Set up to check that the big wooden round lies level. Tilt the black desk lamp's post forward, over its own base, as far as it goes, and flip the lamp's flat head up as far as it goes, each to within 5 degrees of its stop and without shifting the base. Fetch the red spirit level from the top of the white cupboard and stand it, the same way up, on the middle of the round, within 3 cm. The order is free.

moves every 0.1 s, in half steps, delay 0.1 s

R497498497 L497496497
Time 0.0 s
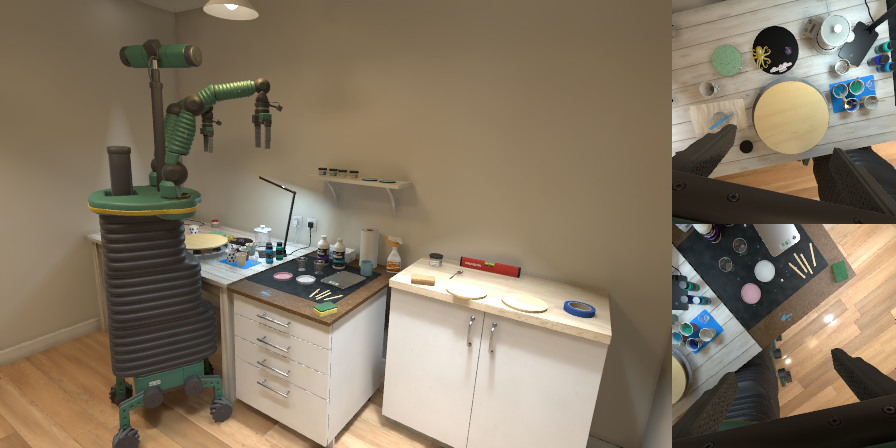C513 R416521713500600500552500414110e345477694 L301538879500600500552500414110e281480804

B499498499
B497492495
L500496494 B494485490
B491477486
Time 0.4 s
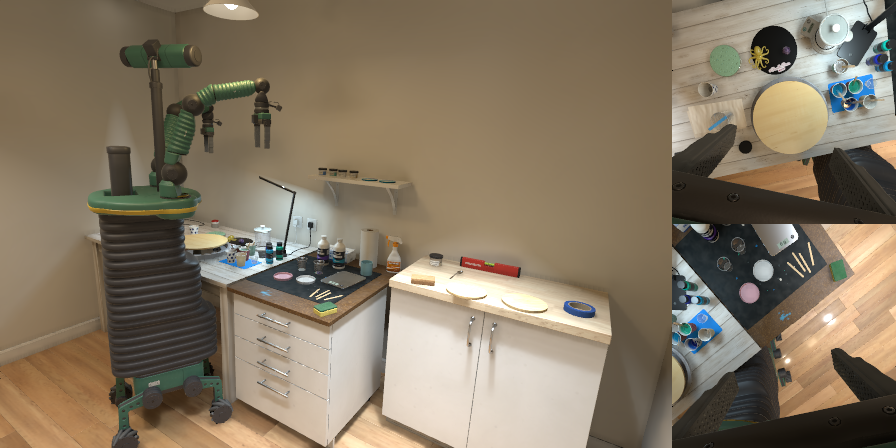C513 R416521709500600499550499414110e345477689 L303539878500600499550499414110e283480801

R505500479 B487470481
B484464476
B482458473
B480453470
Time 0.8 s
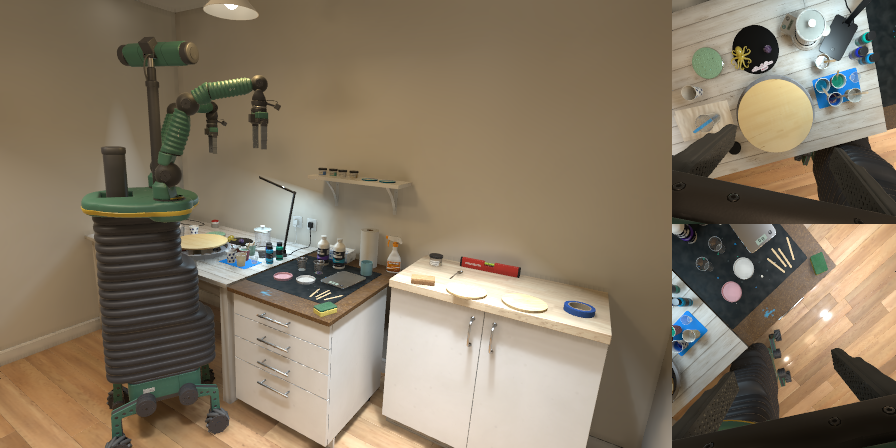C513 R417521681500600500544500410110e345477668 L317538857500600500544500410110e290480782

B477449466
B475445463
B474442462
B473439460
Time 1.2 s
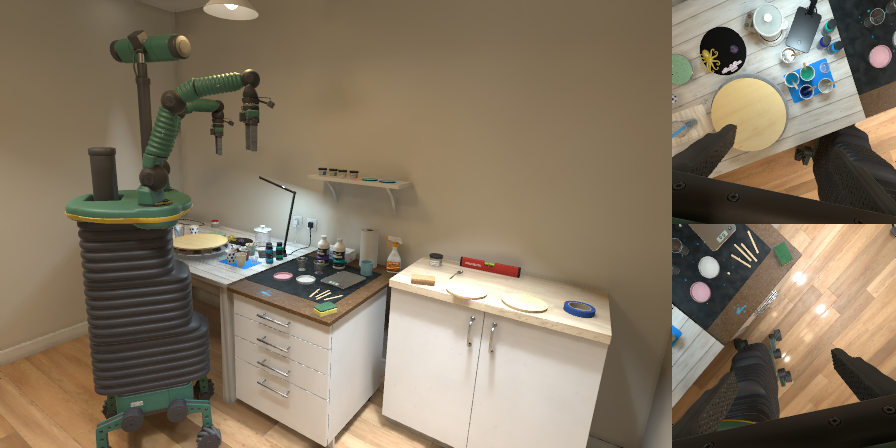C513 R415521639500600500534500406110e340477635 L334538826500600500534500406110e300480755

B472438459
B472437459
B473438459
B473439460
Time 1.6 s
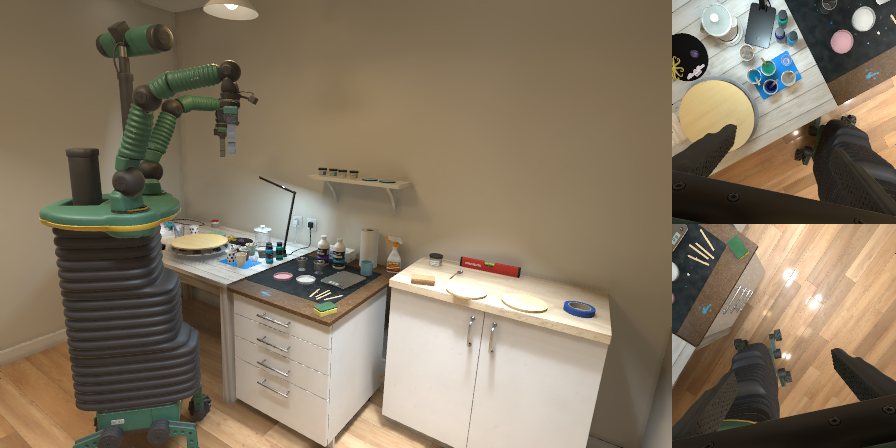C513 R406521592500600500521500402110e331477598 L350538787500600500521500402110e307480723

B474441461
B475444463
B477448466
B479453469
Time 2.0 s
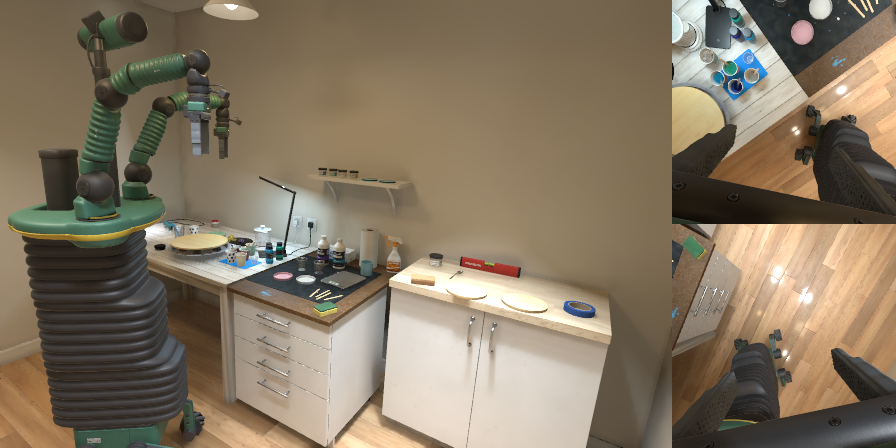C513 R392521550500600500510500400110e319477566 L360537751500600500510501401110e309480693

B482458472
B484464476
B487470481
B490477485
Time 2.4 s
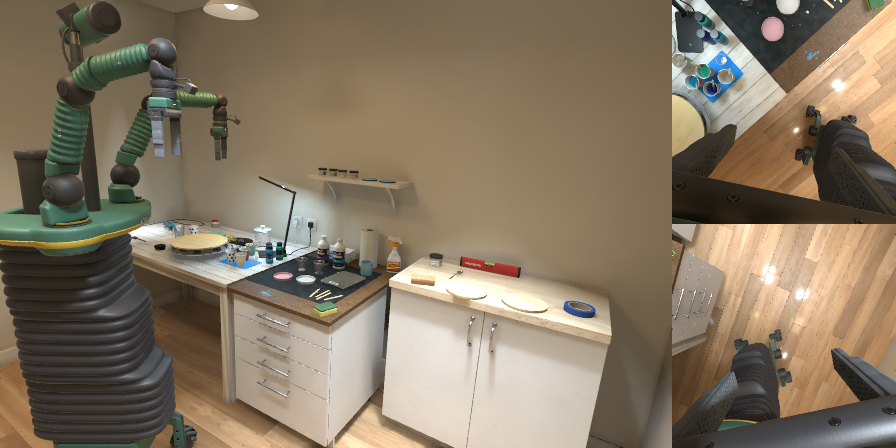C513 R381521524500600500502500400110e309477546 L363537727500600501502501400110e309481673

B493484489
B497491494
hold
B504500499
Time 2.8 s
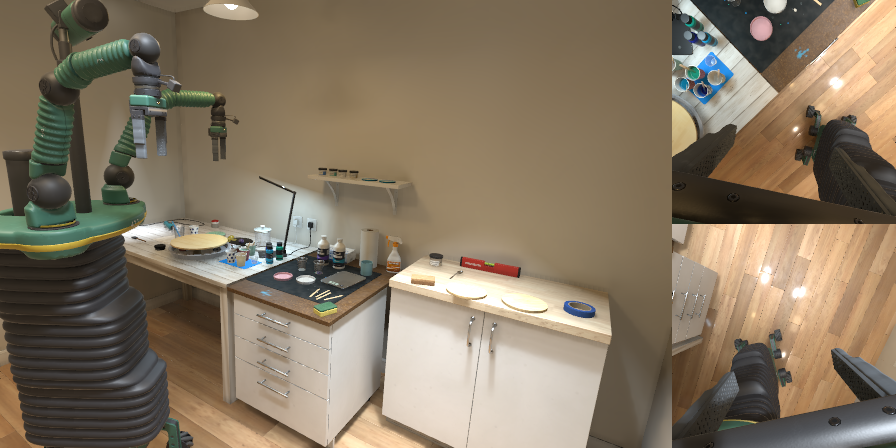C513 R377521517500600500500500400110e306477540 L364537720500600501500501400110e309481668

B508501498
B512500497
B516499495
B521499494
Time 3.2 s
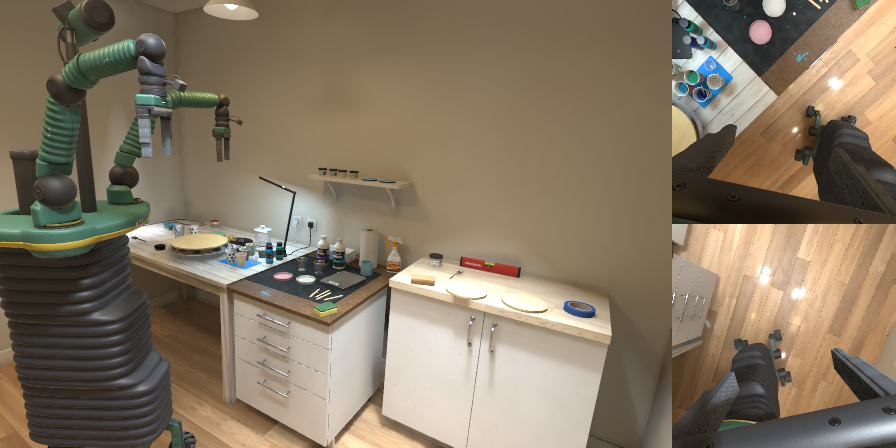C513 R381520519500600500499500400110e311477540 L371538721500600500499500400110e315481667

B525500493
B528500492
B532500490
B536500489
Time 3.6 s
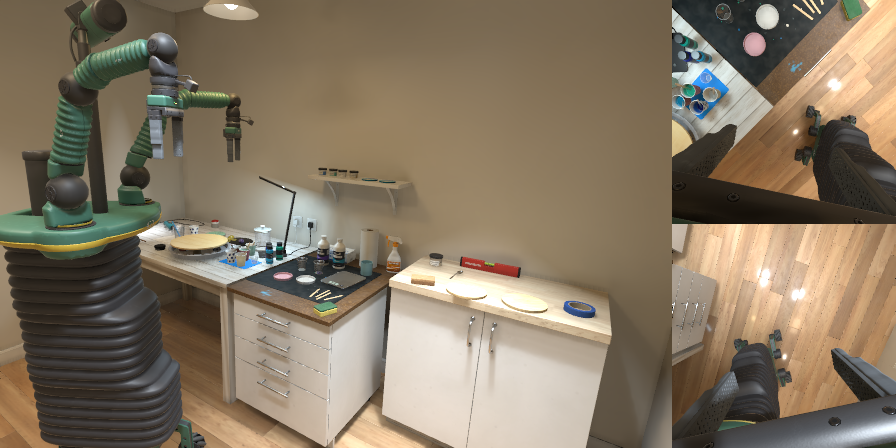C513 R392521514500600500496500400110e322477538 L386538717500600500497500400110e329481666

B540500488
B544499487
B547499486
B550499485
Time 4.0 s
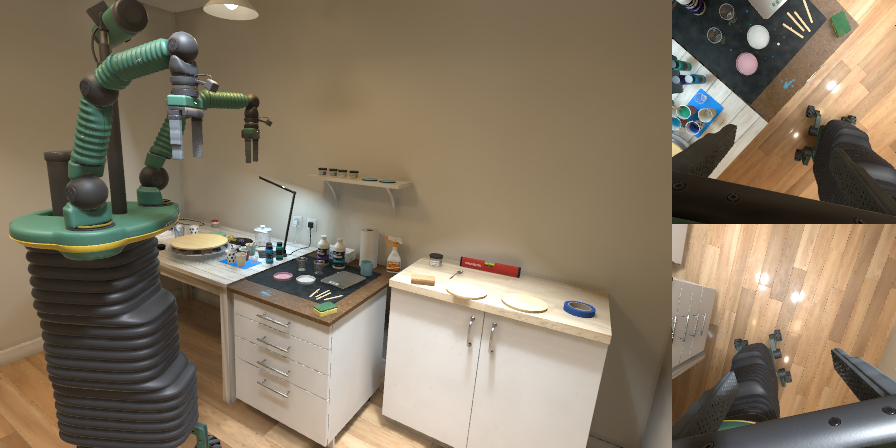C513 R408521510500600500492500400110e339477536 L411538713500600500493500400110e351481663

B553499484
B556499484
B558499483
B561499482
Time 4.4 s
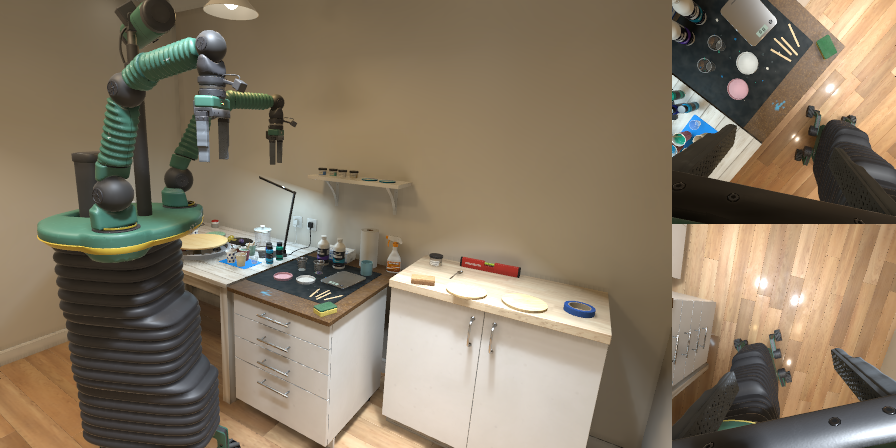C513 R428521502500600500487500401110e361477532 L441538704500600500487500401110e379480658

B563499481
B565499480
B567499480
B569499480
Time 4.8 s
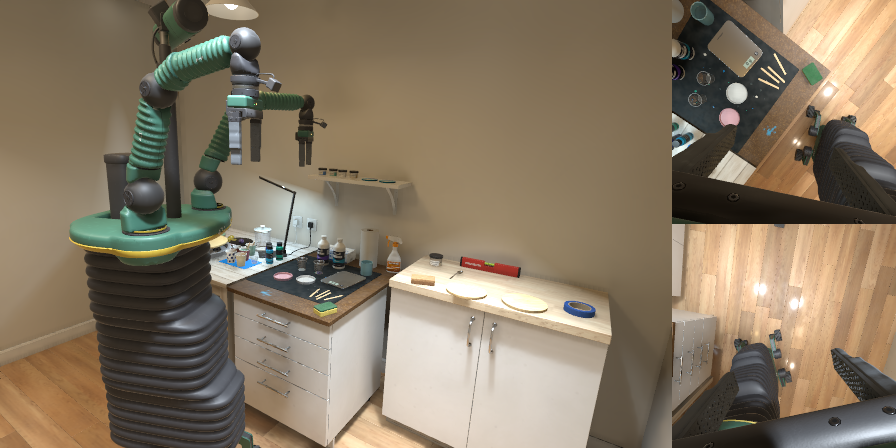C513 R452521491500600500481500402110e386477525 L477538693500600500481500402110e412481650

B570498479
B571498479
L496496496 B572498479
B573499478
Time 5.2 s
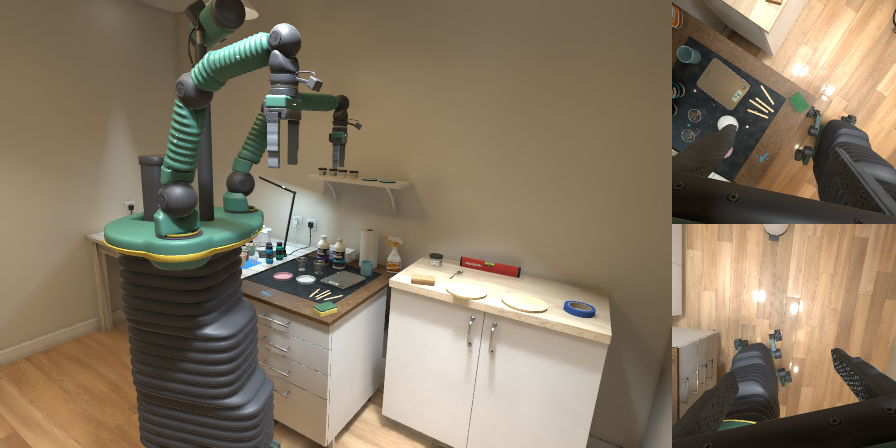C513 R476521478500600500475500403110e413477517 L515538678500600500475500403110e447480639

B573499478
B573498478
B573498478
B573498479
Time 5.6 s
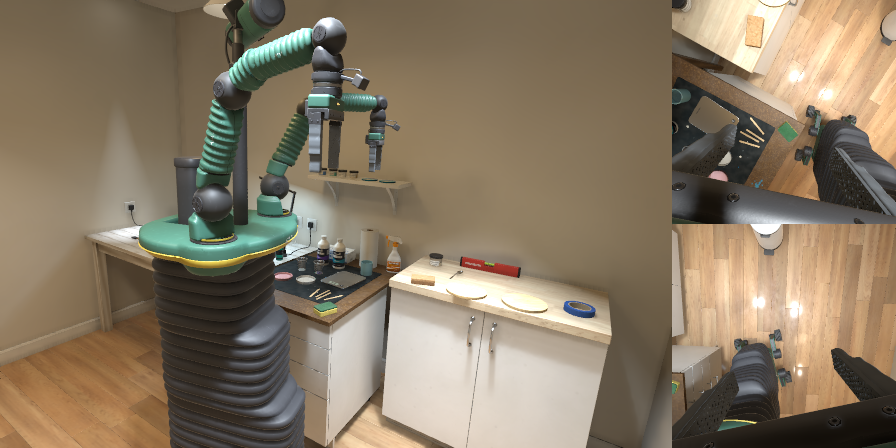C513 R501521463500600500468500405110e440477506 L553538659500600500468500405110e483480626

B572499479
B571499479
B570498479
B569498479
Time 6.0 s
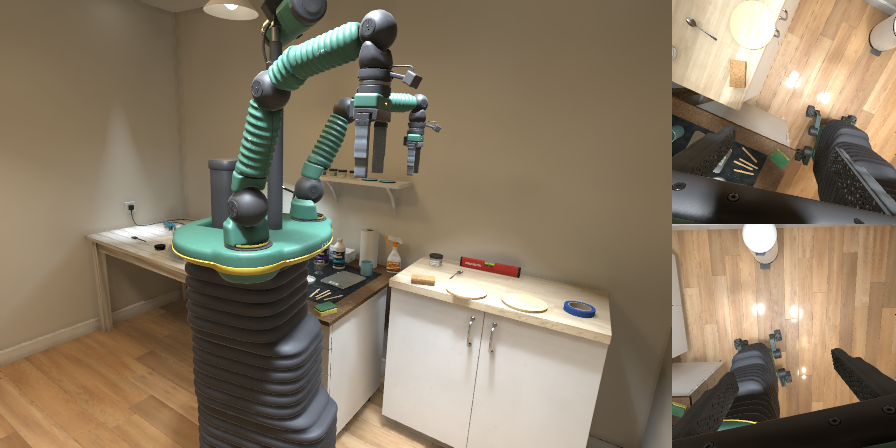C513 R524521447500600500462500408110e466477493 L589538639500600500462500407110e516480610

B567499480
B565499481
B563498481
B561499481
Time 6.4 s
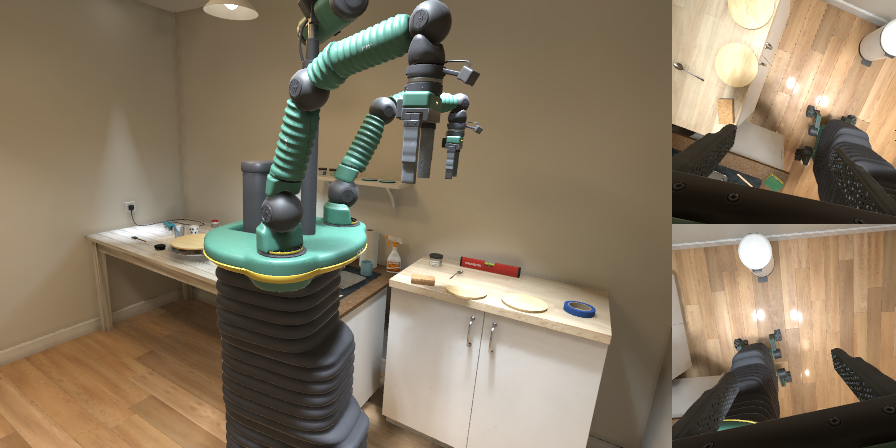C513 R544521431500600500456500410110e488477481 L620538618500600500456500410110e546480594

B558499482
B556499484
B553499485
B550499485
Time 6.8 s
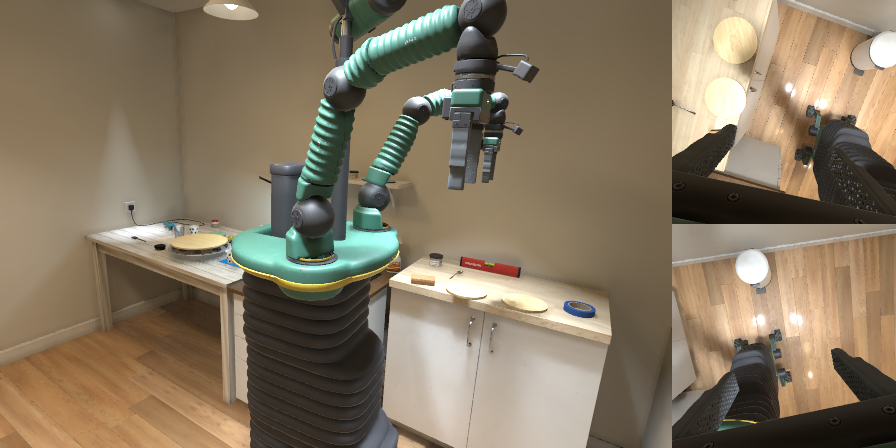C513 R560521415500600500452500413110e507477469 L646538599500600500452500412110e571480579

B547499486
B543500487
B539500488
B536499489
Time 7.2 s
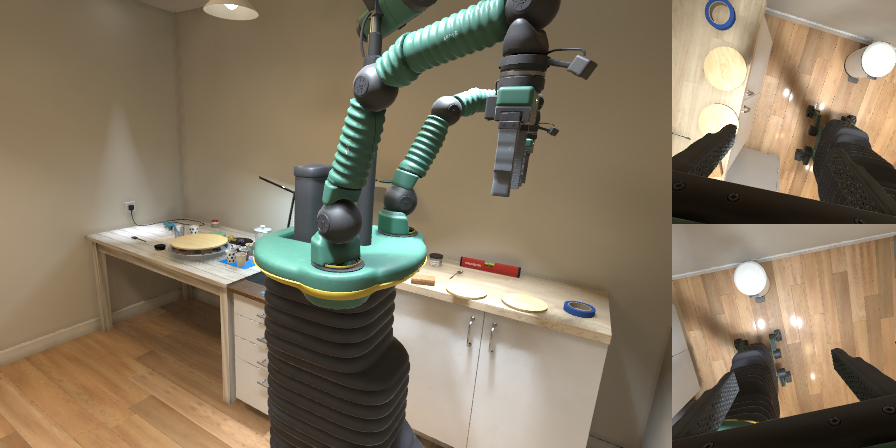C513 R572521403500600500448500415110e522477459 L666538583500600500448500414110e590480566

B533499490
B529500491
B524500493
B520500494
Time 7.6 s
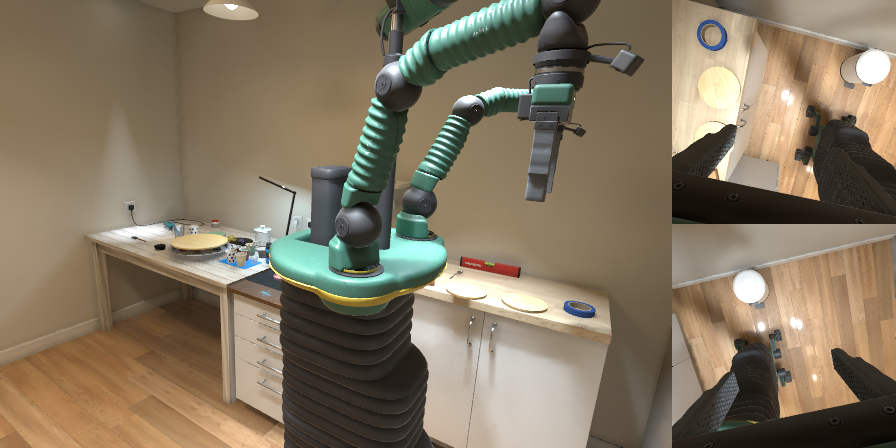C513 R580521394500600500446500416110e531477452 L679538572500600500446500416110e602480557

B517500495
B513500496
B508500498
hold
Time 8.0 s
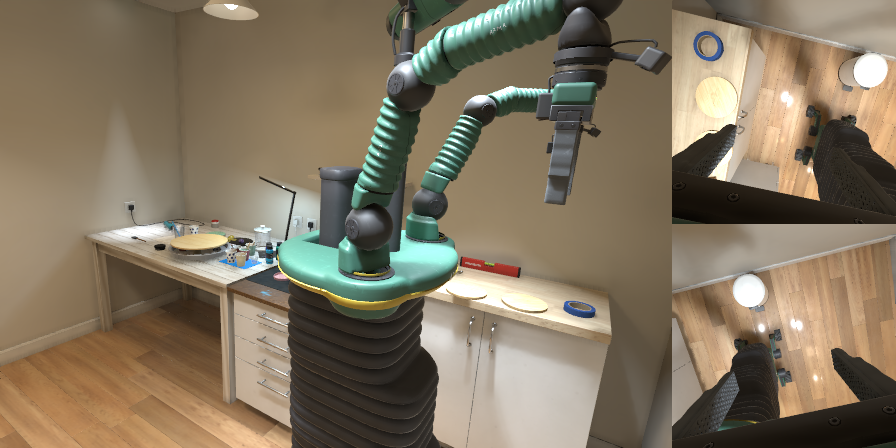C513 R583521391500600500445500417110e535477448 L684538567500600500445500417110e607480553

B500503500
B500511500
B500522500
B500533500
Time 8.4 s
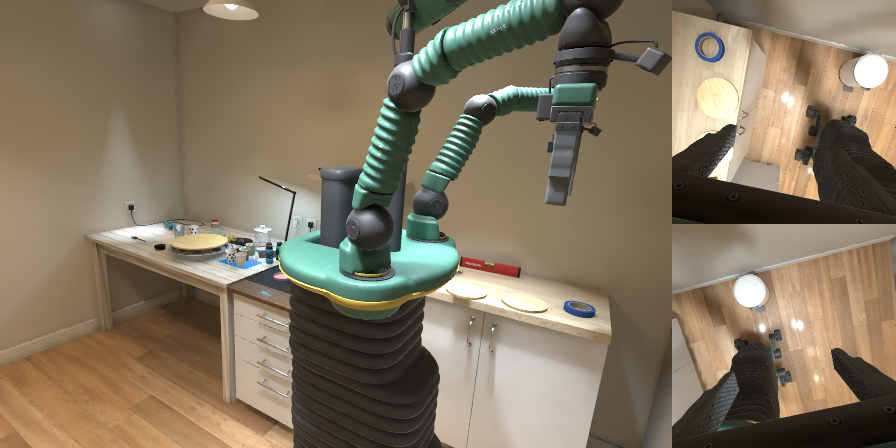C513 R583521393500600501445501417110e538477452 L684536569501600501445501417110e610480557

B501542500
B501549500
B501555500
B501560500
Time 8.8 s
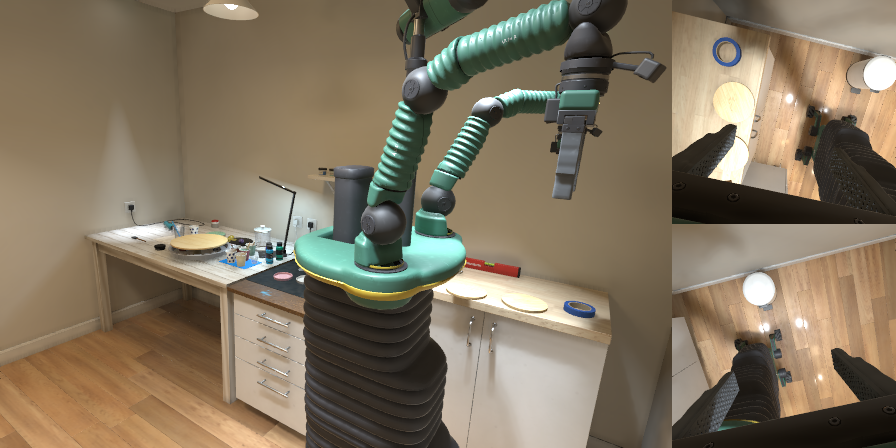C513 R598521412500600500445500417110e550477470 L699538588500600500445500417110e624481575

B501563500
B501565500
B501565500
B501563500
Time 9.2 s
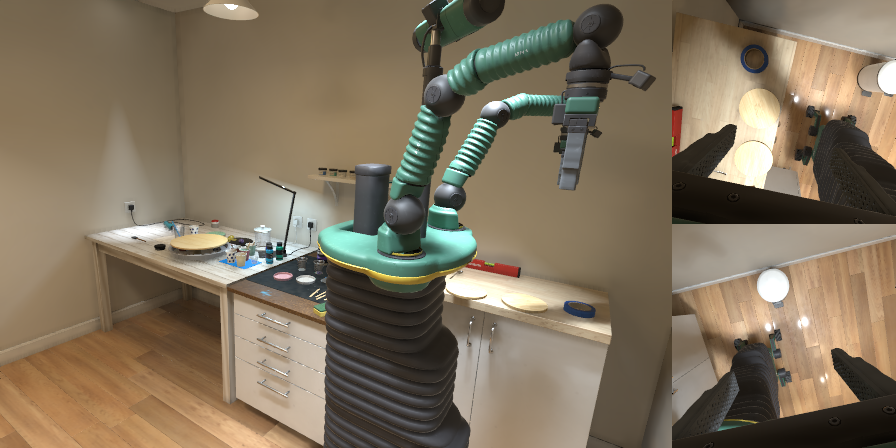C513 R614521437500600500445500417110e567477494 L715538613500600500445500417110e639480598

B501560500
B501555500
B501549501
B500541501
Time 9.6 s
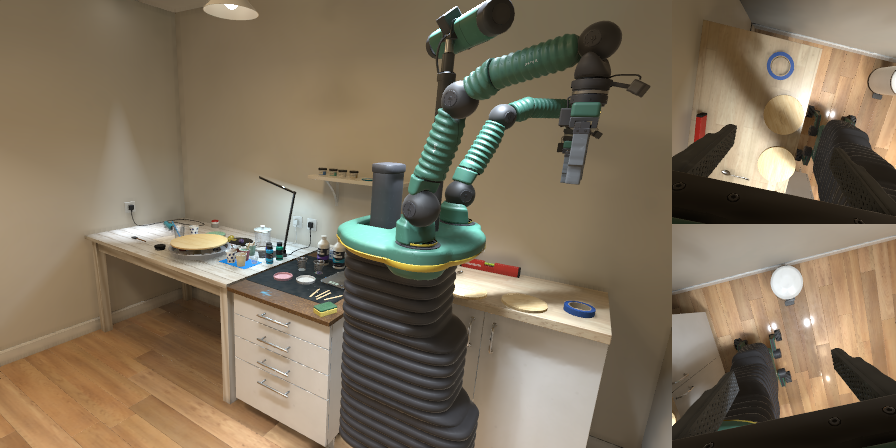C513 R629520458499600500445499417110e581477514 L730538634500600500445500416110e653480619

B500532500
B500522500
B500512500
hold
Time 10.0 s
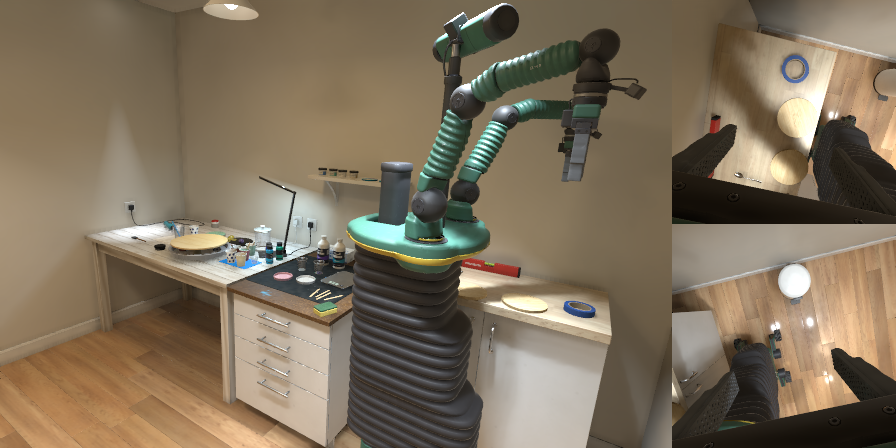C513 R635520467499600500445499417110e587477523 L736538644500600500445500417110e658480628

hold
hold
hold
hold
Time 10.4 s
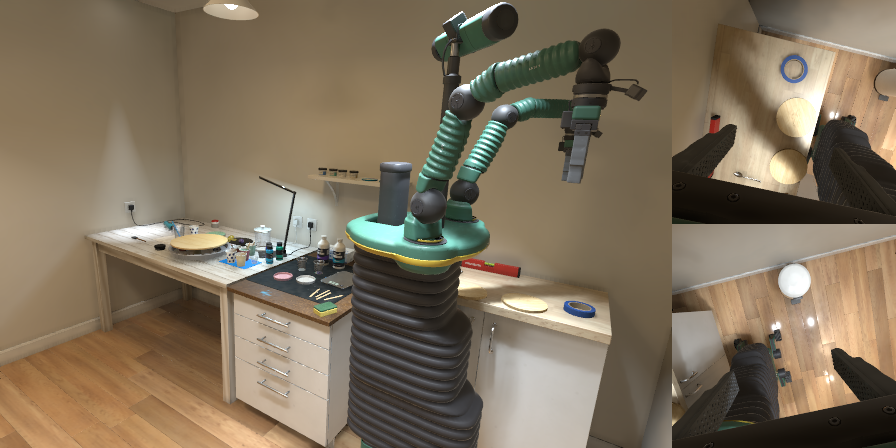C513 R633521464500600500445500417110e587477523 L734537641500600501445501417110e658480627

hold
R501496507 L496518523500500500460
L487534536500500500460
L481554553500500500464
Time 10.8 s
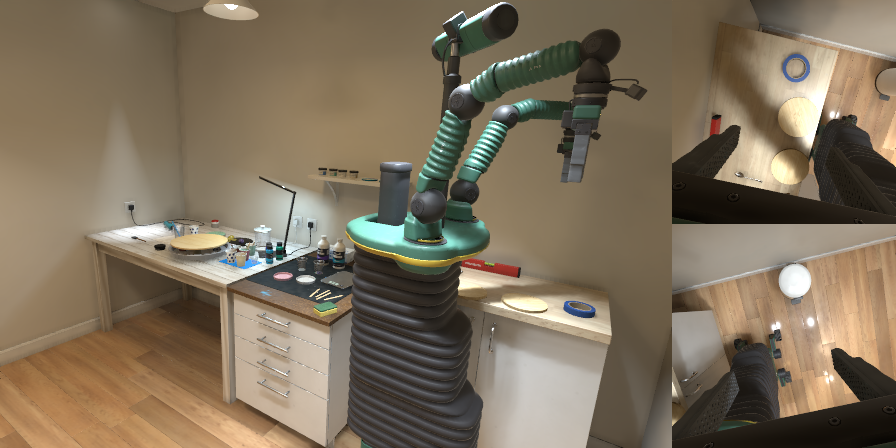C513 R635521466500600500445500417110e587477523 L734542646499600500445500416088e658480629

L476568563
L475576570501498499500
L475578573
L475578573
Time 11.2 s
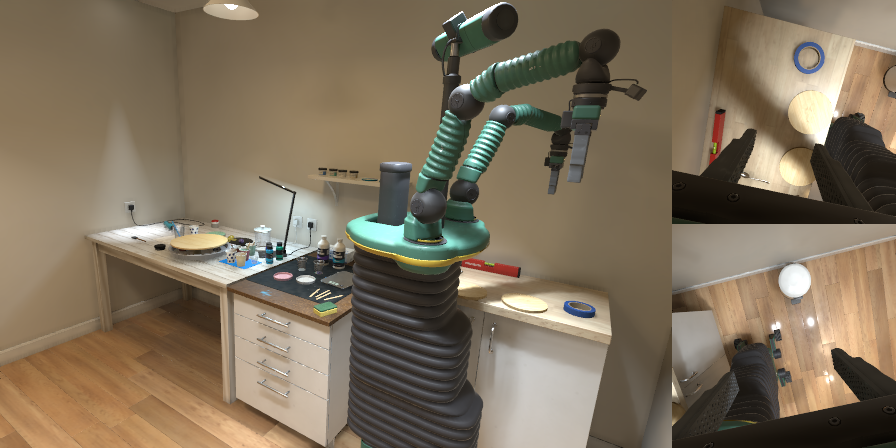C513 R634521466500600500445500417110e587477523 L730558660500600501446500416066e657480632

L476578574
L476578574
L476578574501498499500
L476578574
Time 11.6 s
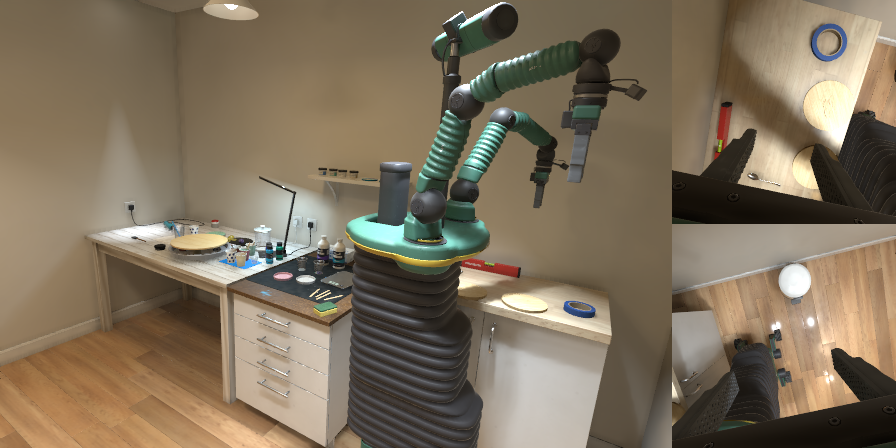C513 R634521466500600500445500417110e587477523 L725576676500600500446500416066e661483638

L475578573
L476578571
L476578574
L476578574
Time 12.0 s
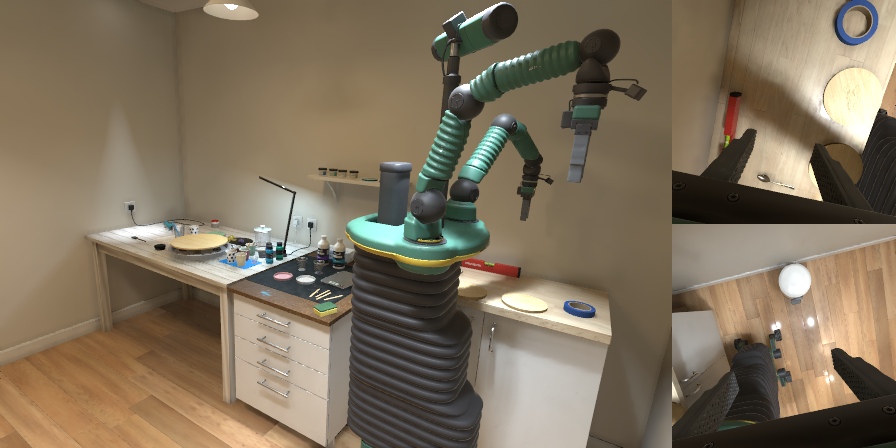C513 R634521466500600500445500417110e587477523 L721593691500600500446500416066e667489647

L476578574503498497500
L476578571
L476578571
L476578571
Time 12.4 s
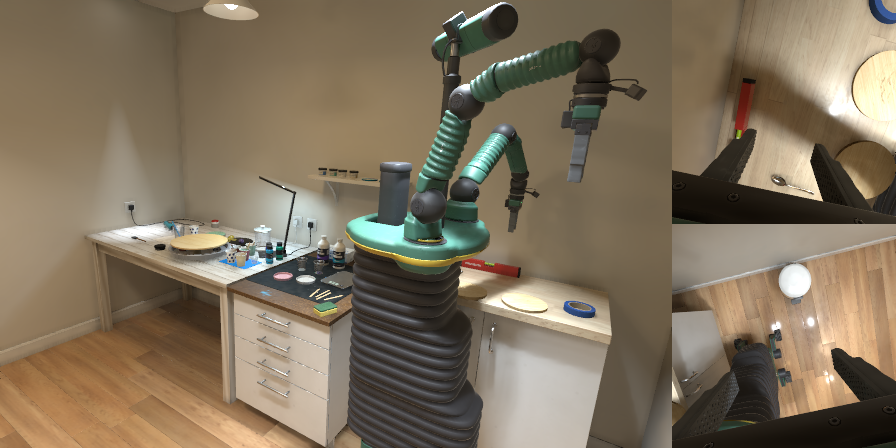C513 R634521466500600500445500417110e587477523 L716611707500600501447501415066e672499658

L477578573
L479578574501498499500
L477578573
L478574570
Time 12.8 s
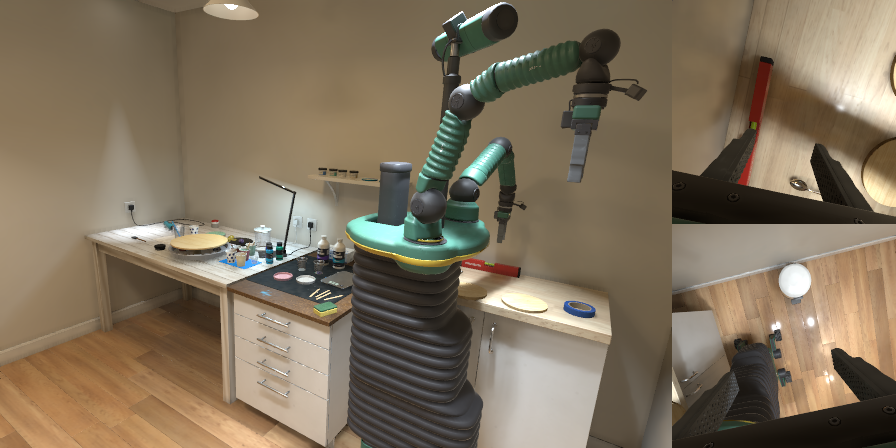C513 R634521466500600500445500417110e587477523 L711629723500600501448501415066e675513672

L479568566
L485552552
L489536535
L494516517
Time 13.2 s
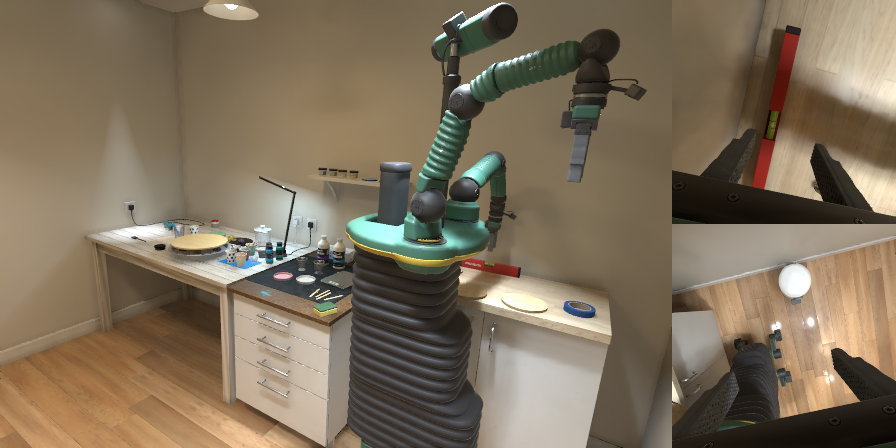C513 R634521466500600500445500417110e587477523 L708641734500600501448501415066e674526680

hold
hold
hold
hold
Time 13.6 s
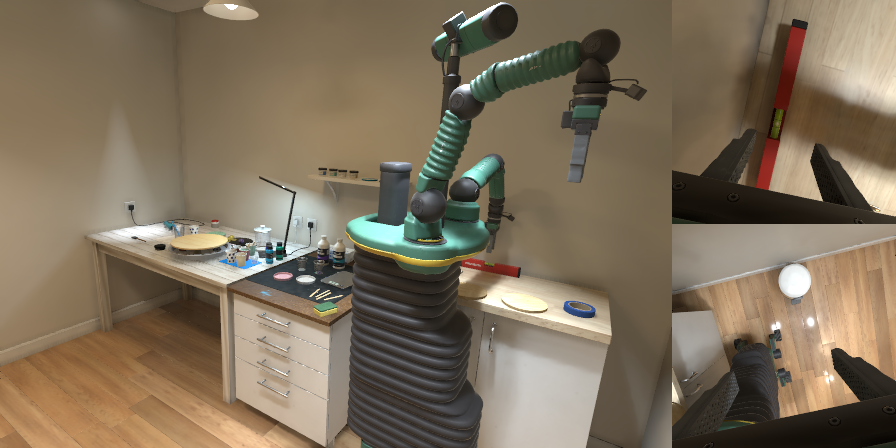C513 R634521466500600500445500417110e587477523 L708642735500600501448501415066e674527680

hold
hold
L496494498
L496492498
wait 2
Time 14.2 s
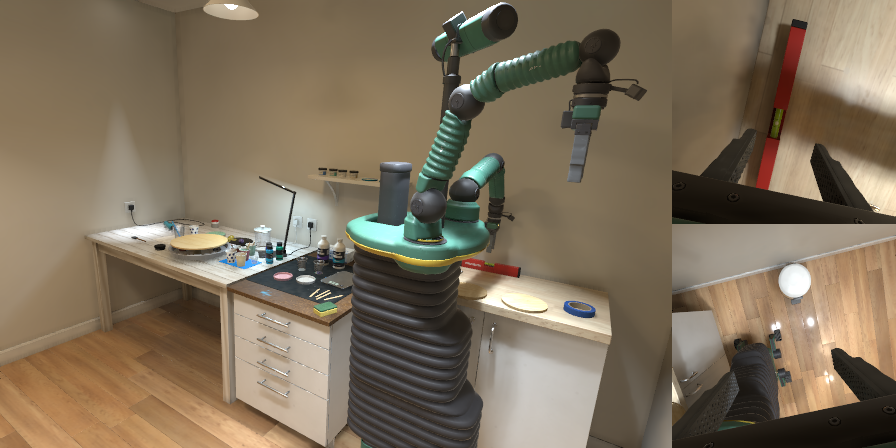C513 R634521466500600500445500417110e587477523 L708641734501600502448502415066e674526680

hold
L499520501501498499495
L503546503
L506564503
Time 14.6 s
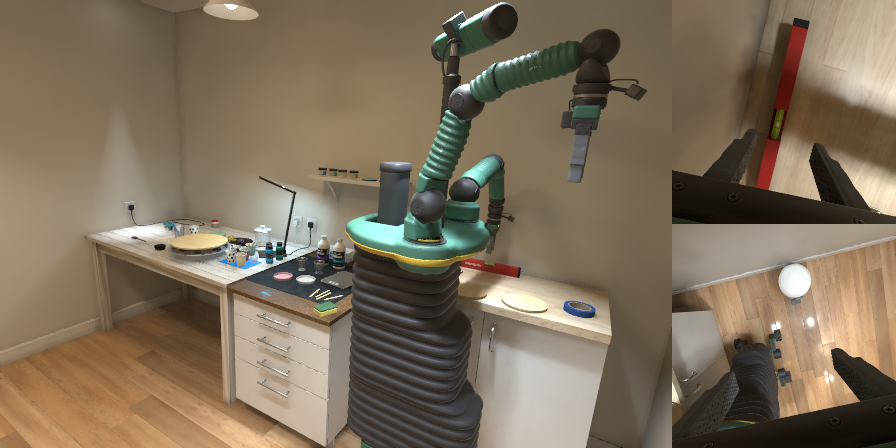C513 R634521466500600500445500417110e587477523 L708646735501600502448502414061e675530681

L507572505
L504570504501500499500
L500562503
L499550501
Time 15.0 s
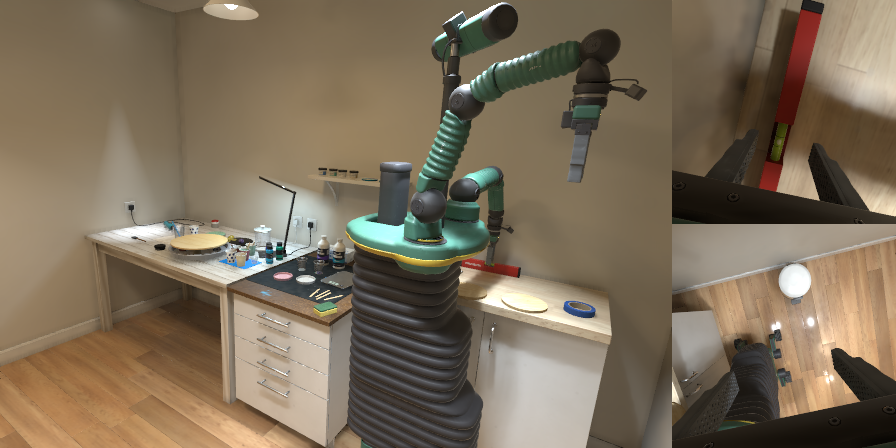C513 R634521466500600500445500417110e587477523 L710662736501600502448502414061e676543684

L497538500
L499520499
hold
hold
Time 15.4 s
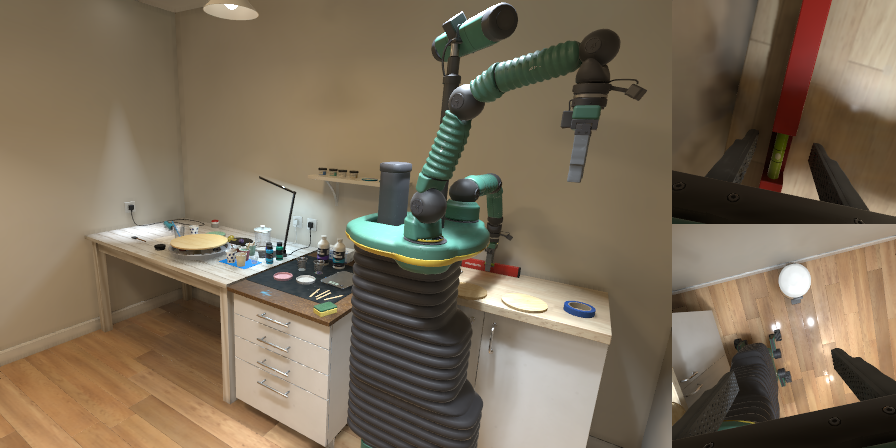C513 R634521466500600500445500417110e587477523 L710667736501600502448503414061e676549684

L497496500500500497460
L497496500500500497460
L496496498500500500460
L496496498500500500460
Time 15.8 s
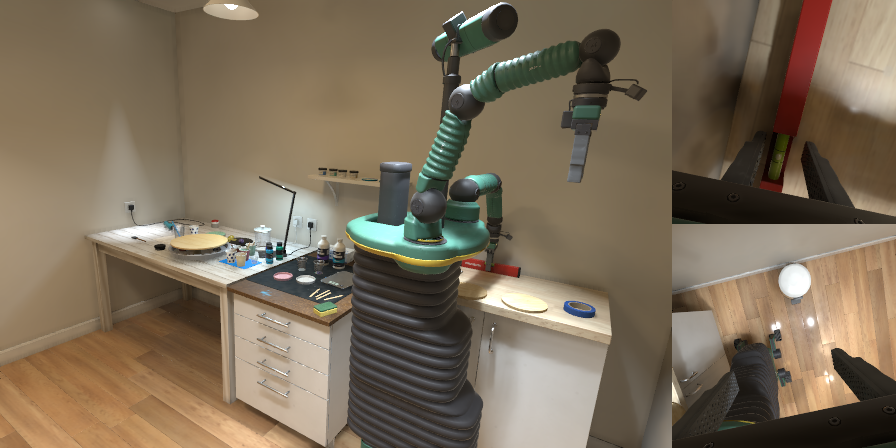C513 R634521466500600500445500417110e587477523 L710667736502600503448503414030e676548684

L496498498500500500471
hold
hold
hold
L496474498
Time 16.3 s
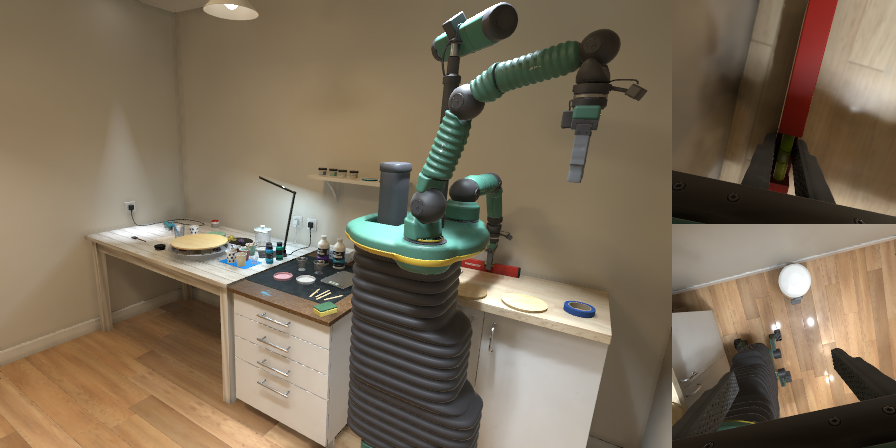C513 R634521466500600500445500417110e587477523 L710667736502600502448503414022e676548684

L496446498
L499410499
L490390493500498500500
L475382485500488500500
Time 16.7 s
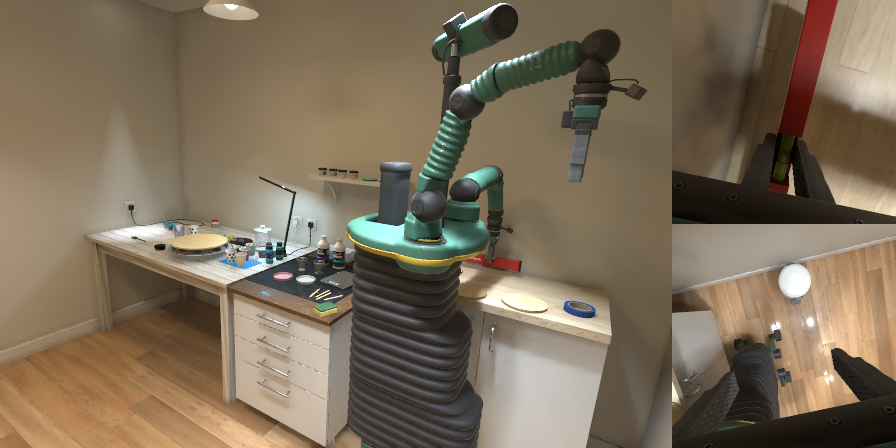C513 R635521466500600500445500417110e587477523 L709653735502600503449503414022e675534682

L458390479499480501500
L443416474497470500500
L432442471497464500500
L428462469499462501500
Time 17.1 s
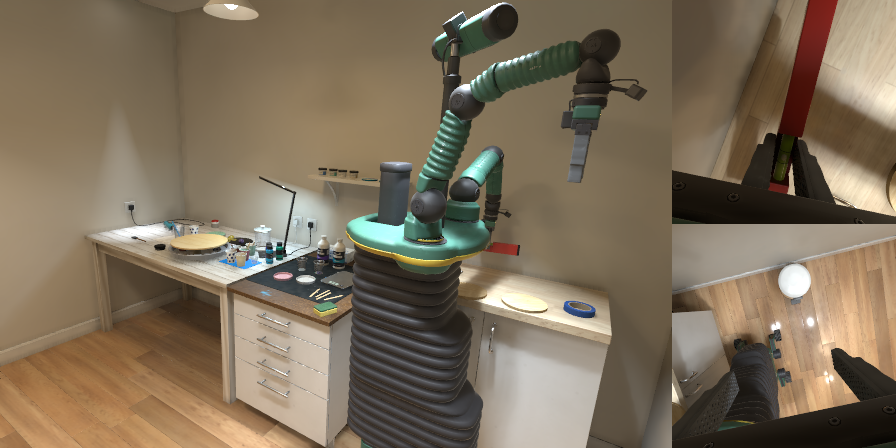C513 R634521466500600500445500417110e587477523 L699636730502600502468503405022e670515677

L428468469499462501500
L428472469497462500500
L428472469497462500500
L428472469497460503500
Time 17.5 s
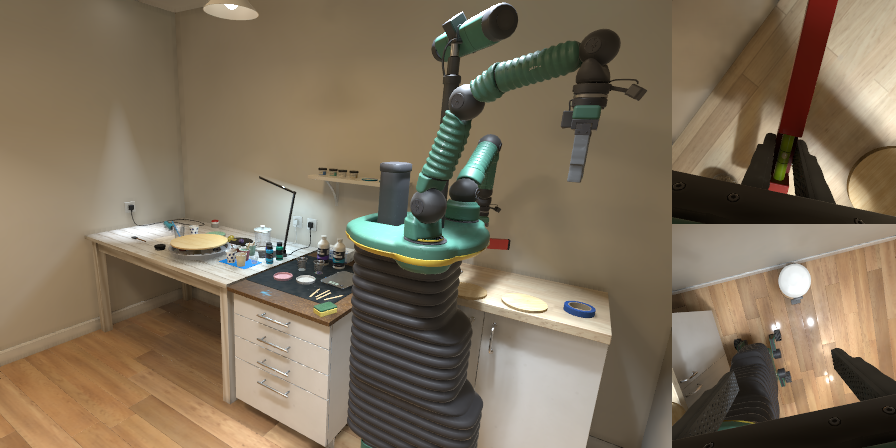C513 R634521466500600500445500417110e587477523 L684631724501600502495502400022e664504673

L429472468499460501500
L428472466499462501500
L428472469499462501500
L430472469497464500500e481472479
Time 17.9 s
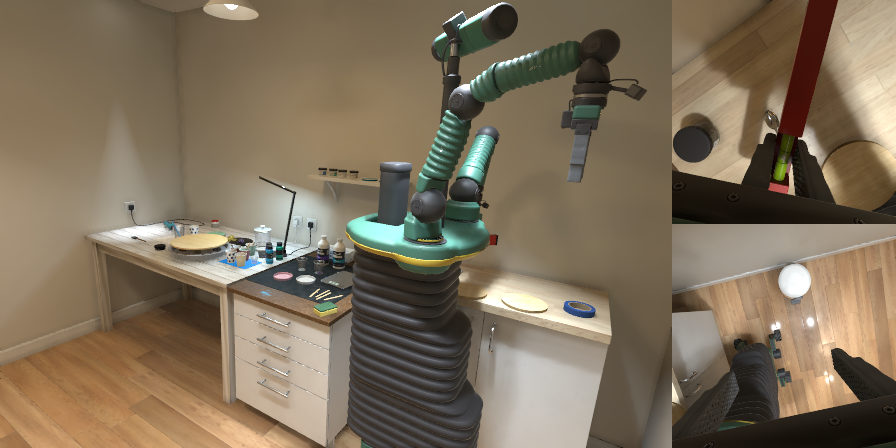C513 R634521466500600500445500417110e587477523 L670626717500600501524501403022e659496668

L436474472497466500500e482476481
L449480477499474501500
L464486484499482501500
L481490491
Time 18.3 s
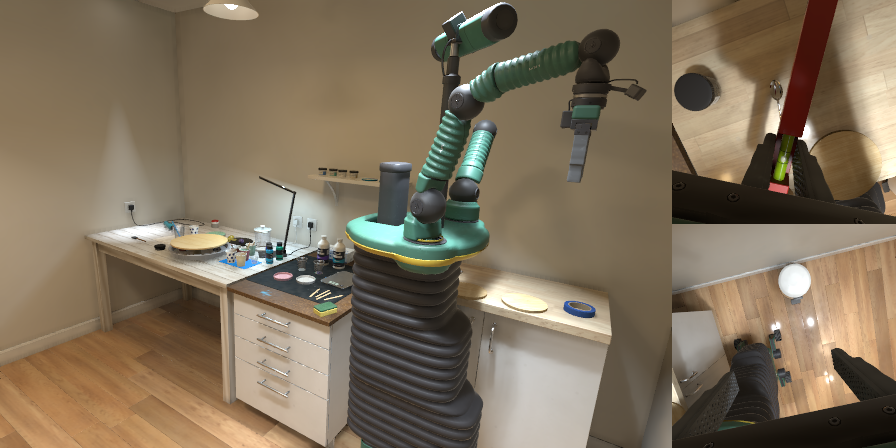C513 R634521466500600500445500417110e587477523 L659623712500600500543500410022e655492665

L493492498500496500500
hold
hold
hold
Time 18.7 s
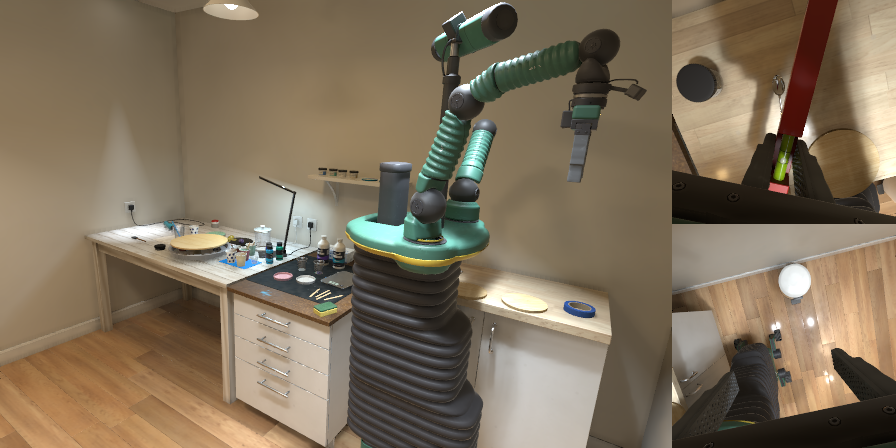C513 R634521466500600500445500417110e587477523 L658622712500600500545500411022e655492665

B500497500
B500492501
B500484501
B500476502
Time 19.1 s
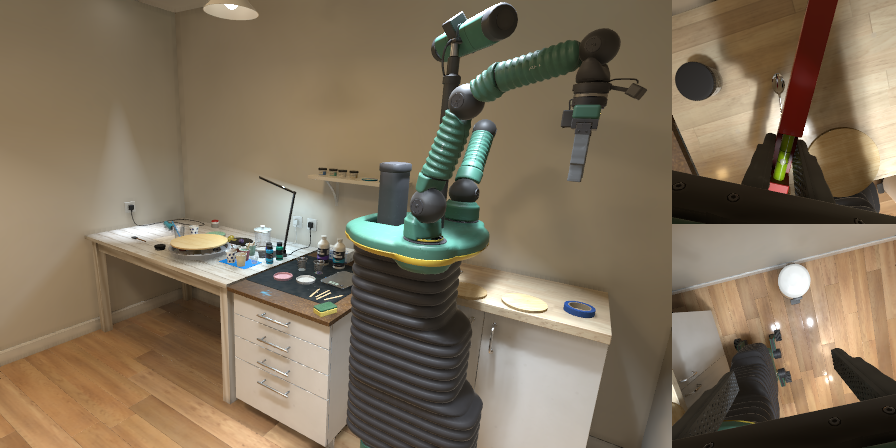C513 R633520465499600499445499417110e585477520 L657623710500600499545500411022e653491662

B499467503
B499460503
B500454503
B500448504
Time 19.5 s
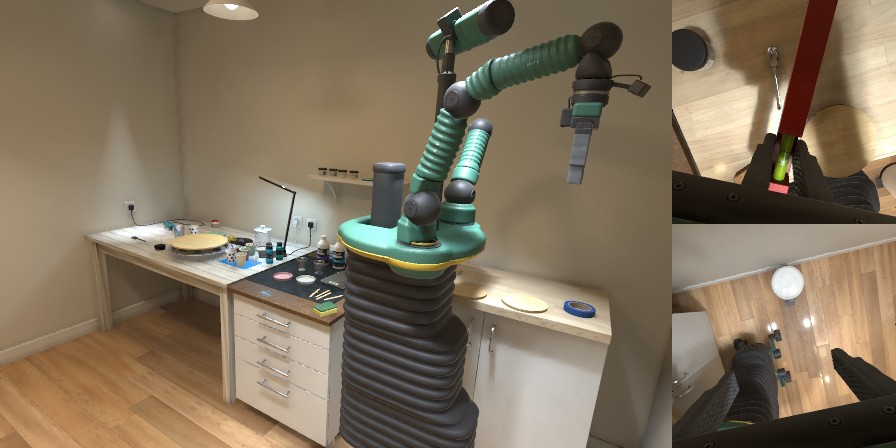C513 R624521450500600500446500416110e576477505 L645622696500600500546500411022e642491647

B499443505
B499439505
B500436505
B500434505
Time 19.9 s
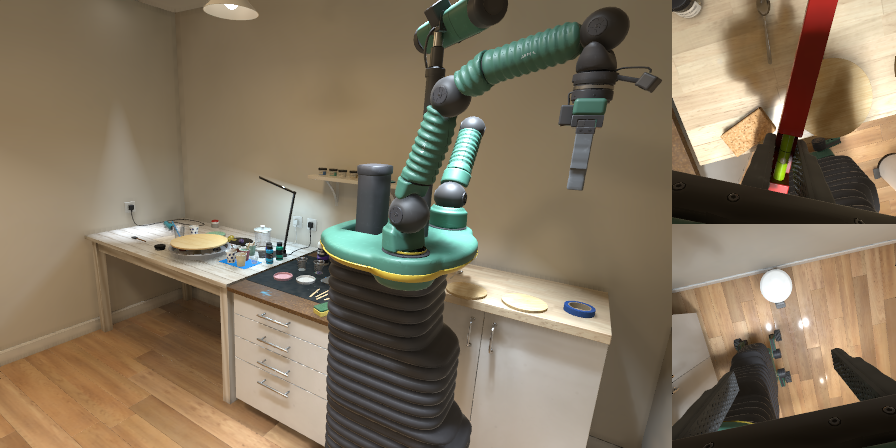C513 R611521427500600500447500415110e562477482 L629622674500600500547500412022e626491626

B499432505
B499432506
B499432506
B499434505
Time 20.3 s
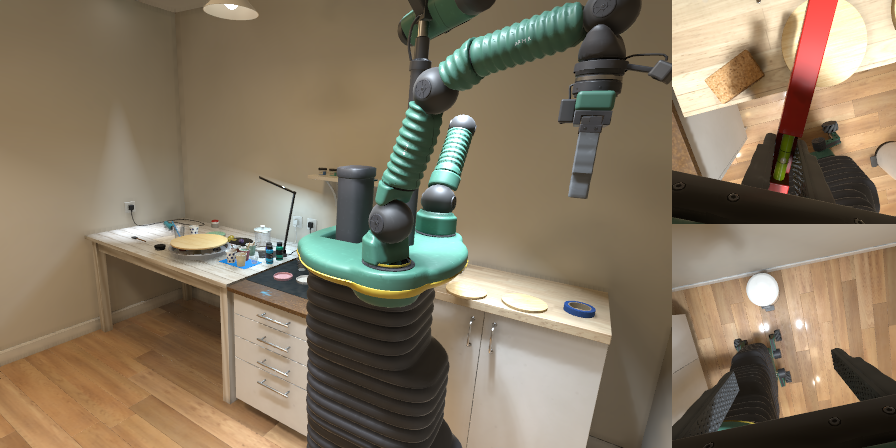C513 R596521402500600500448500414110e547477457 L610622649500600500549500413022e609491602

B500437505
B500441505
B499445504
B499450504
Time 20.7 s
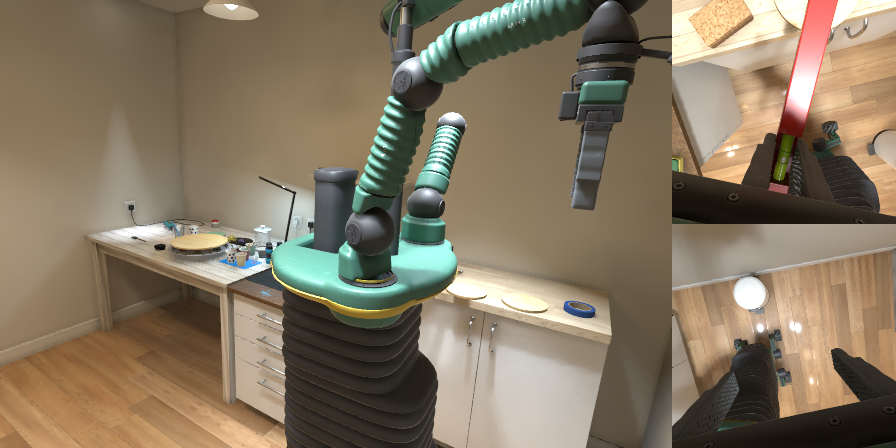C513 R584521379500600500450500414110e534477434 L594622627500600500550500413022e594492580

B500457504
B500464503
B500471502
B500479501
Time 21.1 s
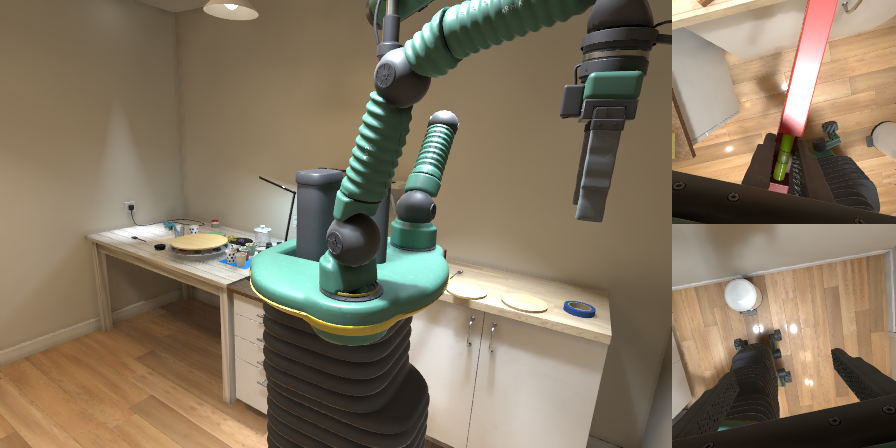C513 R576521365500600500450500413110e526477420 L584622612500600500551500414022e584492566

B500487501
hold
B498500500
B495501500
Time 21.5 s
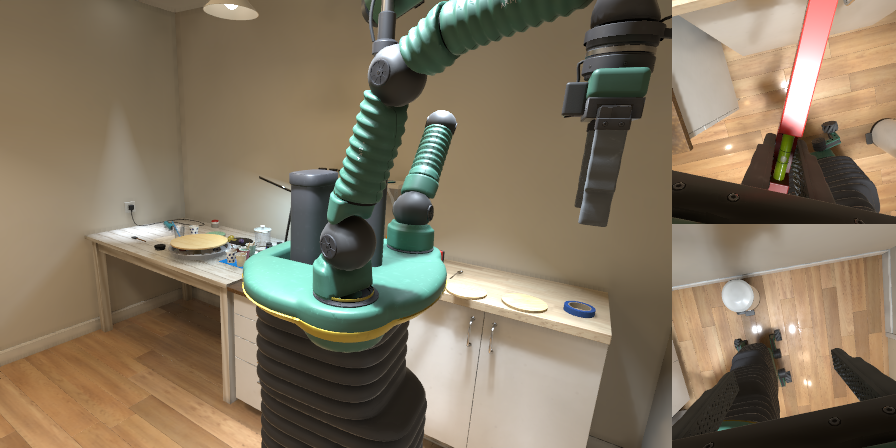C513 R575521363500600500451500413110e524477417 L582622610500600500551500414022e583492564

L498498504 B491501500
B488502501
B484503501
B481504501
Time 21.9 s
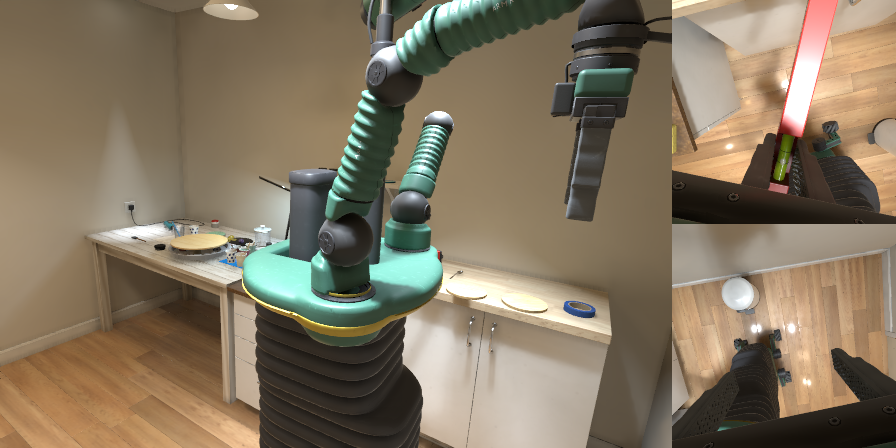C513 R572521367500600500451500413110e520477420 L578622614500600500551500414022e578492567

B478504501
B474505501
B471506501
B468507501
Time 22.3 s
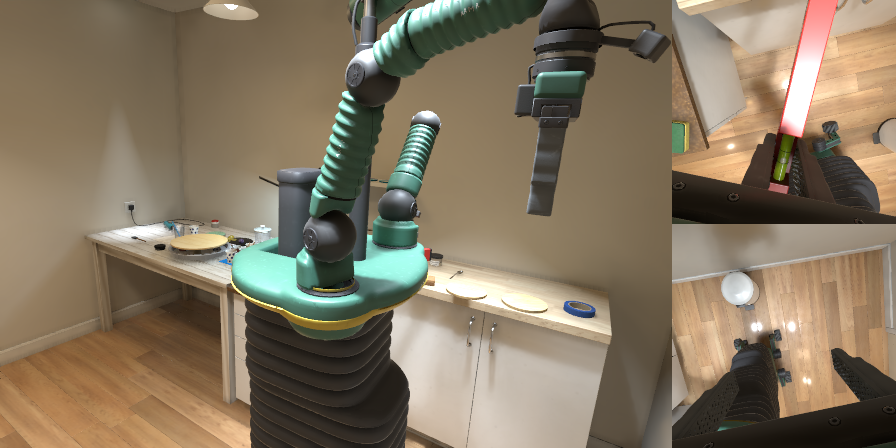C513 R563521374500600500451500413110e512477428 L569622622500600500551500414022e569492575

B465507501
B462508502
B459508502
B456508502
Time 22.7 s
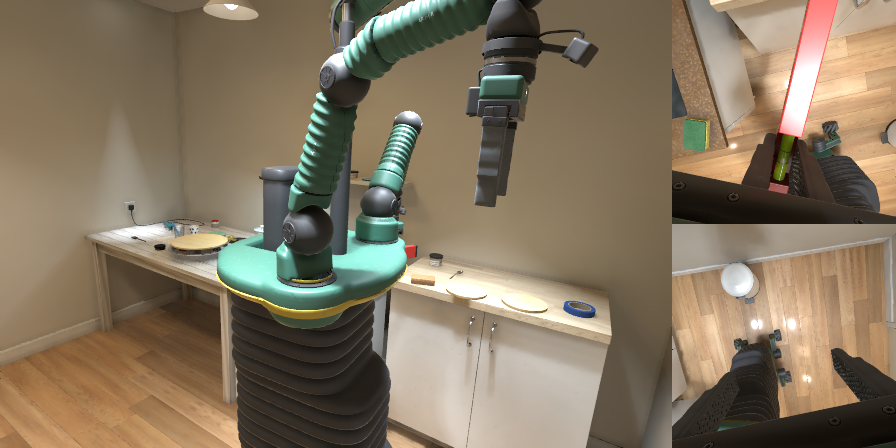C513 R551521386500600500452500413110e499477439 L555622633500600500552500414022e556492586

B453509502
B451510502
B449510502
B446511502
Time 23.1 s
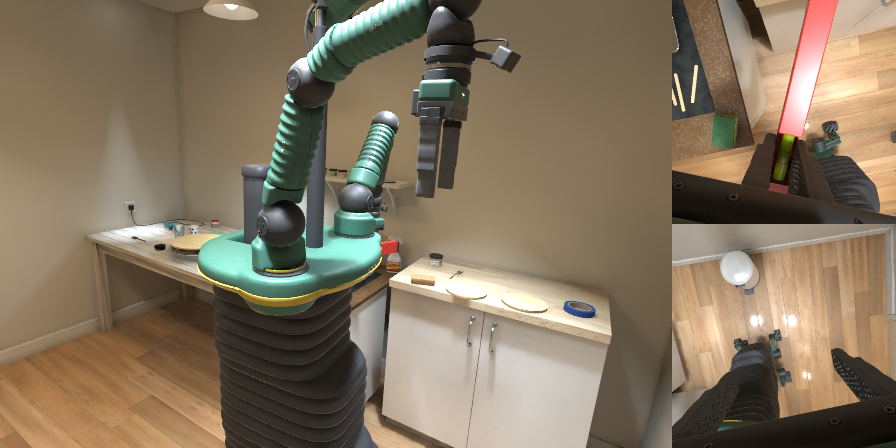C513 R534521401500600500452500412110e482477453 L537622648500600500552500415022e538492601

B443512502
B441512502
B440512503
B438512503
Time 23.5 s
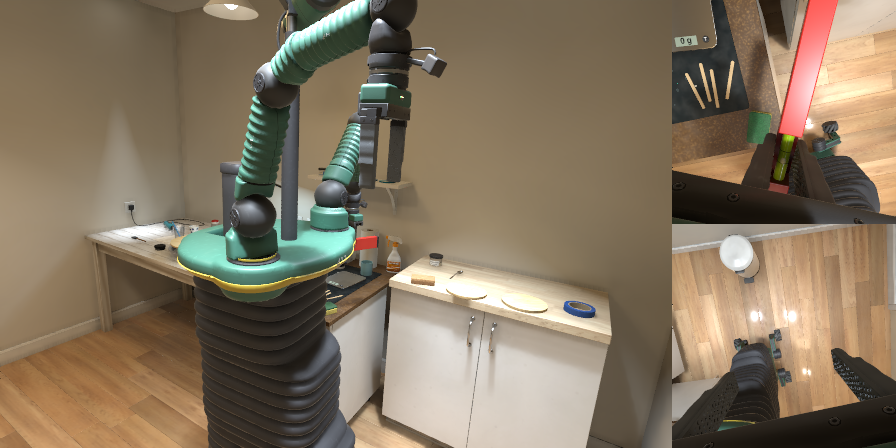C513 R515521419500600500453500412110e462477471 L516622666500600500553500415022e517492619

B436512502
B434513502
B433513503
B431513503
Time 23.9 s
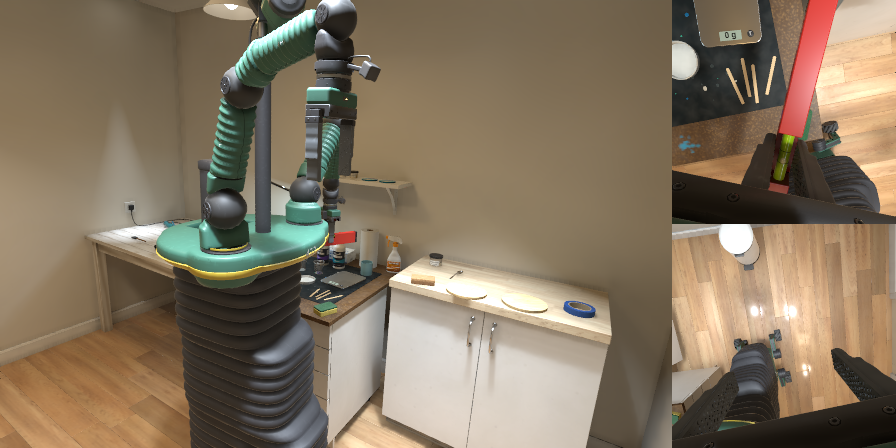C513 R492521438500600500453500412110e439477490 L491622685500600500554500416022e493492638

B430513503
B430514503
B429514503
B428514503
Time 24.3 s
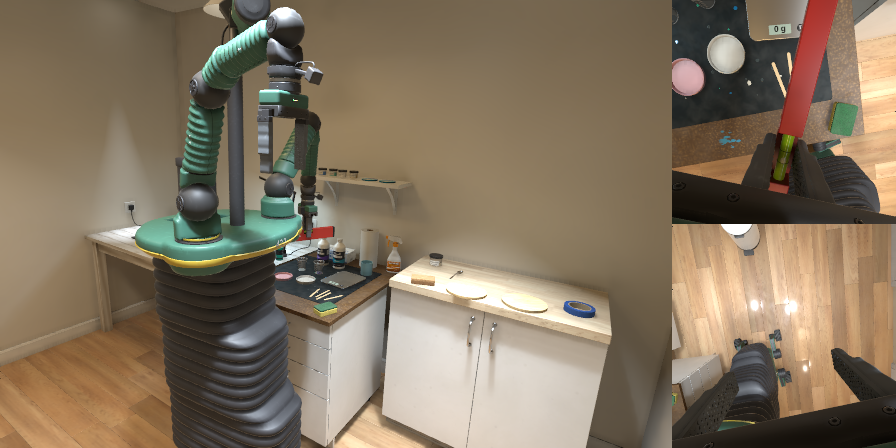C513 R468521459500600500454500411110e415477510 L465622706500600500554500416022e467492659

B428514503
B428515503
B427515503
B427514503
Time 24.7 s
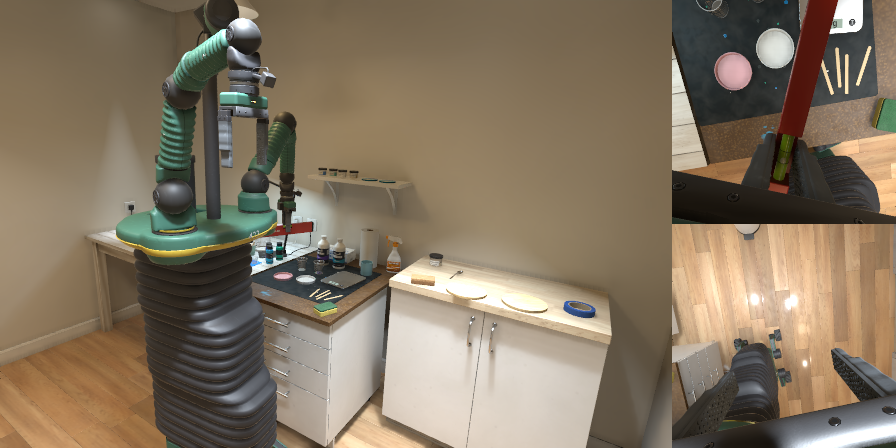C513 R443521480500600500455500411110e389477531 L437622727500600500555500417022e440492680

B428514503
B428514503
B429514503
B429514503
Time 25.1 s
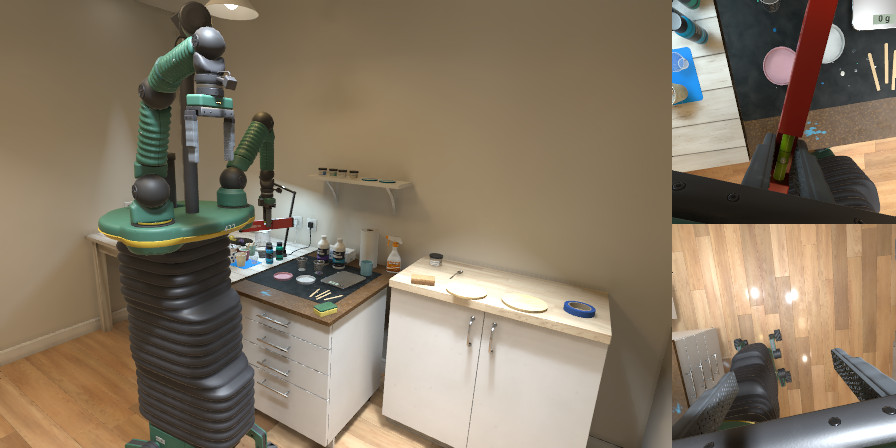C513 R418521501500600500456500410110e364477551 L410622748500600500556500417022e413492701

B430514503
B431513503
B433513503
B434513502
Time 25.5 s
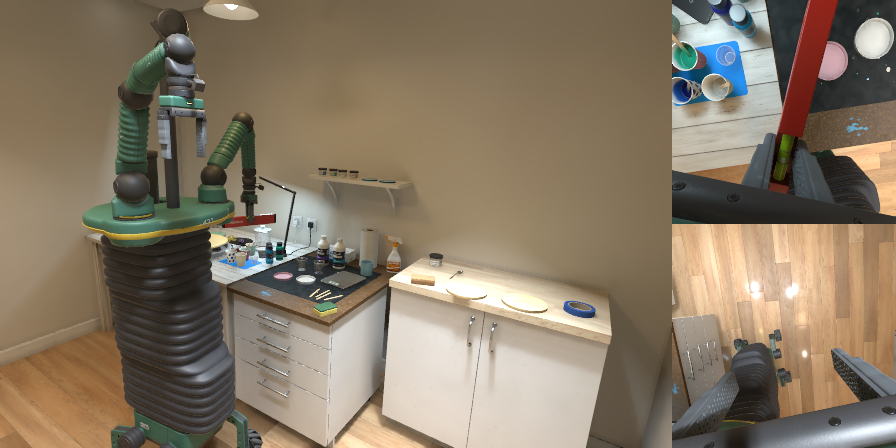C513 R393521521500600500457500410110e339477570 L383622768500600500557500418022e387492720

B436513502
B437512503
B439512503
B441512502
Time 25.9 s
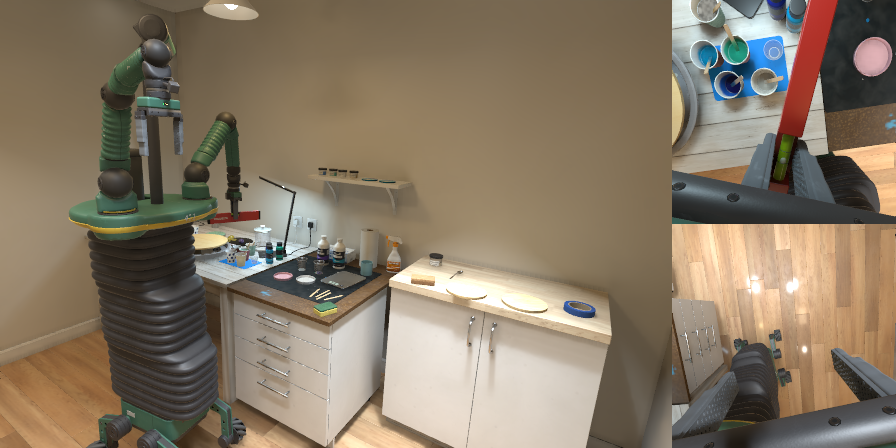C513 R371521539500600500458500409110e316477587 L359622785500600500557500418022e363492738

B443511502
B445510502
B448510502
B451510502
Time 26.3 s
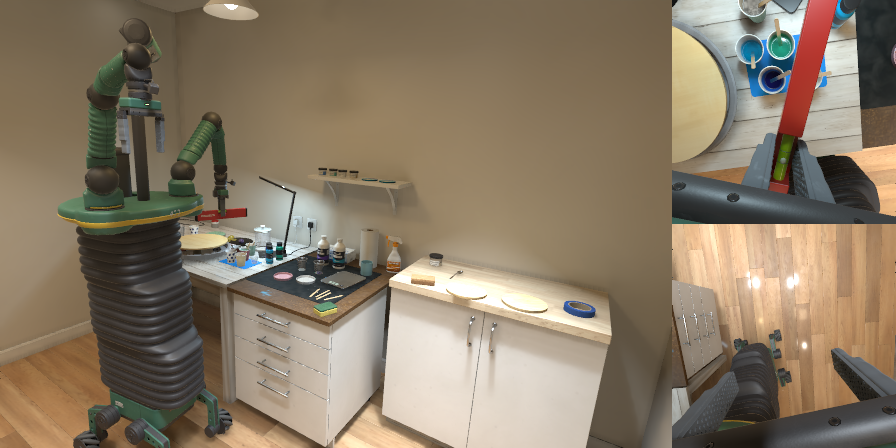C513 R351521554500600500458500409110e296477602 L338622801500600500558500419022e342492753

B453509502
B455509502
B458509502
B462508502
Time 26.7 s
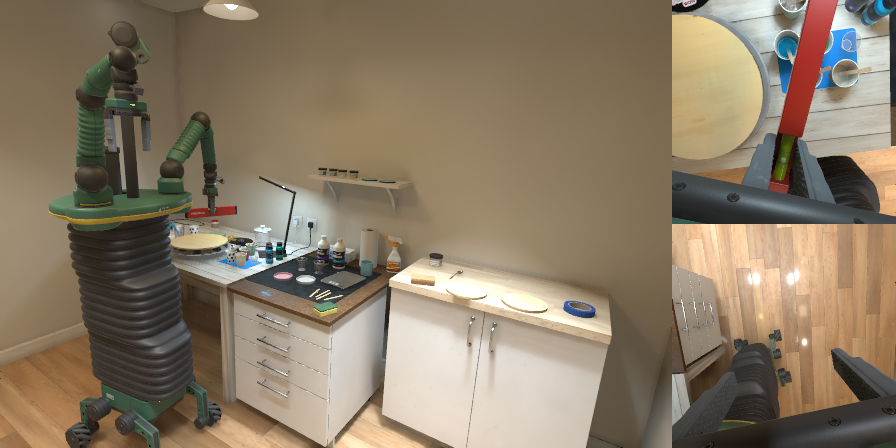C513 R335521566500600500459500409110e280477615 L320622813500600500558500419022e325492766

B465507502
B467506501
B470506501
B474505501
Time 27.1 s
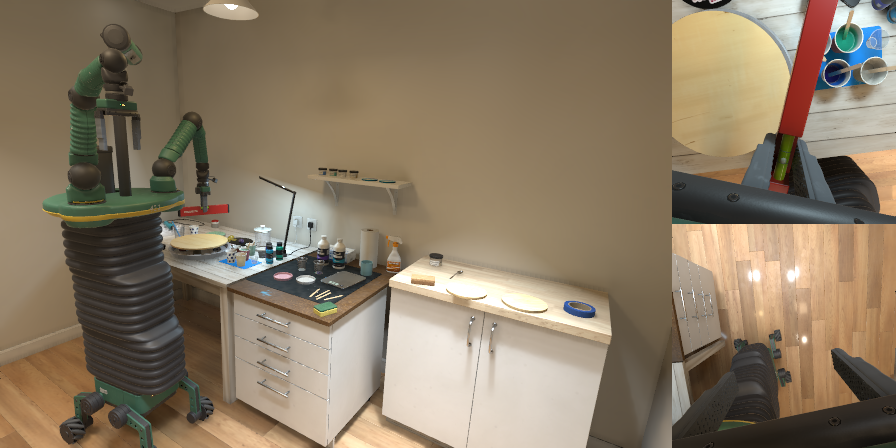C513 R323521576500600500459500409110e268477624 L307622822500600500559500419022e312492775

B477504501
B481504501
B484504501
B487503500
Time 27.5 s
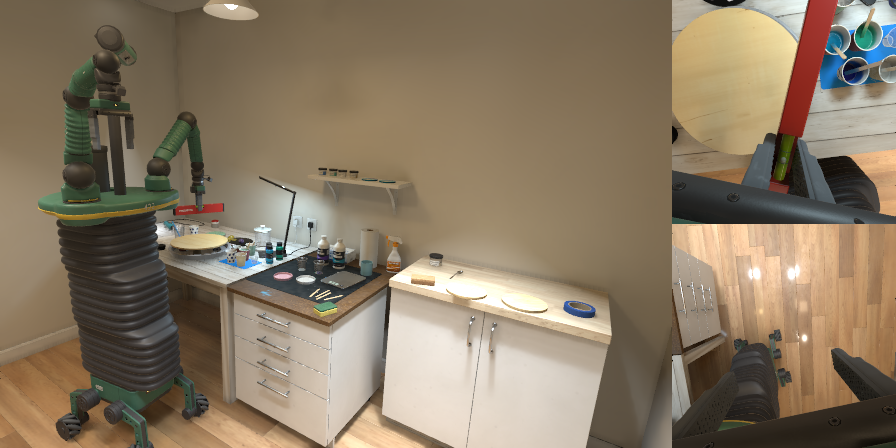C513 R316521581500600500459500409110e261477629 L299622828500600500559500419022e304492780

B491501500
B494501500
hold
hold
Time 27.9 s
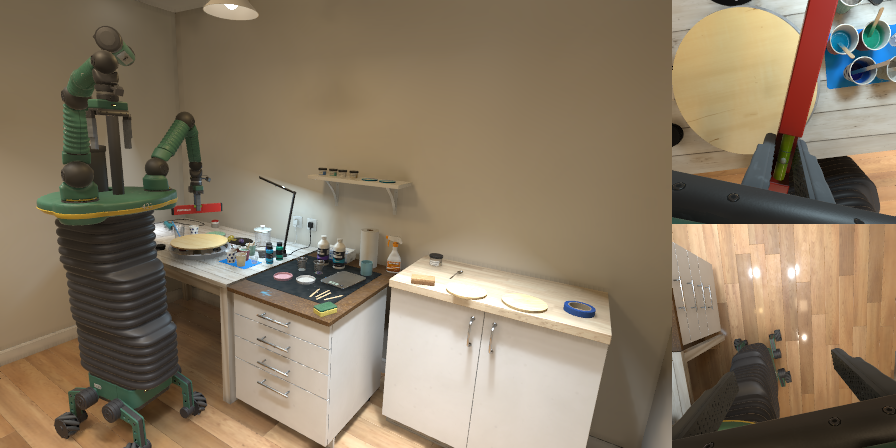C513 R314521583500600500459500409110e258477631 L297622829500600500559500419022e302492782

hold
hold
hold
hold
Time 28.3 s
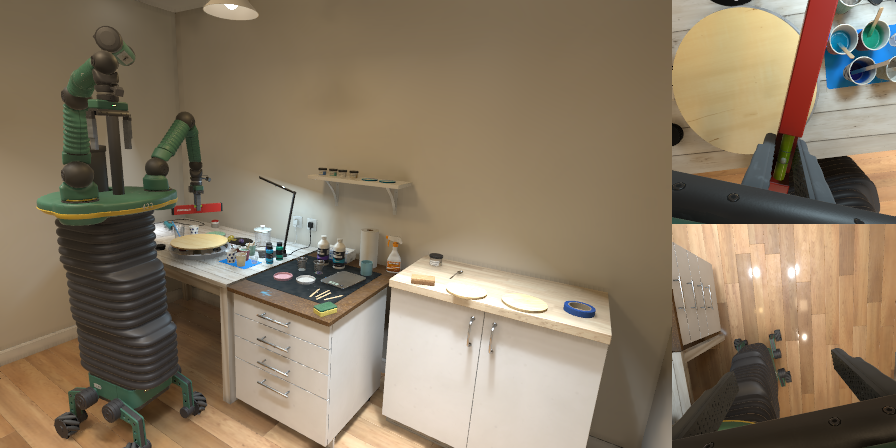C513 R314521582500600500459500409110e258477631 L297622829500600500559500419022e302492782

L491514514500494500500
L488536531500486500500
L483558549500478500500
L479572560501472499500
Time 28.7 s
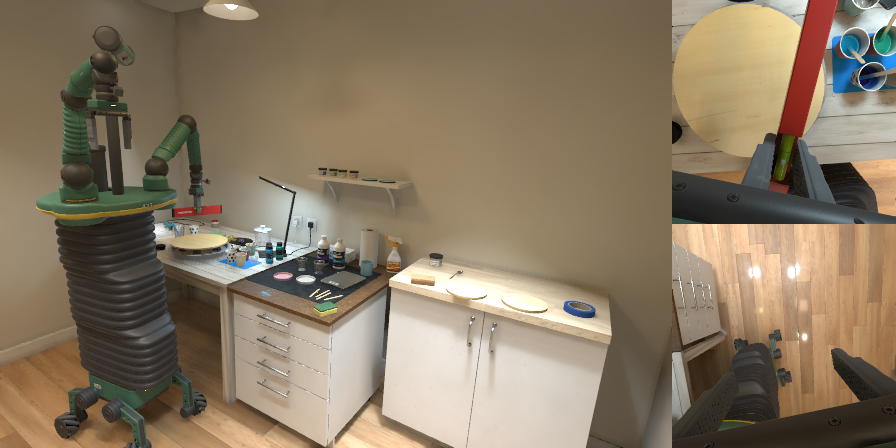C513 R314521582500600500459500409110e258477631 L295630835500600499566500425022e303499790

L476582566501470499500
L475584567503470500500
L478586561503472500500
L481590553503474500500
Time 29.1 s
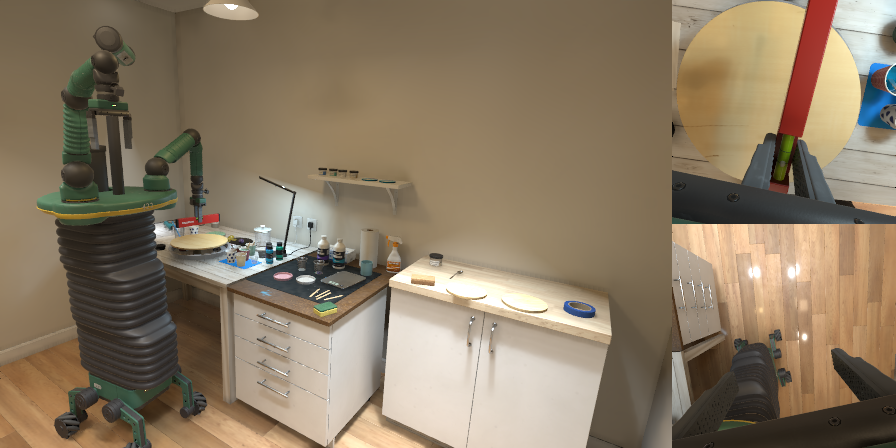C513 R314521583500600500459500409110e258477631 L291649849500600499581500441022e302518804

L486592538501482499500
L489590524501488499500
L494572511
L497548503503498500500
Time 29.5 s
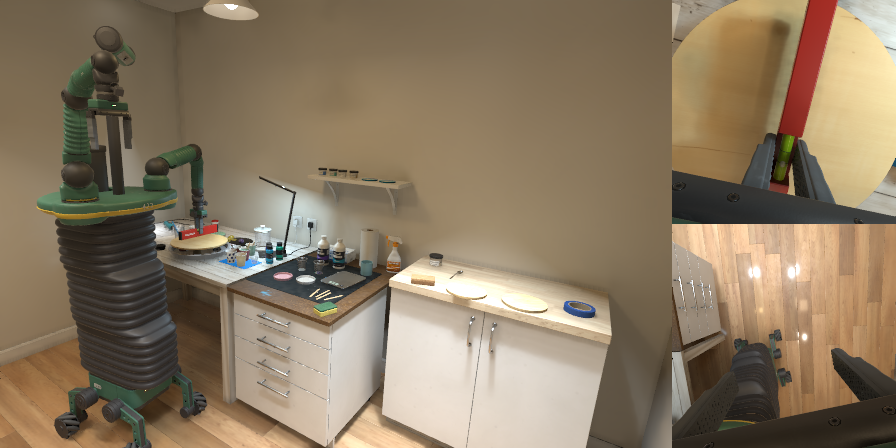C513 R314521583500600500459500409110e258477630 L289669855500600499587499450022e300537811

L499520499
hold
L499494499
hold
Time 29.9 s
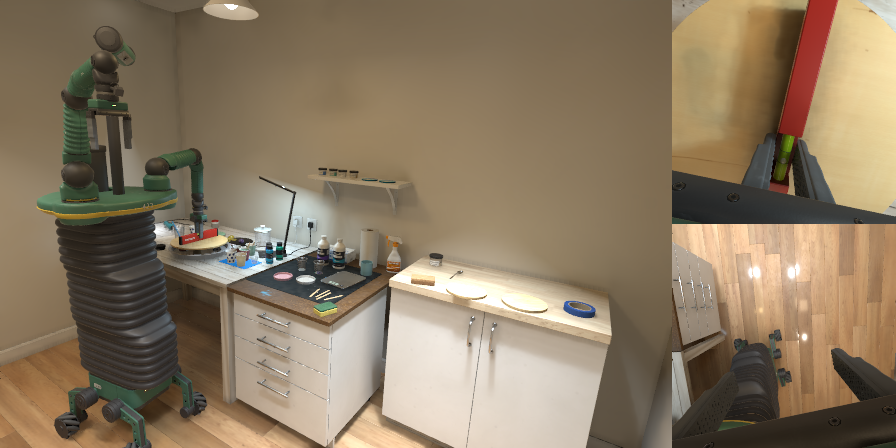C513 R314521583500600500459500409110e258477630 L289673855500600500587500450022e299540812

hold
L499496499
L499500499
L499504499
L499504499
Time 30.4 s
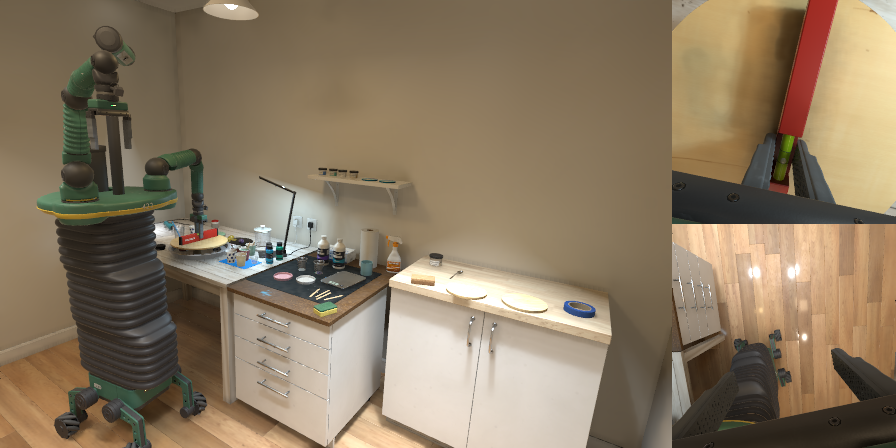C513 R314521583500600500459500409110e258477631 L289674856500600500587500450022e299541812

L499506496
L497494497
hold
hold
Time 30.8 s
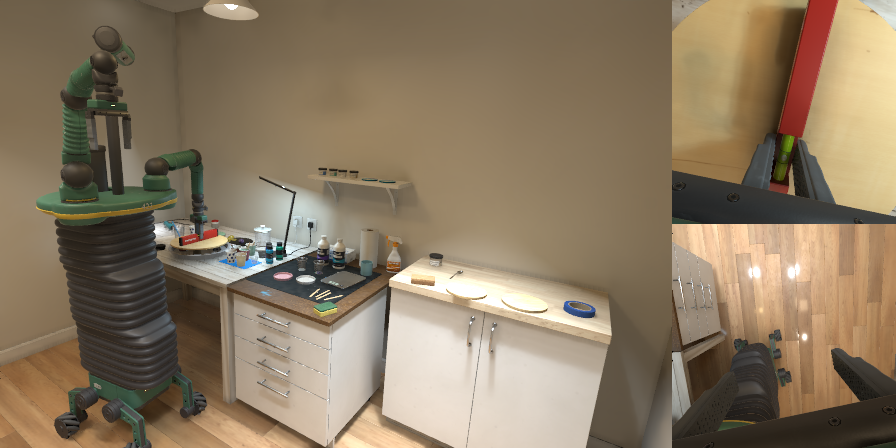C513 R314521582500600500459500409110e258477631 L289674855500600500587500450022e299541812

hold
L499494496500500500500
hold
L499496496500500500518
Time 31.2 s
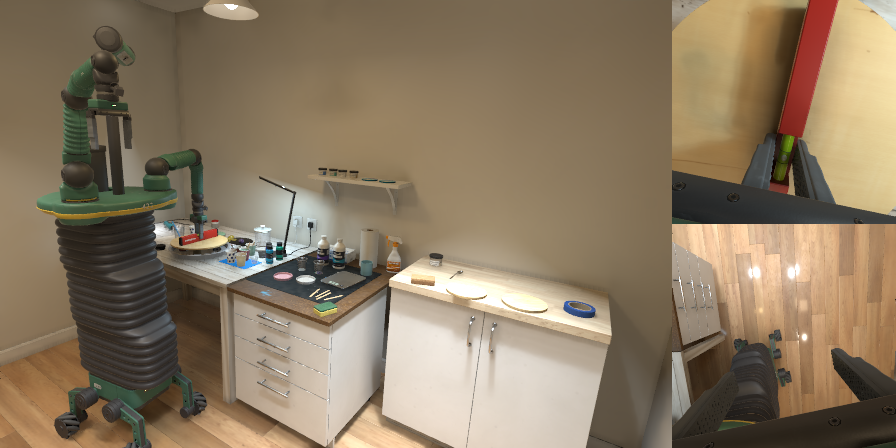C513 R314521583500600500459500409110e258477631 L289674855500600500587500450022e299541812

L499496499
hold
hold
hold
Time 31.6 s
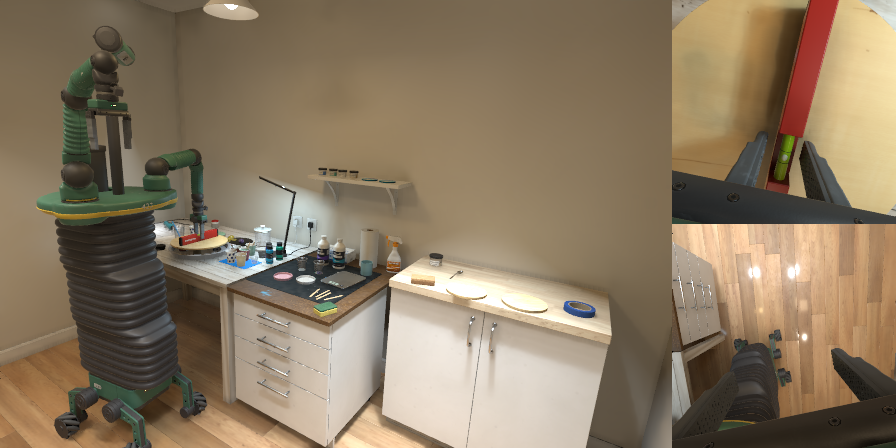C513 R314521583500600500459500409110e258477631 L289674855500600500587500450040e299541812

hold
L499474499
L499446499
L500416500
L503400500499500499500
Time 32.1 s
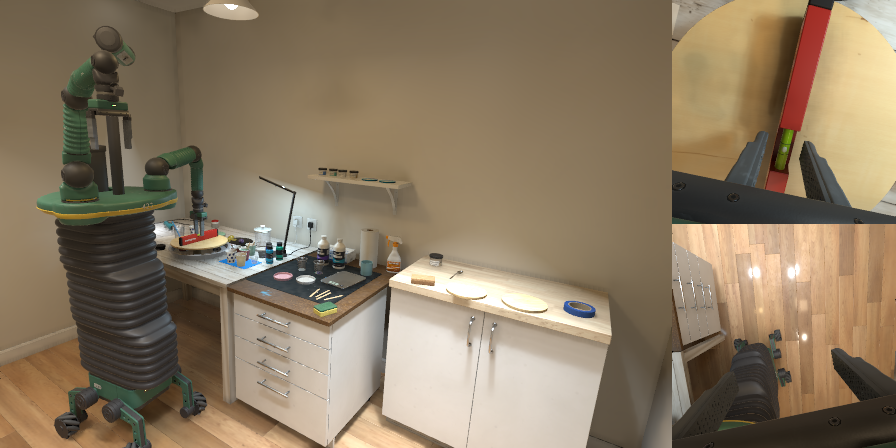C513 R314521583500600500459500409110e258477631 L289664856500600501587500450040e300532810

L514390498497496494500
L531390496498492489500
L551398493496488481500
L567406493495486474500
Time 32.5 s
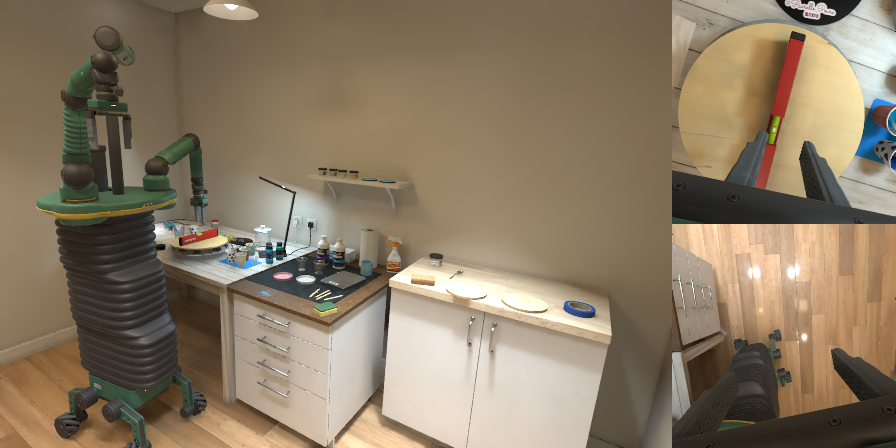C513 R314521582500600500459500409110e258477631 L296642855508600500589493455040e299516803

L580416492496484469500
L585422492493482466500
L589424494493480466500
L591422492494480464500
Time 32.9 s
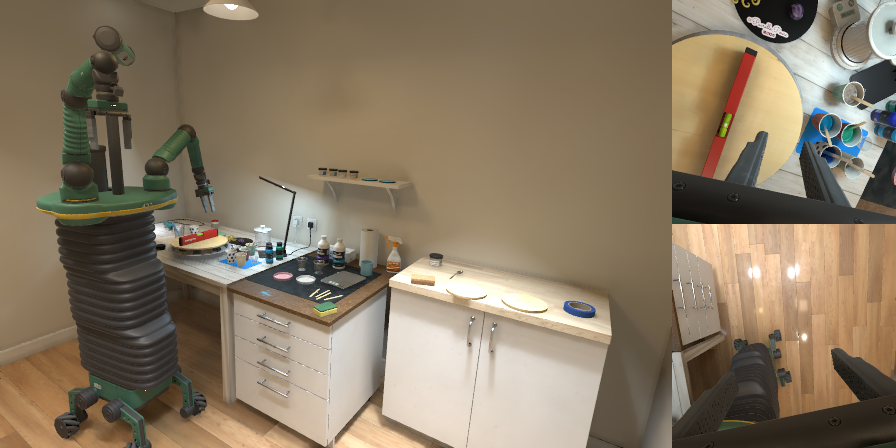C513 R314521583500600500459500409110e258477631 L313625854530595499590471467040e296506798

L588422492494480464500
L587422493496480466500
L587422493496482466500
L587420493496480466500
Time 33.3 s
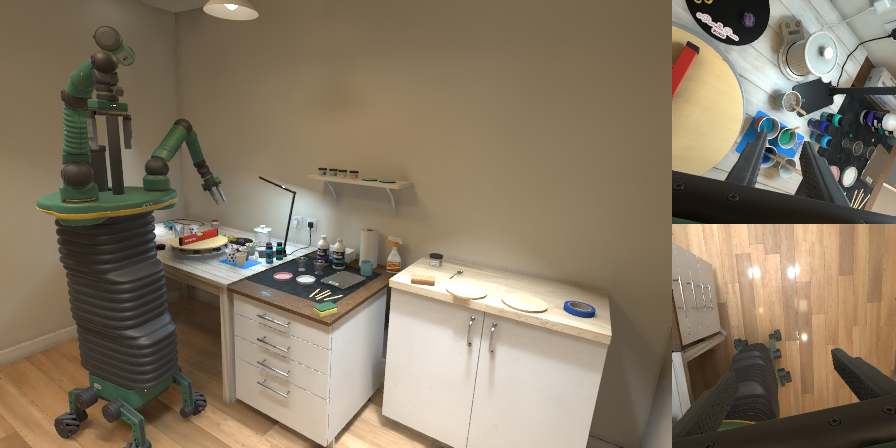C513 R314521583500600500459500409110e258477631 L332609852552585502584449481040e293499793

L587420493494480464500
L587420493494482464500
L585420495496482466500
L584420496496480466500
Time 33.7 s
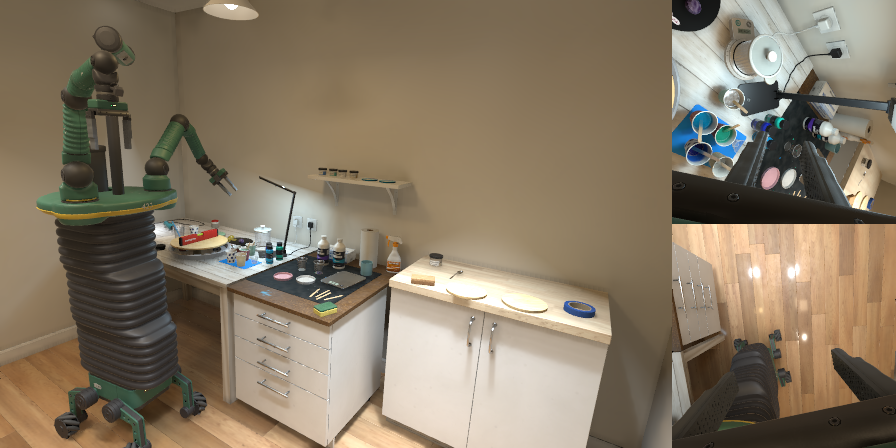C513 R314521583500600500459500409110e258477631 L351593851571570508571429494040e291494788

L582420495497480465500
L581420493497480465500
L578422496496482466500
L572426496496484469500
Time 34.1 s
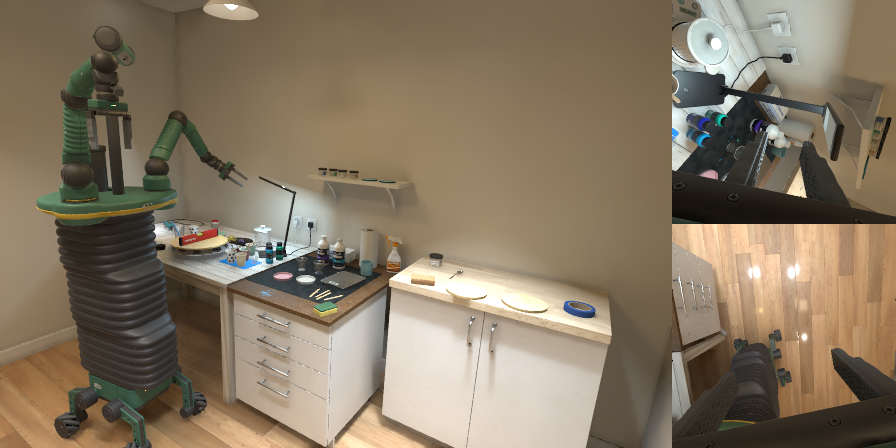C513 R314521582500600500459500409110e258477631 L369577851584551518551414506040e291490784

L557442497497486476500
L538460497499490484500
L517478498500496492500
L501490499
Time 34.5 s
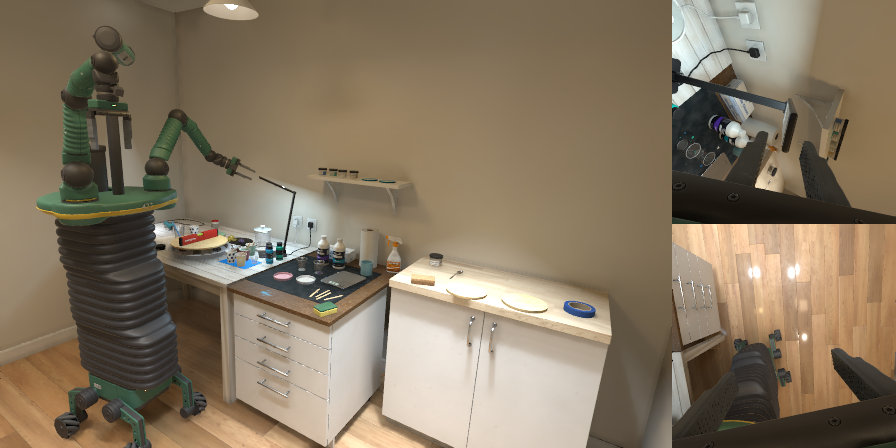C513 R314521582500600500459500409110e258477631 L379568850588541523540409510040e292489782

hold
hold
hold
L518504508499500499490
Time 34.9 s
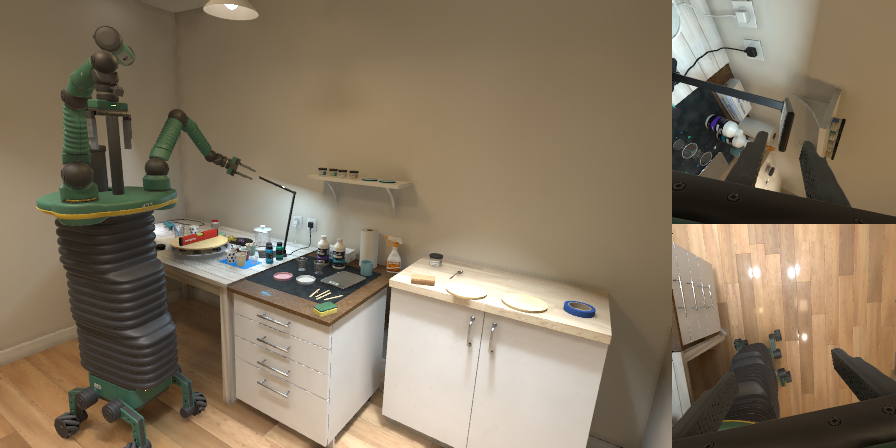C513 R314521583500600500459500409110e258477631 L378568850588541523539409510040e292489782

L542514516499502499500
L564524522
L578532526
L584534523
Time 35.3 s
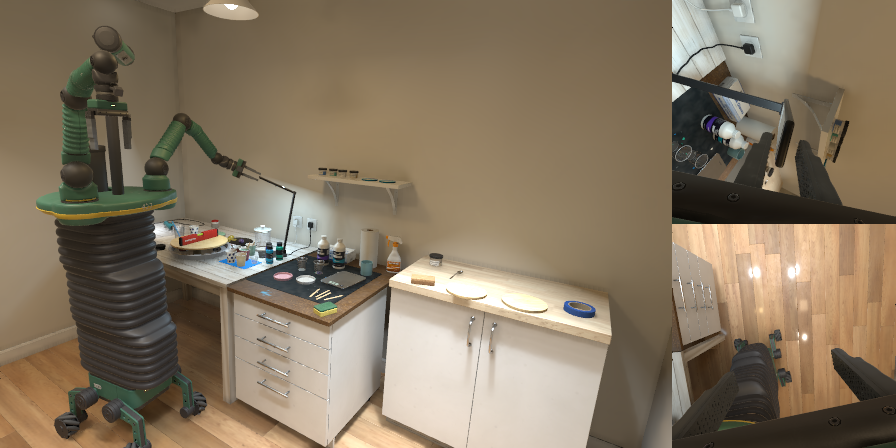C513 R314521582500600500459500409110e258477631 L391574855589540522539409511030e298496789

L580532519
L562524514503500500500
L541514509
L520504504
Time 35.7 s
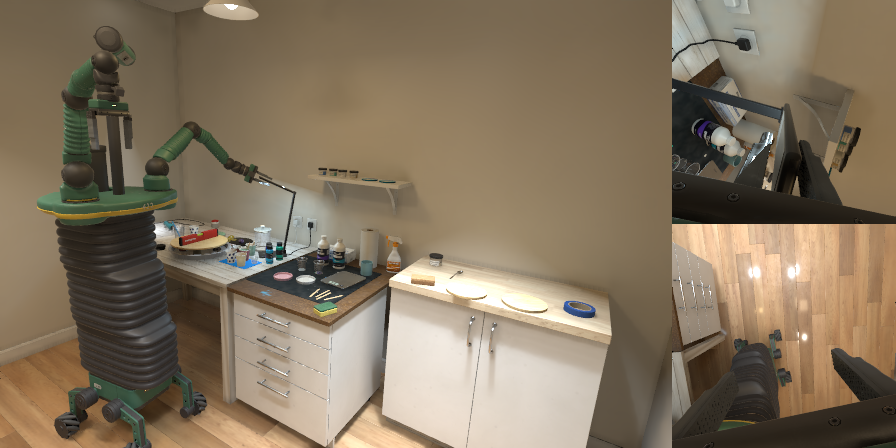C513 R315521583500600500459500409110e258477631 L405580859589541522539409510030e306505794

hold
hold
L494496500500500500470
hold
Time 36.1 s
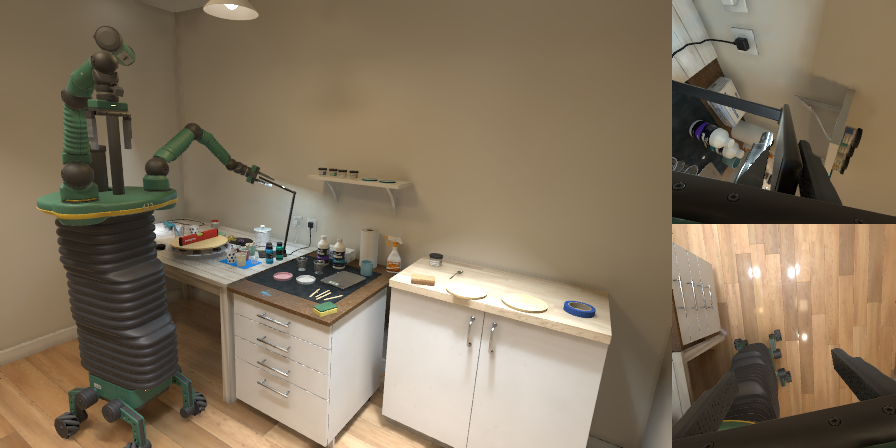C513 R314521582500600500459500409110e258477631 L406580859589540522539409510026e307506794

hold
L497496497
hold
hold
L483500494502500496500
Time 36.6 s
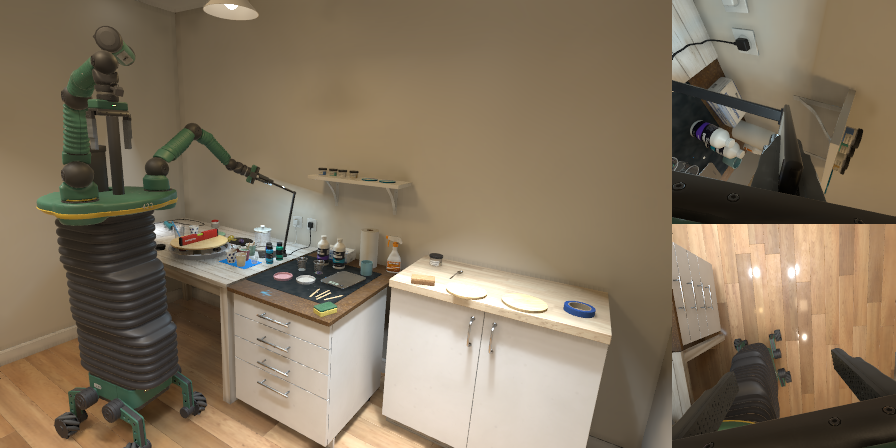C513 R314521583500600500459500409110e258477631 L406581859589541522539409510011e307506794

L466506490502500490500
L441514486502500485500
L423522481504500480500
L412526478505500479500
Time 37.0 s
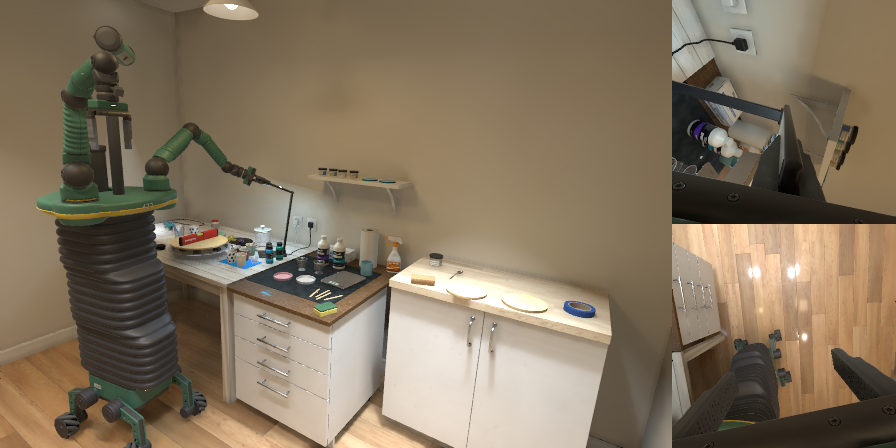C513 R314521582500600500459500409110e258477631 L398583857592532523531405508011e300506797

L410530477505500479500
L410536477505502479500
L410540477505502479500
L410544477504500480500
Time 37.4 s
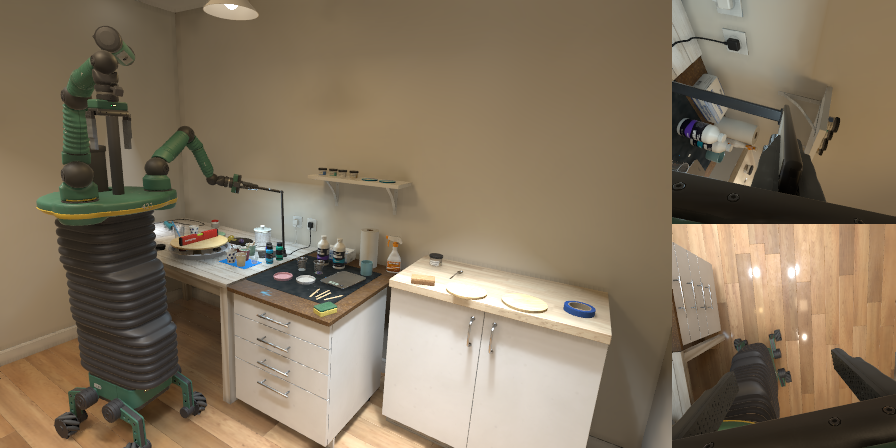C513 R314521582500600500459500409110e258477631 L379590852596513524513401503011e290515805

L414546478504500480500
L417550478504500480500
L419554480504500480500e469584529
L426554482504500480500e485588522
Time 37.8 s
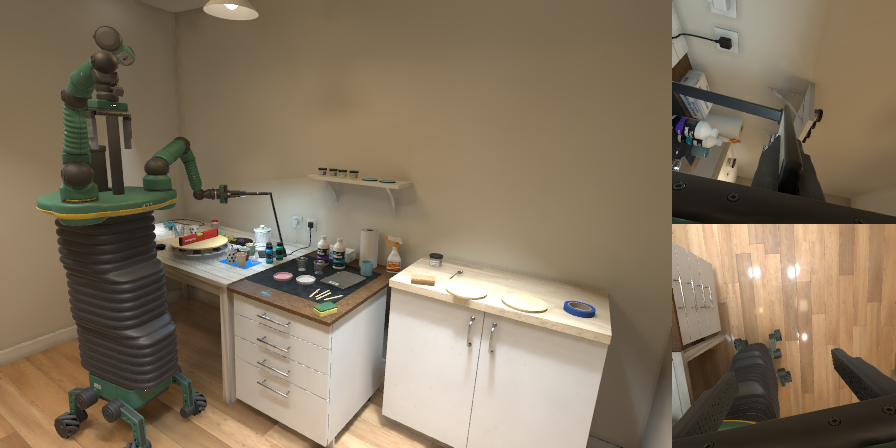C513 R314521583500600500459500409110e258477631 L361600848597494524494400498011e281533812

L436552483502498485500e485578514
L452540487502498490500
L469526490500498497500
L482506495497498508500
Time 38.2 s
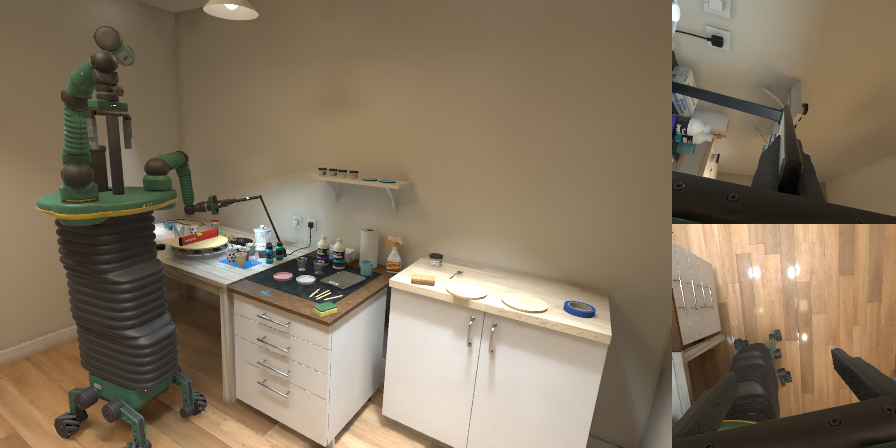C513 R314521583500600500459500409110e258477631 L350610845595480523480402495011e278548814

L489492497494498520500
L490476498492500532500
L492468497490500536500
L493462498490500542500
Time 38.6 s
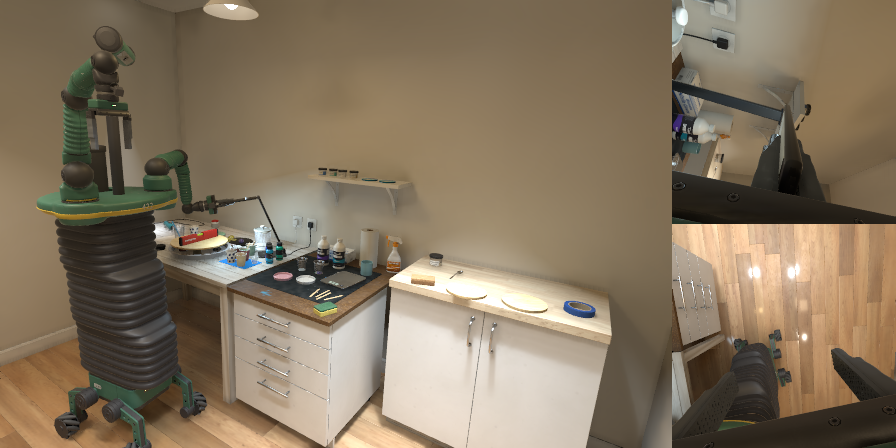C513 R314521583500600500459500409110e258477631 L348607844597490524490401498011e279534813

L496458498488500543500
L497456500488500546500
L503456500488500546500
L506458500490500545500
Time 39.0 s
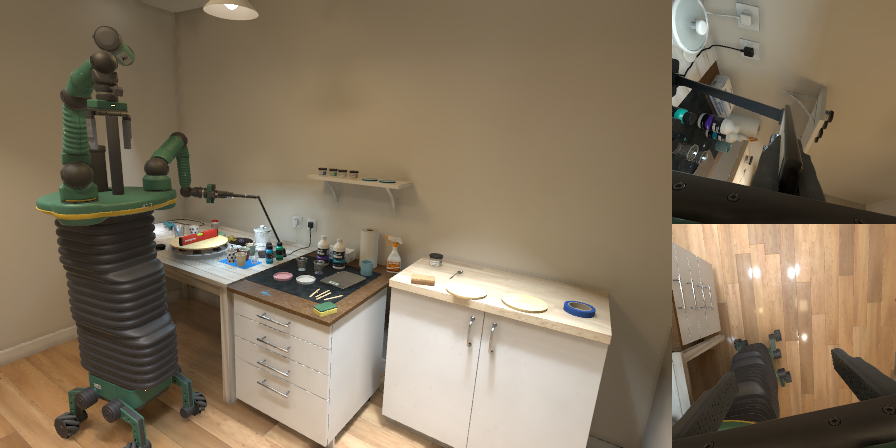C513 R314521582500600500459500409110e258477631 L348597844596516524515401504011e284510802

L507460502488500543500
L510462502488500543500
L510466502490500539500
L508476500492500532500
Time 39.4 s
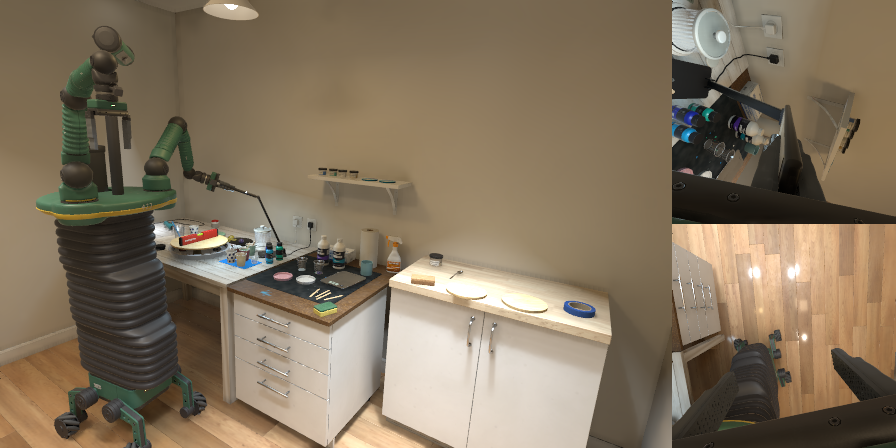C513 R314521582500600500459500409110e258477631 L350588845589540522539408510011e290493788

L506484500493500525500
L501492499498500513500
L499498499500500503500
L499498499500500500500
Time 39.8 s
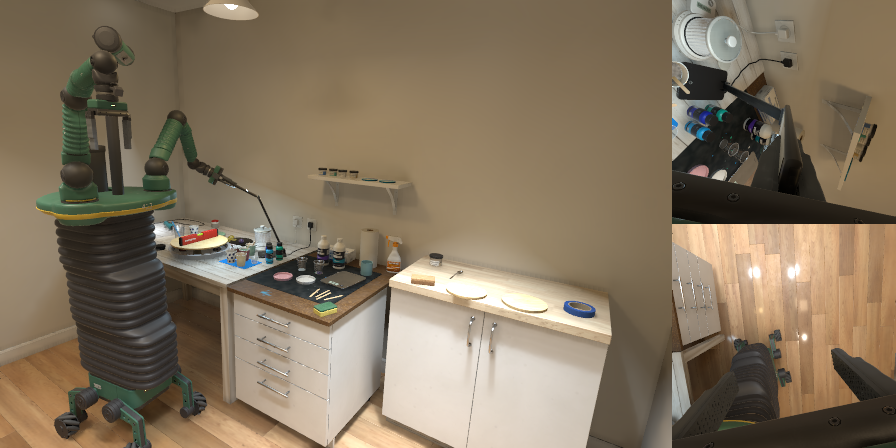C513 R314521582500600500459500409110e258477631 L352585845585548521546412511011e291490784

L500498500
hold
hold
L500498500499500501519
hold
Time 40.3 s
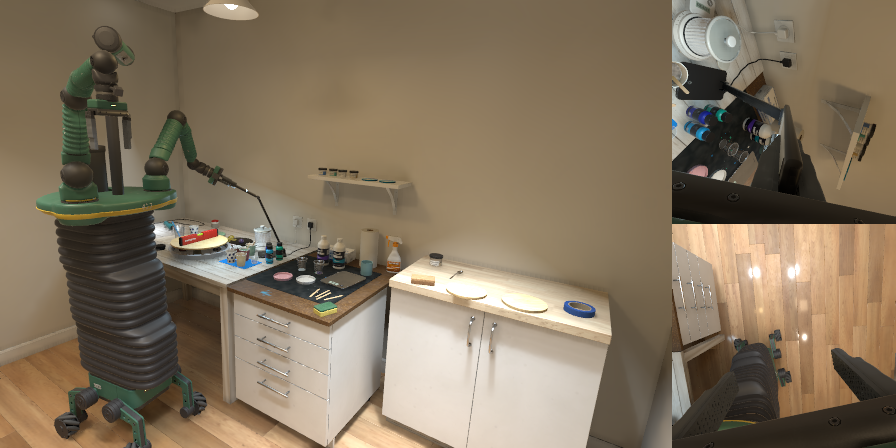C513 R314521582500600500459500409110e258477631 L352585845586547521546412511011e291490784

hold
hold
L487490495
L469480490
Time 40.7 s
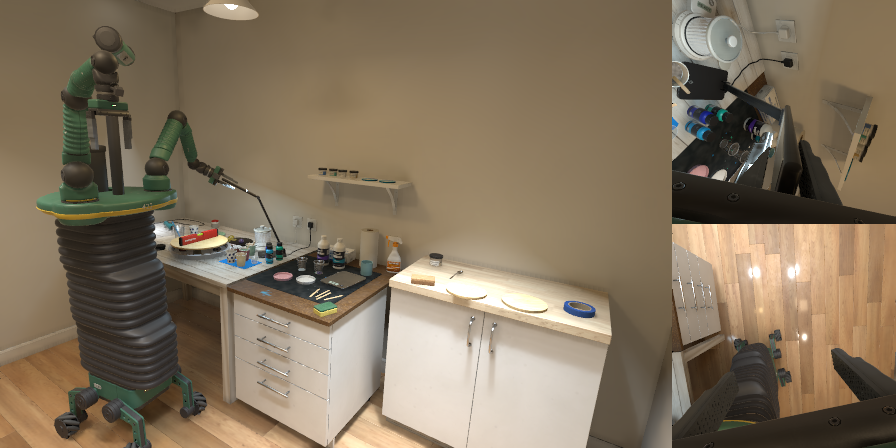C513 R314521583500600500459500409110e258477631 L352585845585548521547412512030e290490783

L448468485
L429458482
L417452478500500500530
L413446477
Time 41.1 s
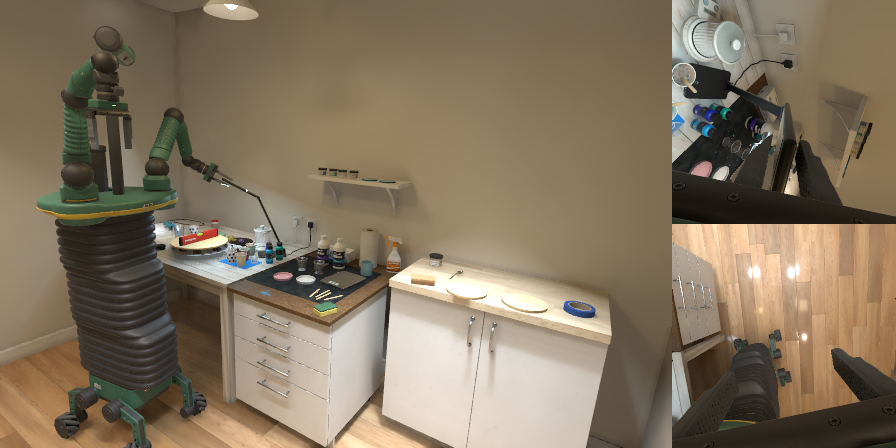C513 R314521583500600500459500409110e258477631 L340579843585548521547412512030e285485777

L417444478
L422444480
L436452483
L454464488
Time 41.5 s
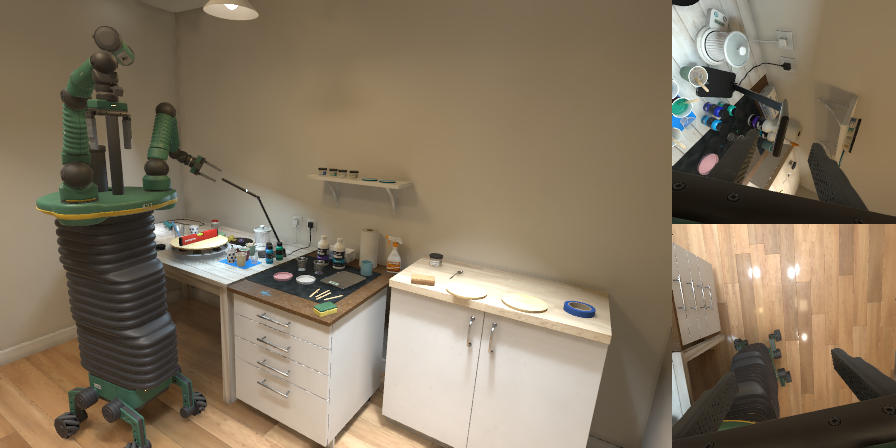C513 R314521582500600500459500409110e258477631 L324568838585548522547412512060e280480769

L472476493
hold
hold
hold
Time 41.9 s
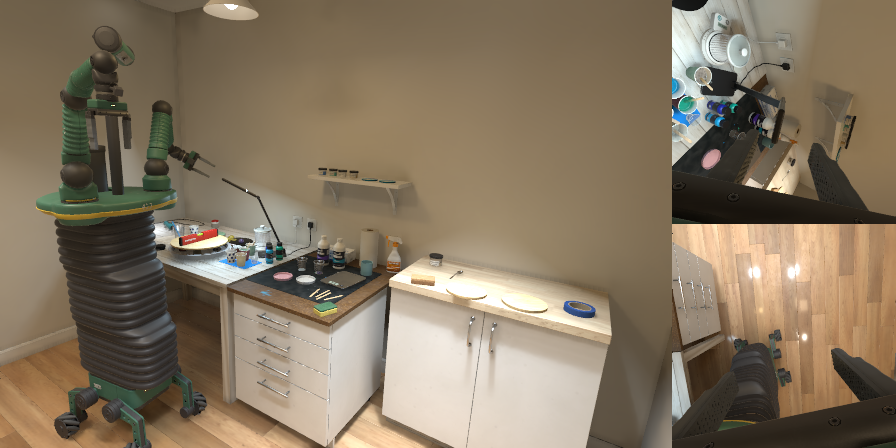C513 R314521582500600500459500409110e258477631 L319564837585548521547412512060e279480767

hold
hold
hold
L499498499
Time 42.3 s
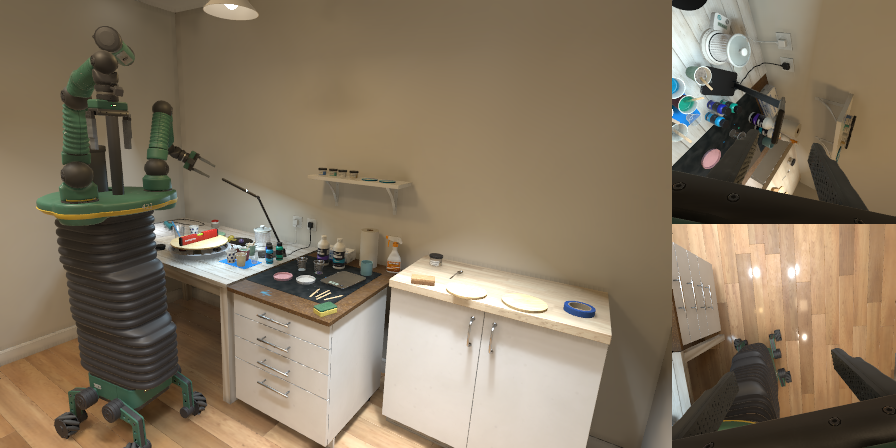C513 R314521582500600500459500409110e258477631 L319564837585548521547412512060e279480767

hold
hold
hold
hold
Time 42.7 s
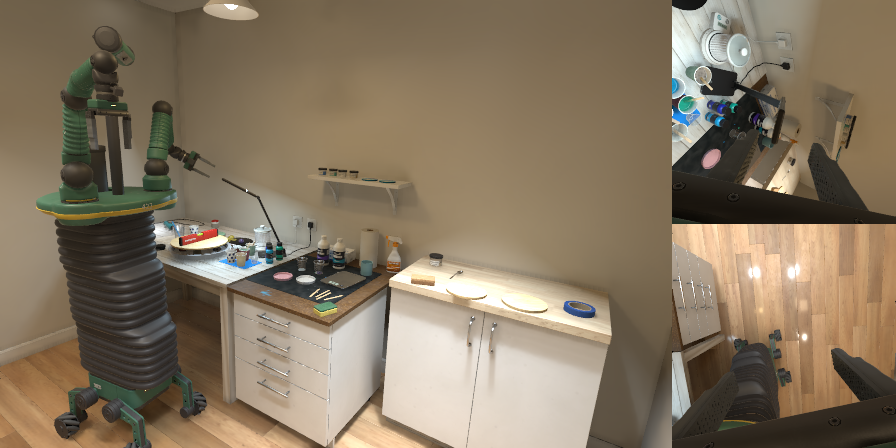C513 R314521582500600500459500409110e258477631 L319564837585548521547412512060e279480767

hold
hold
hold
hold
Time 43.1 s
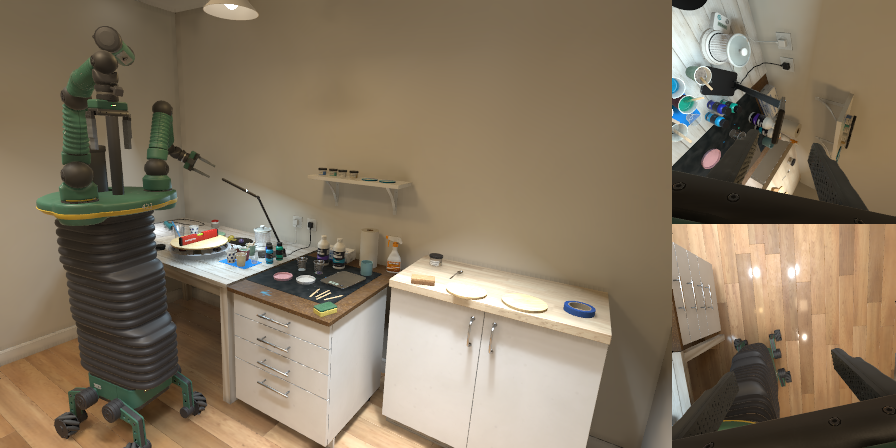C513 R314521582500600500459500409110e258477631 L319564837585548521547412512060e279480767

done
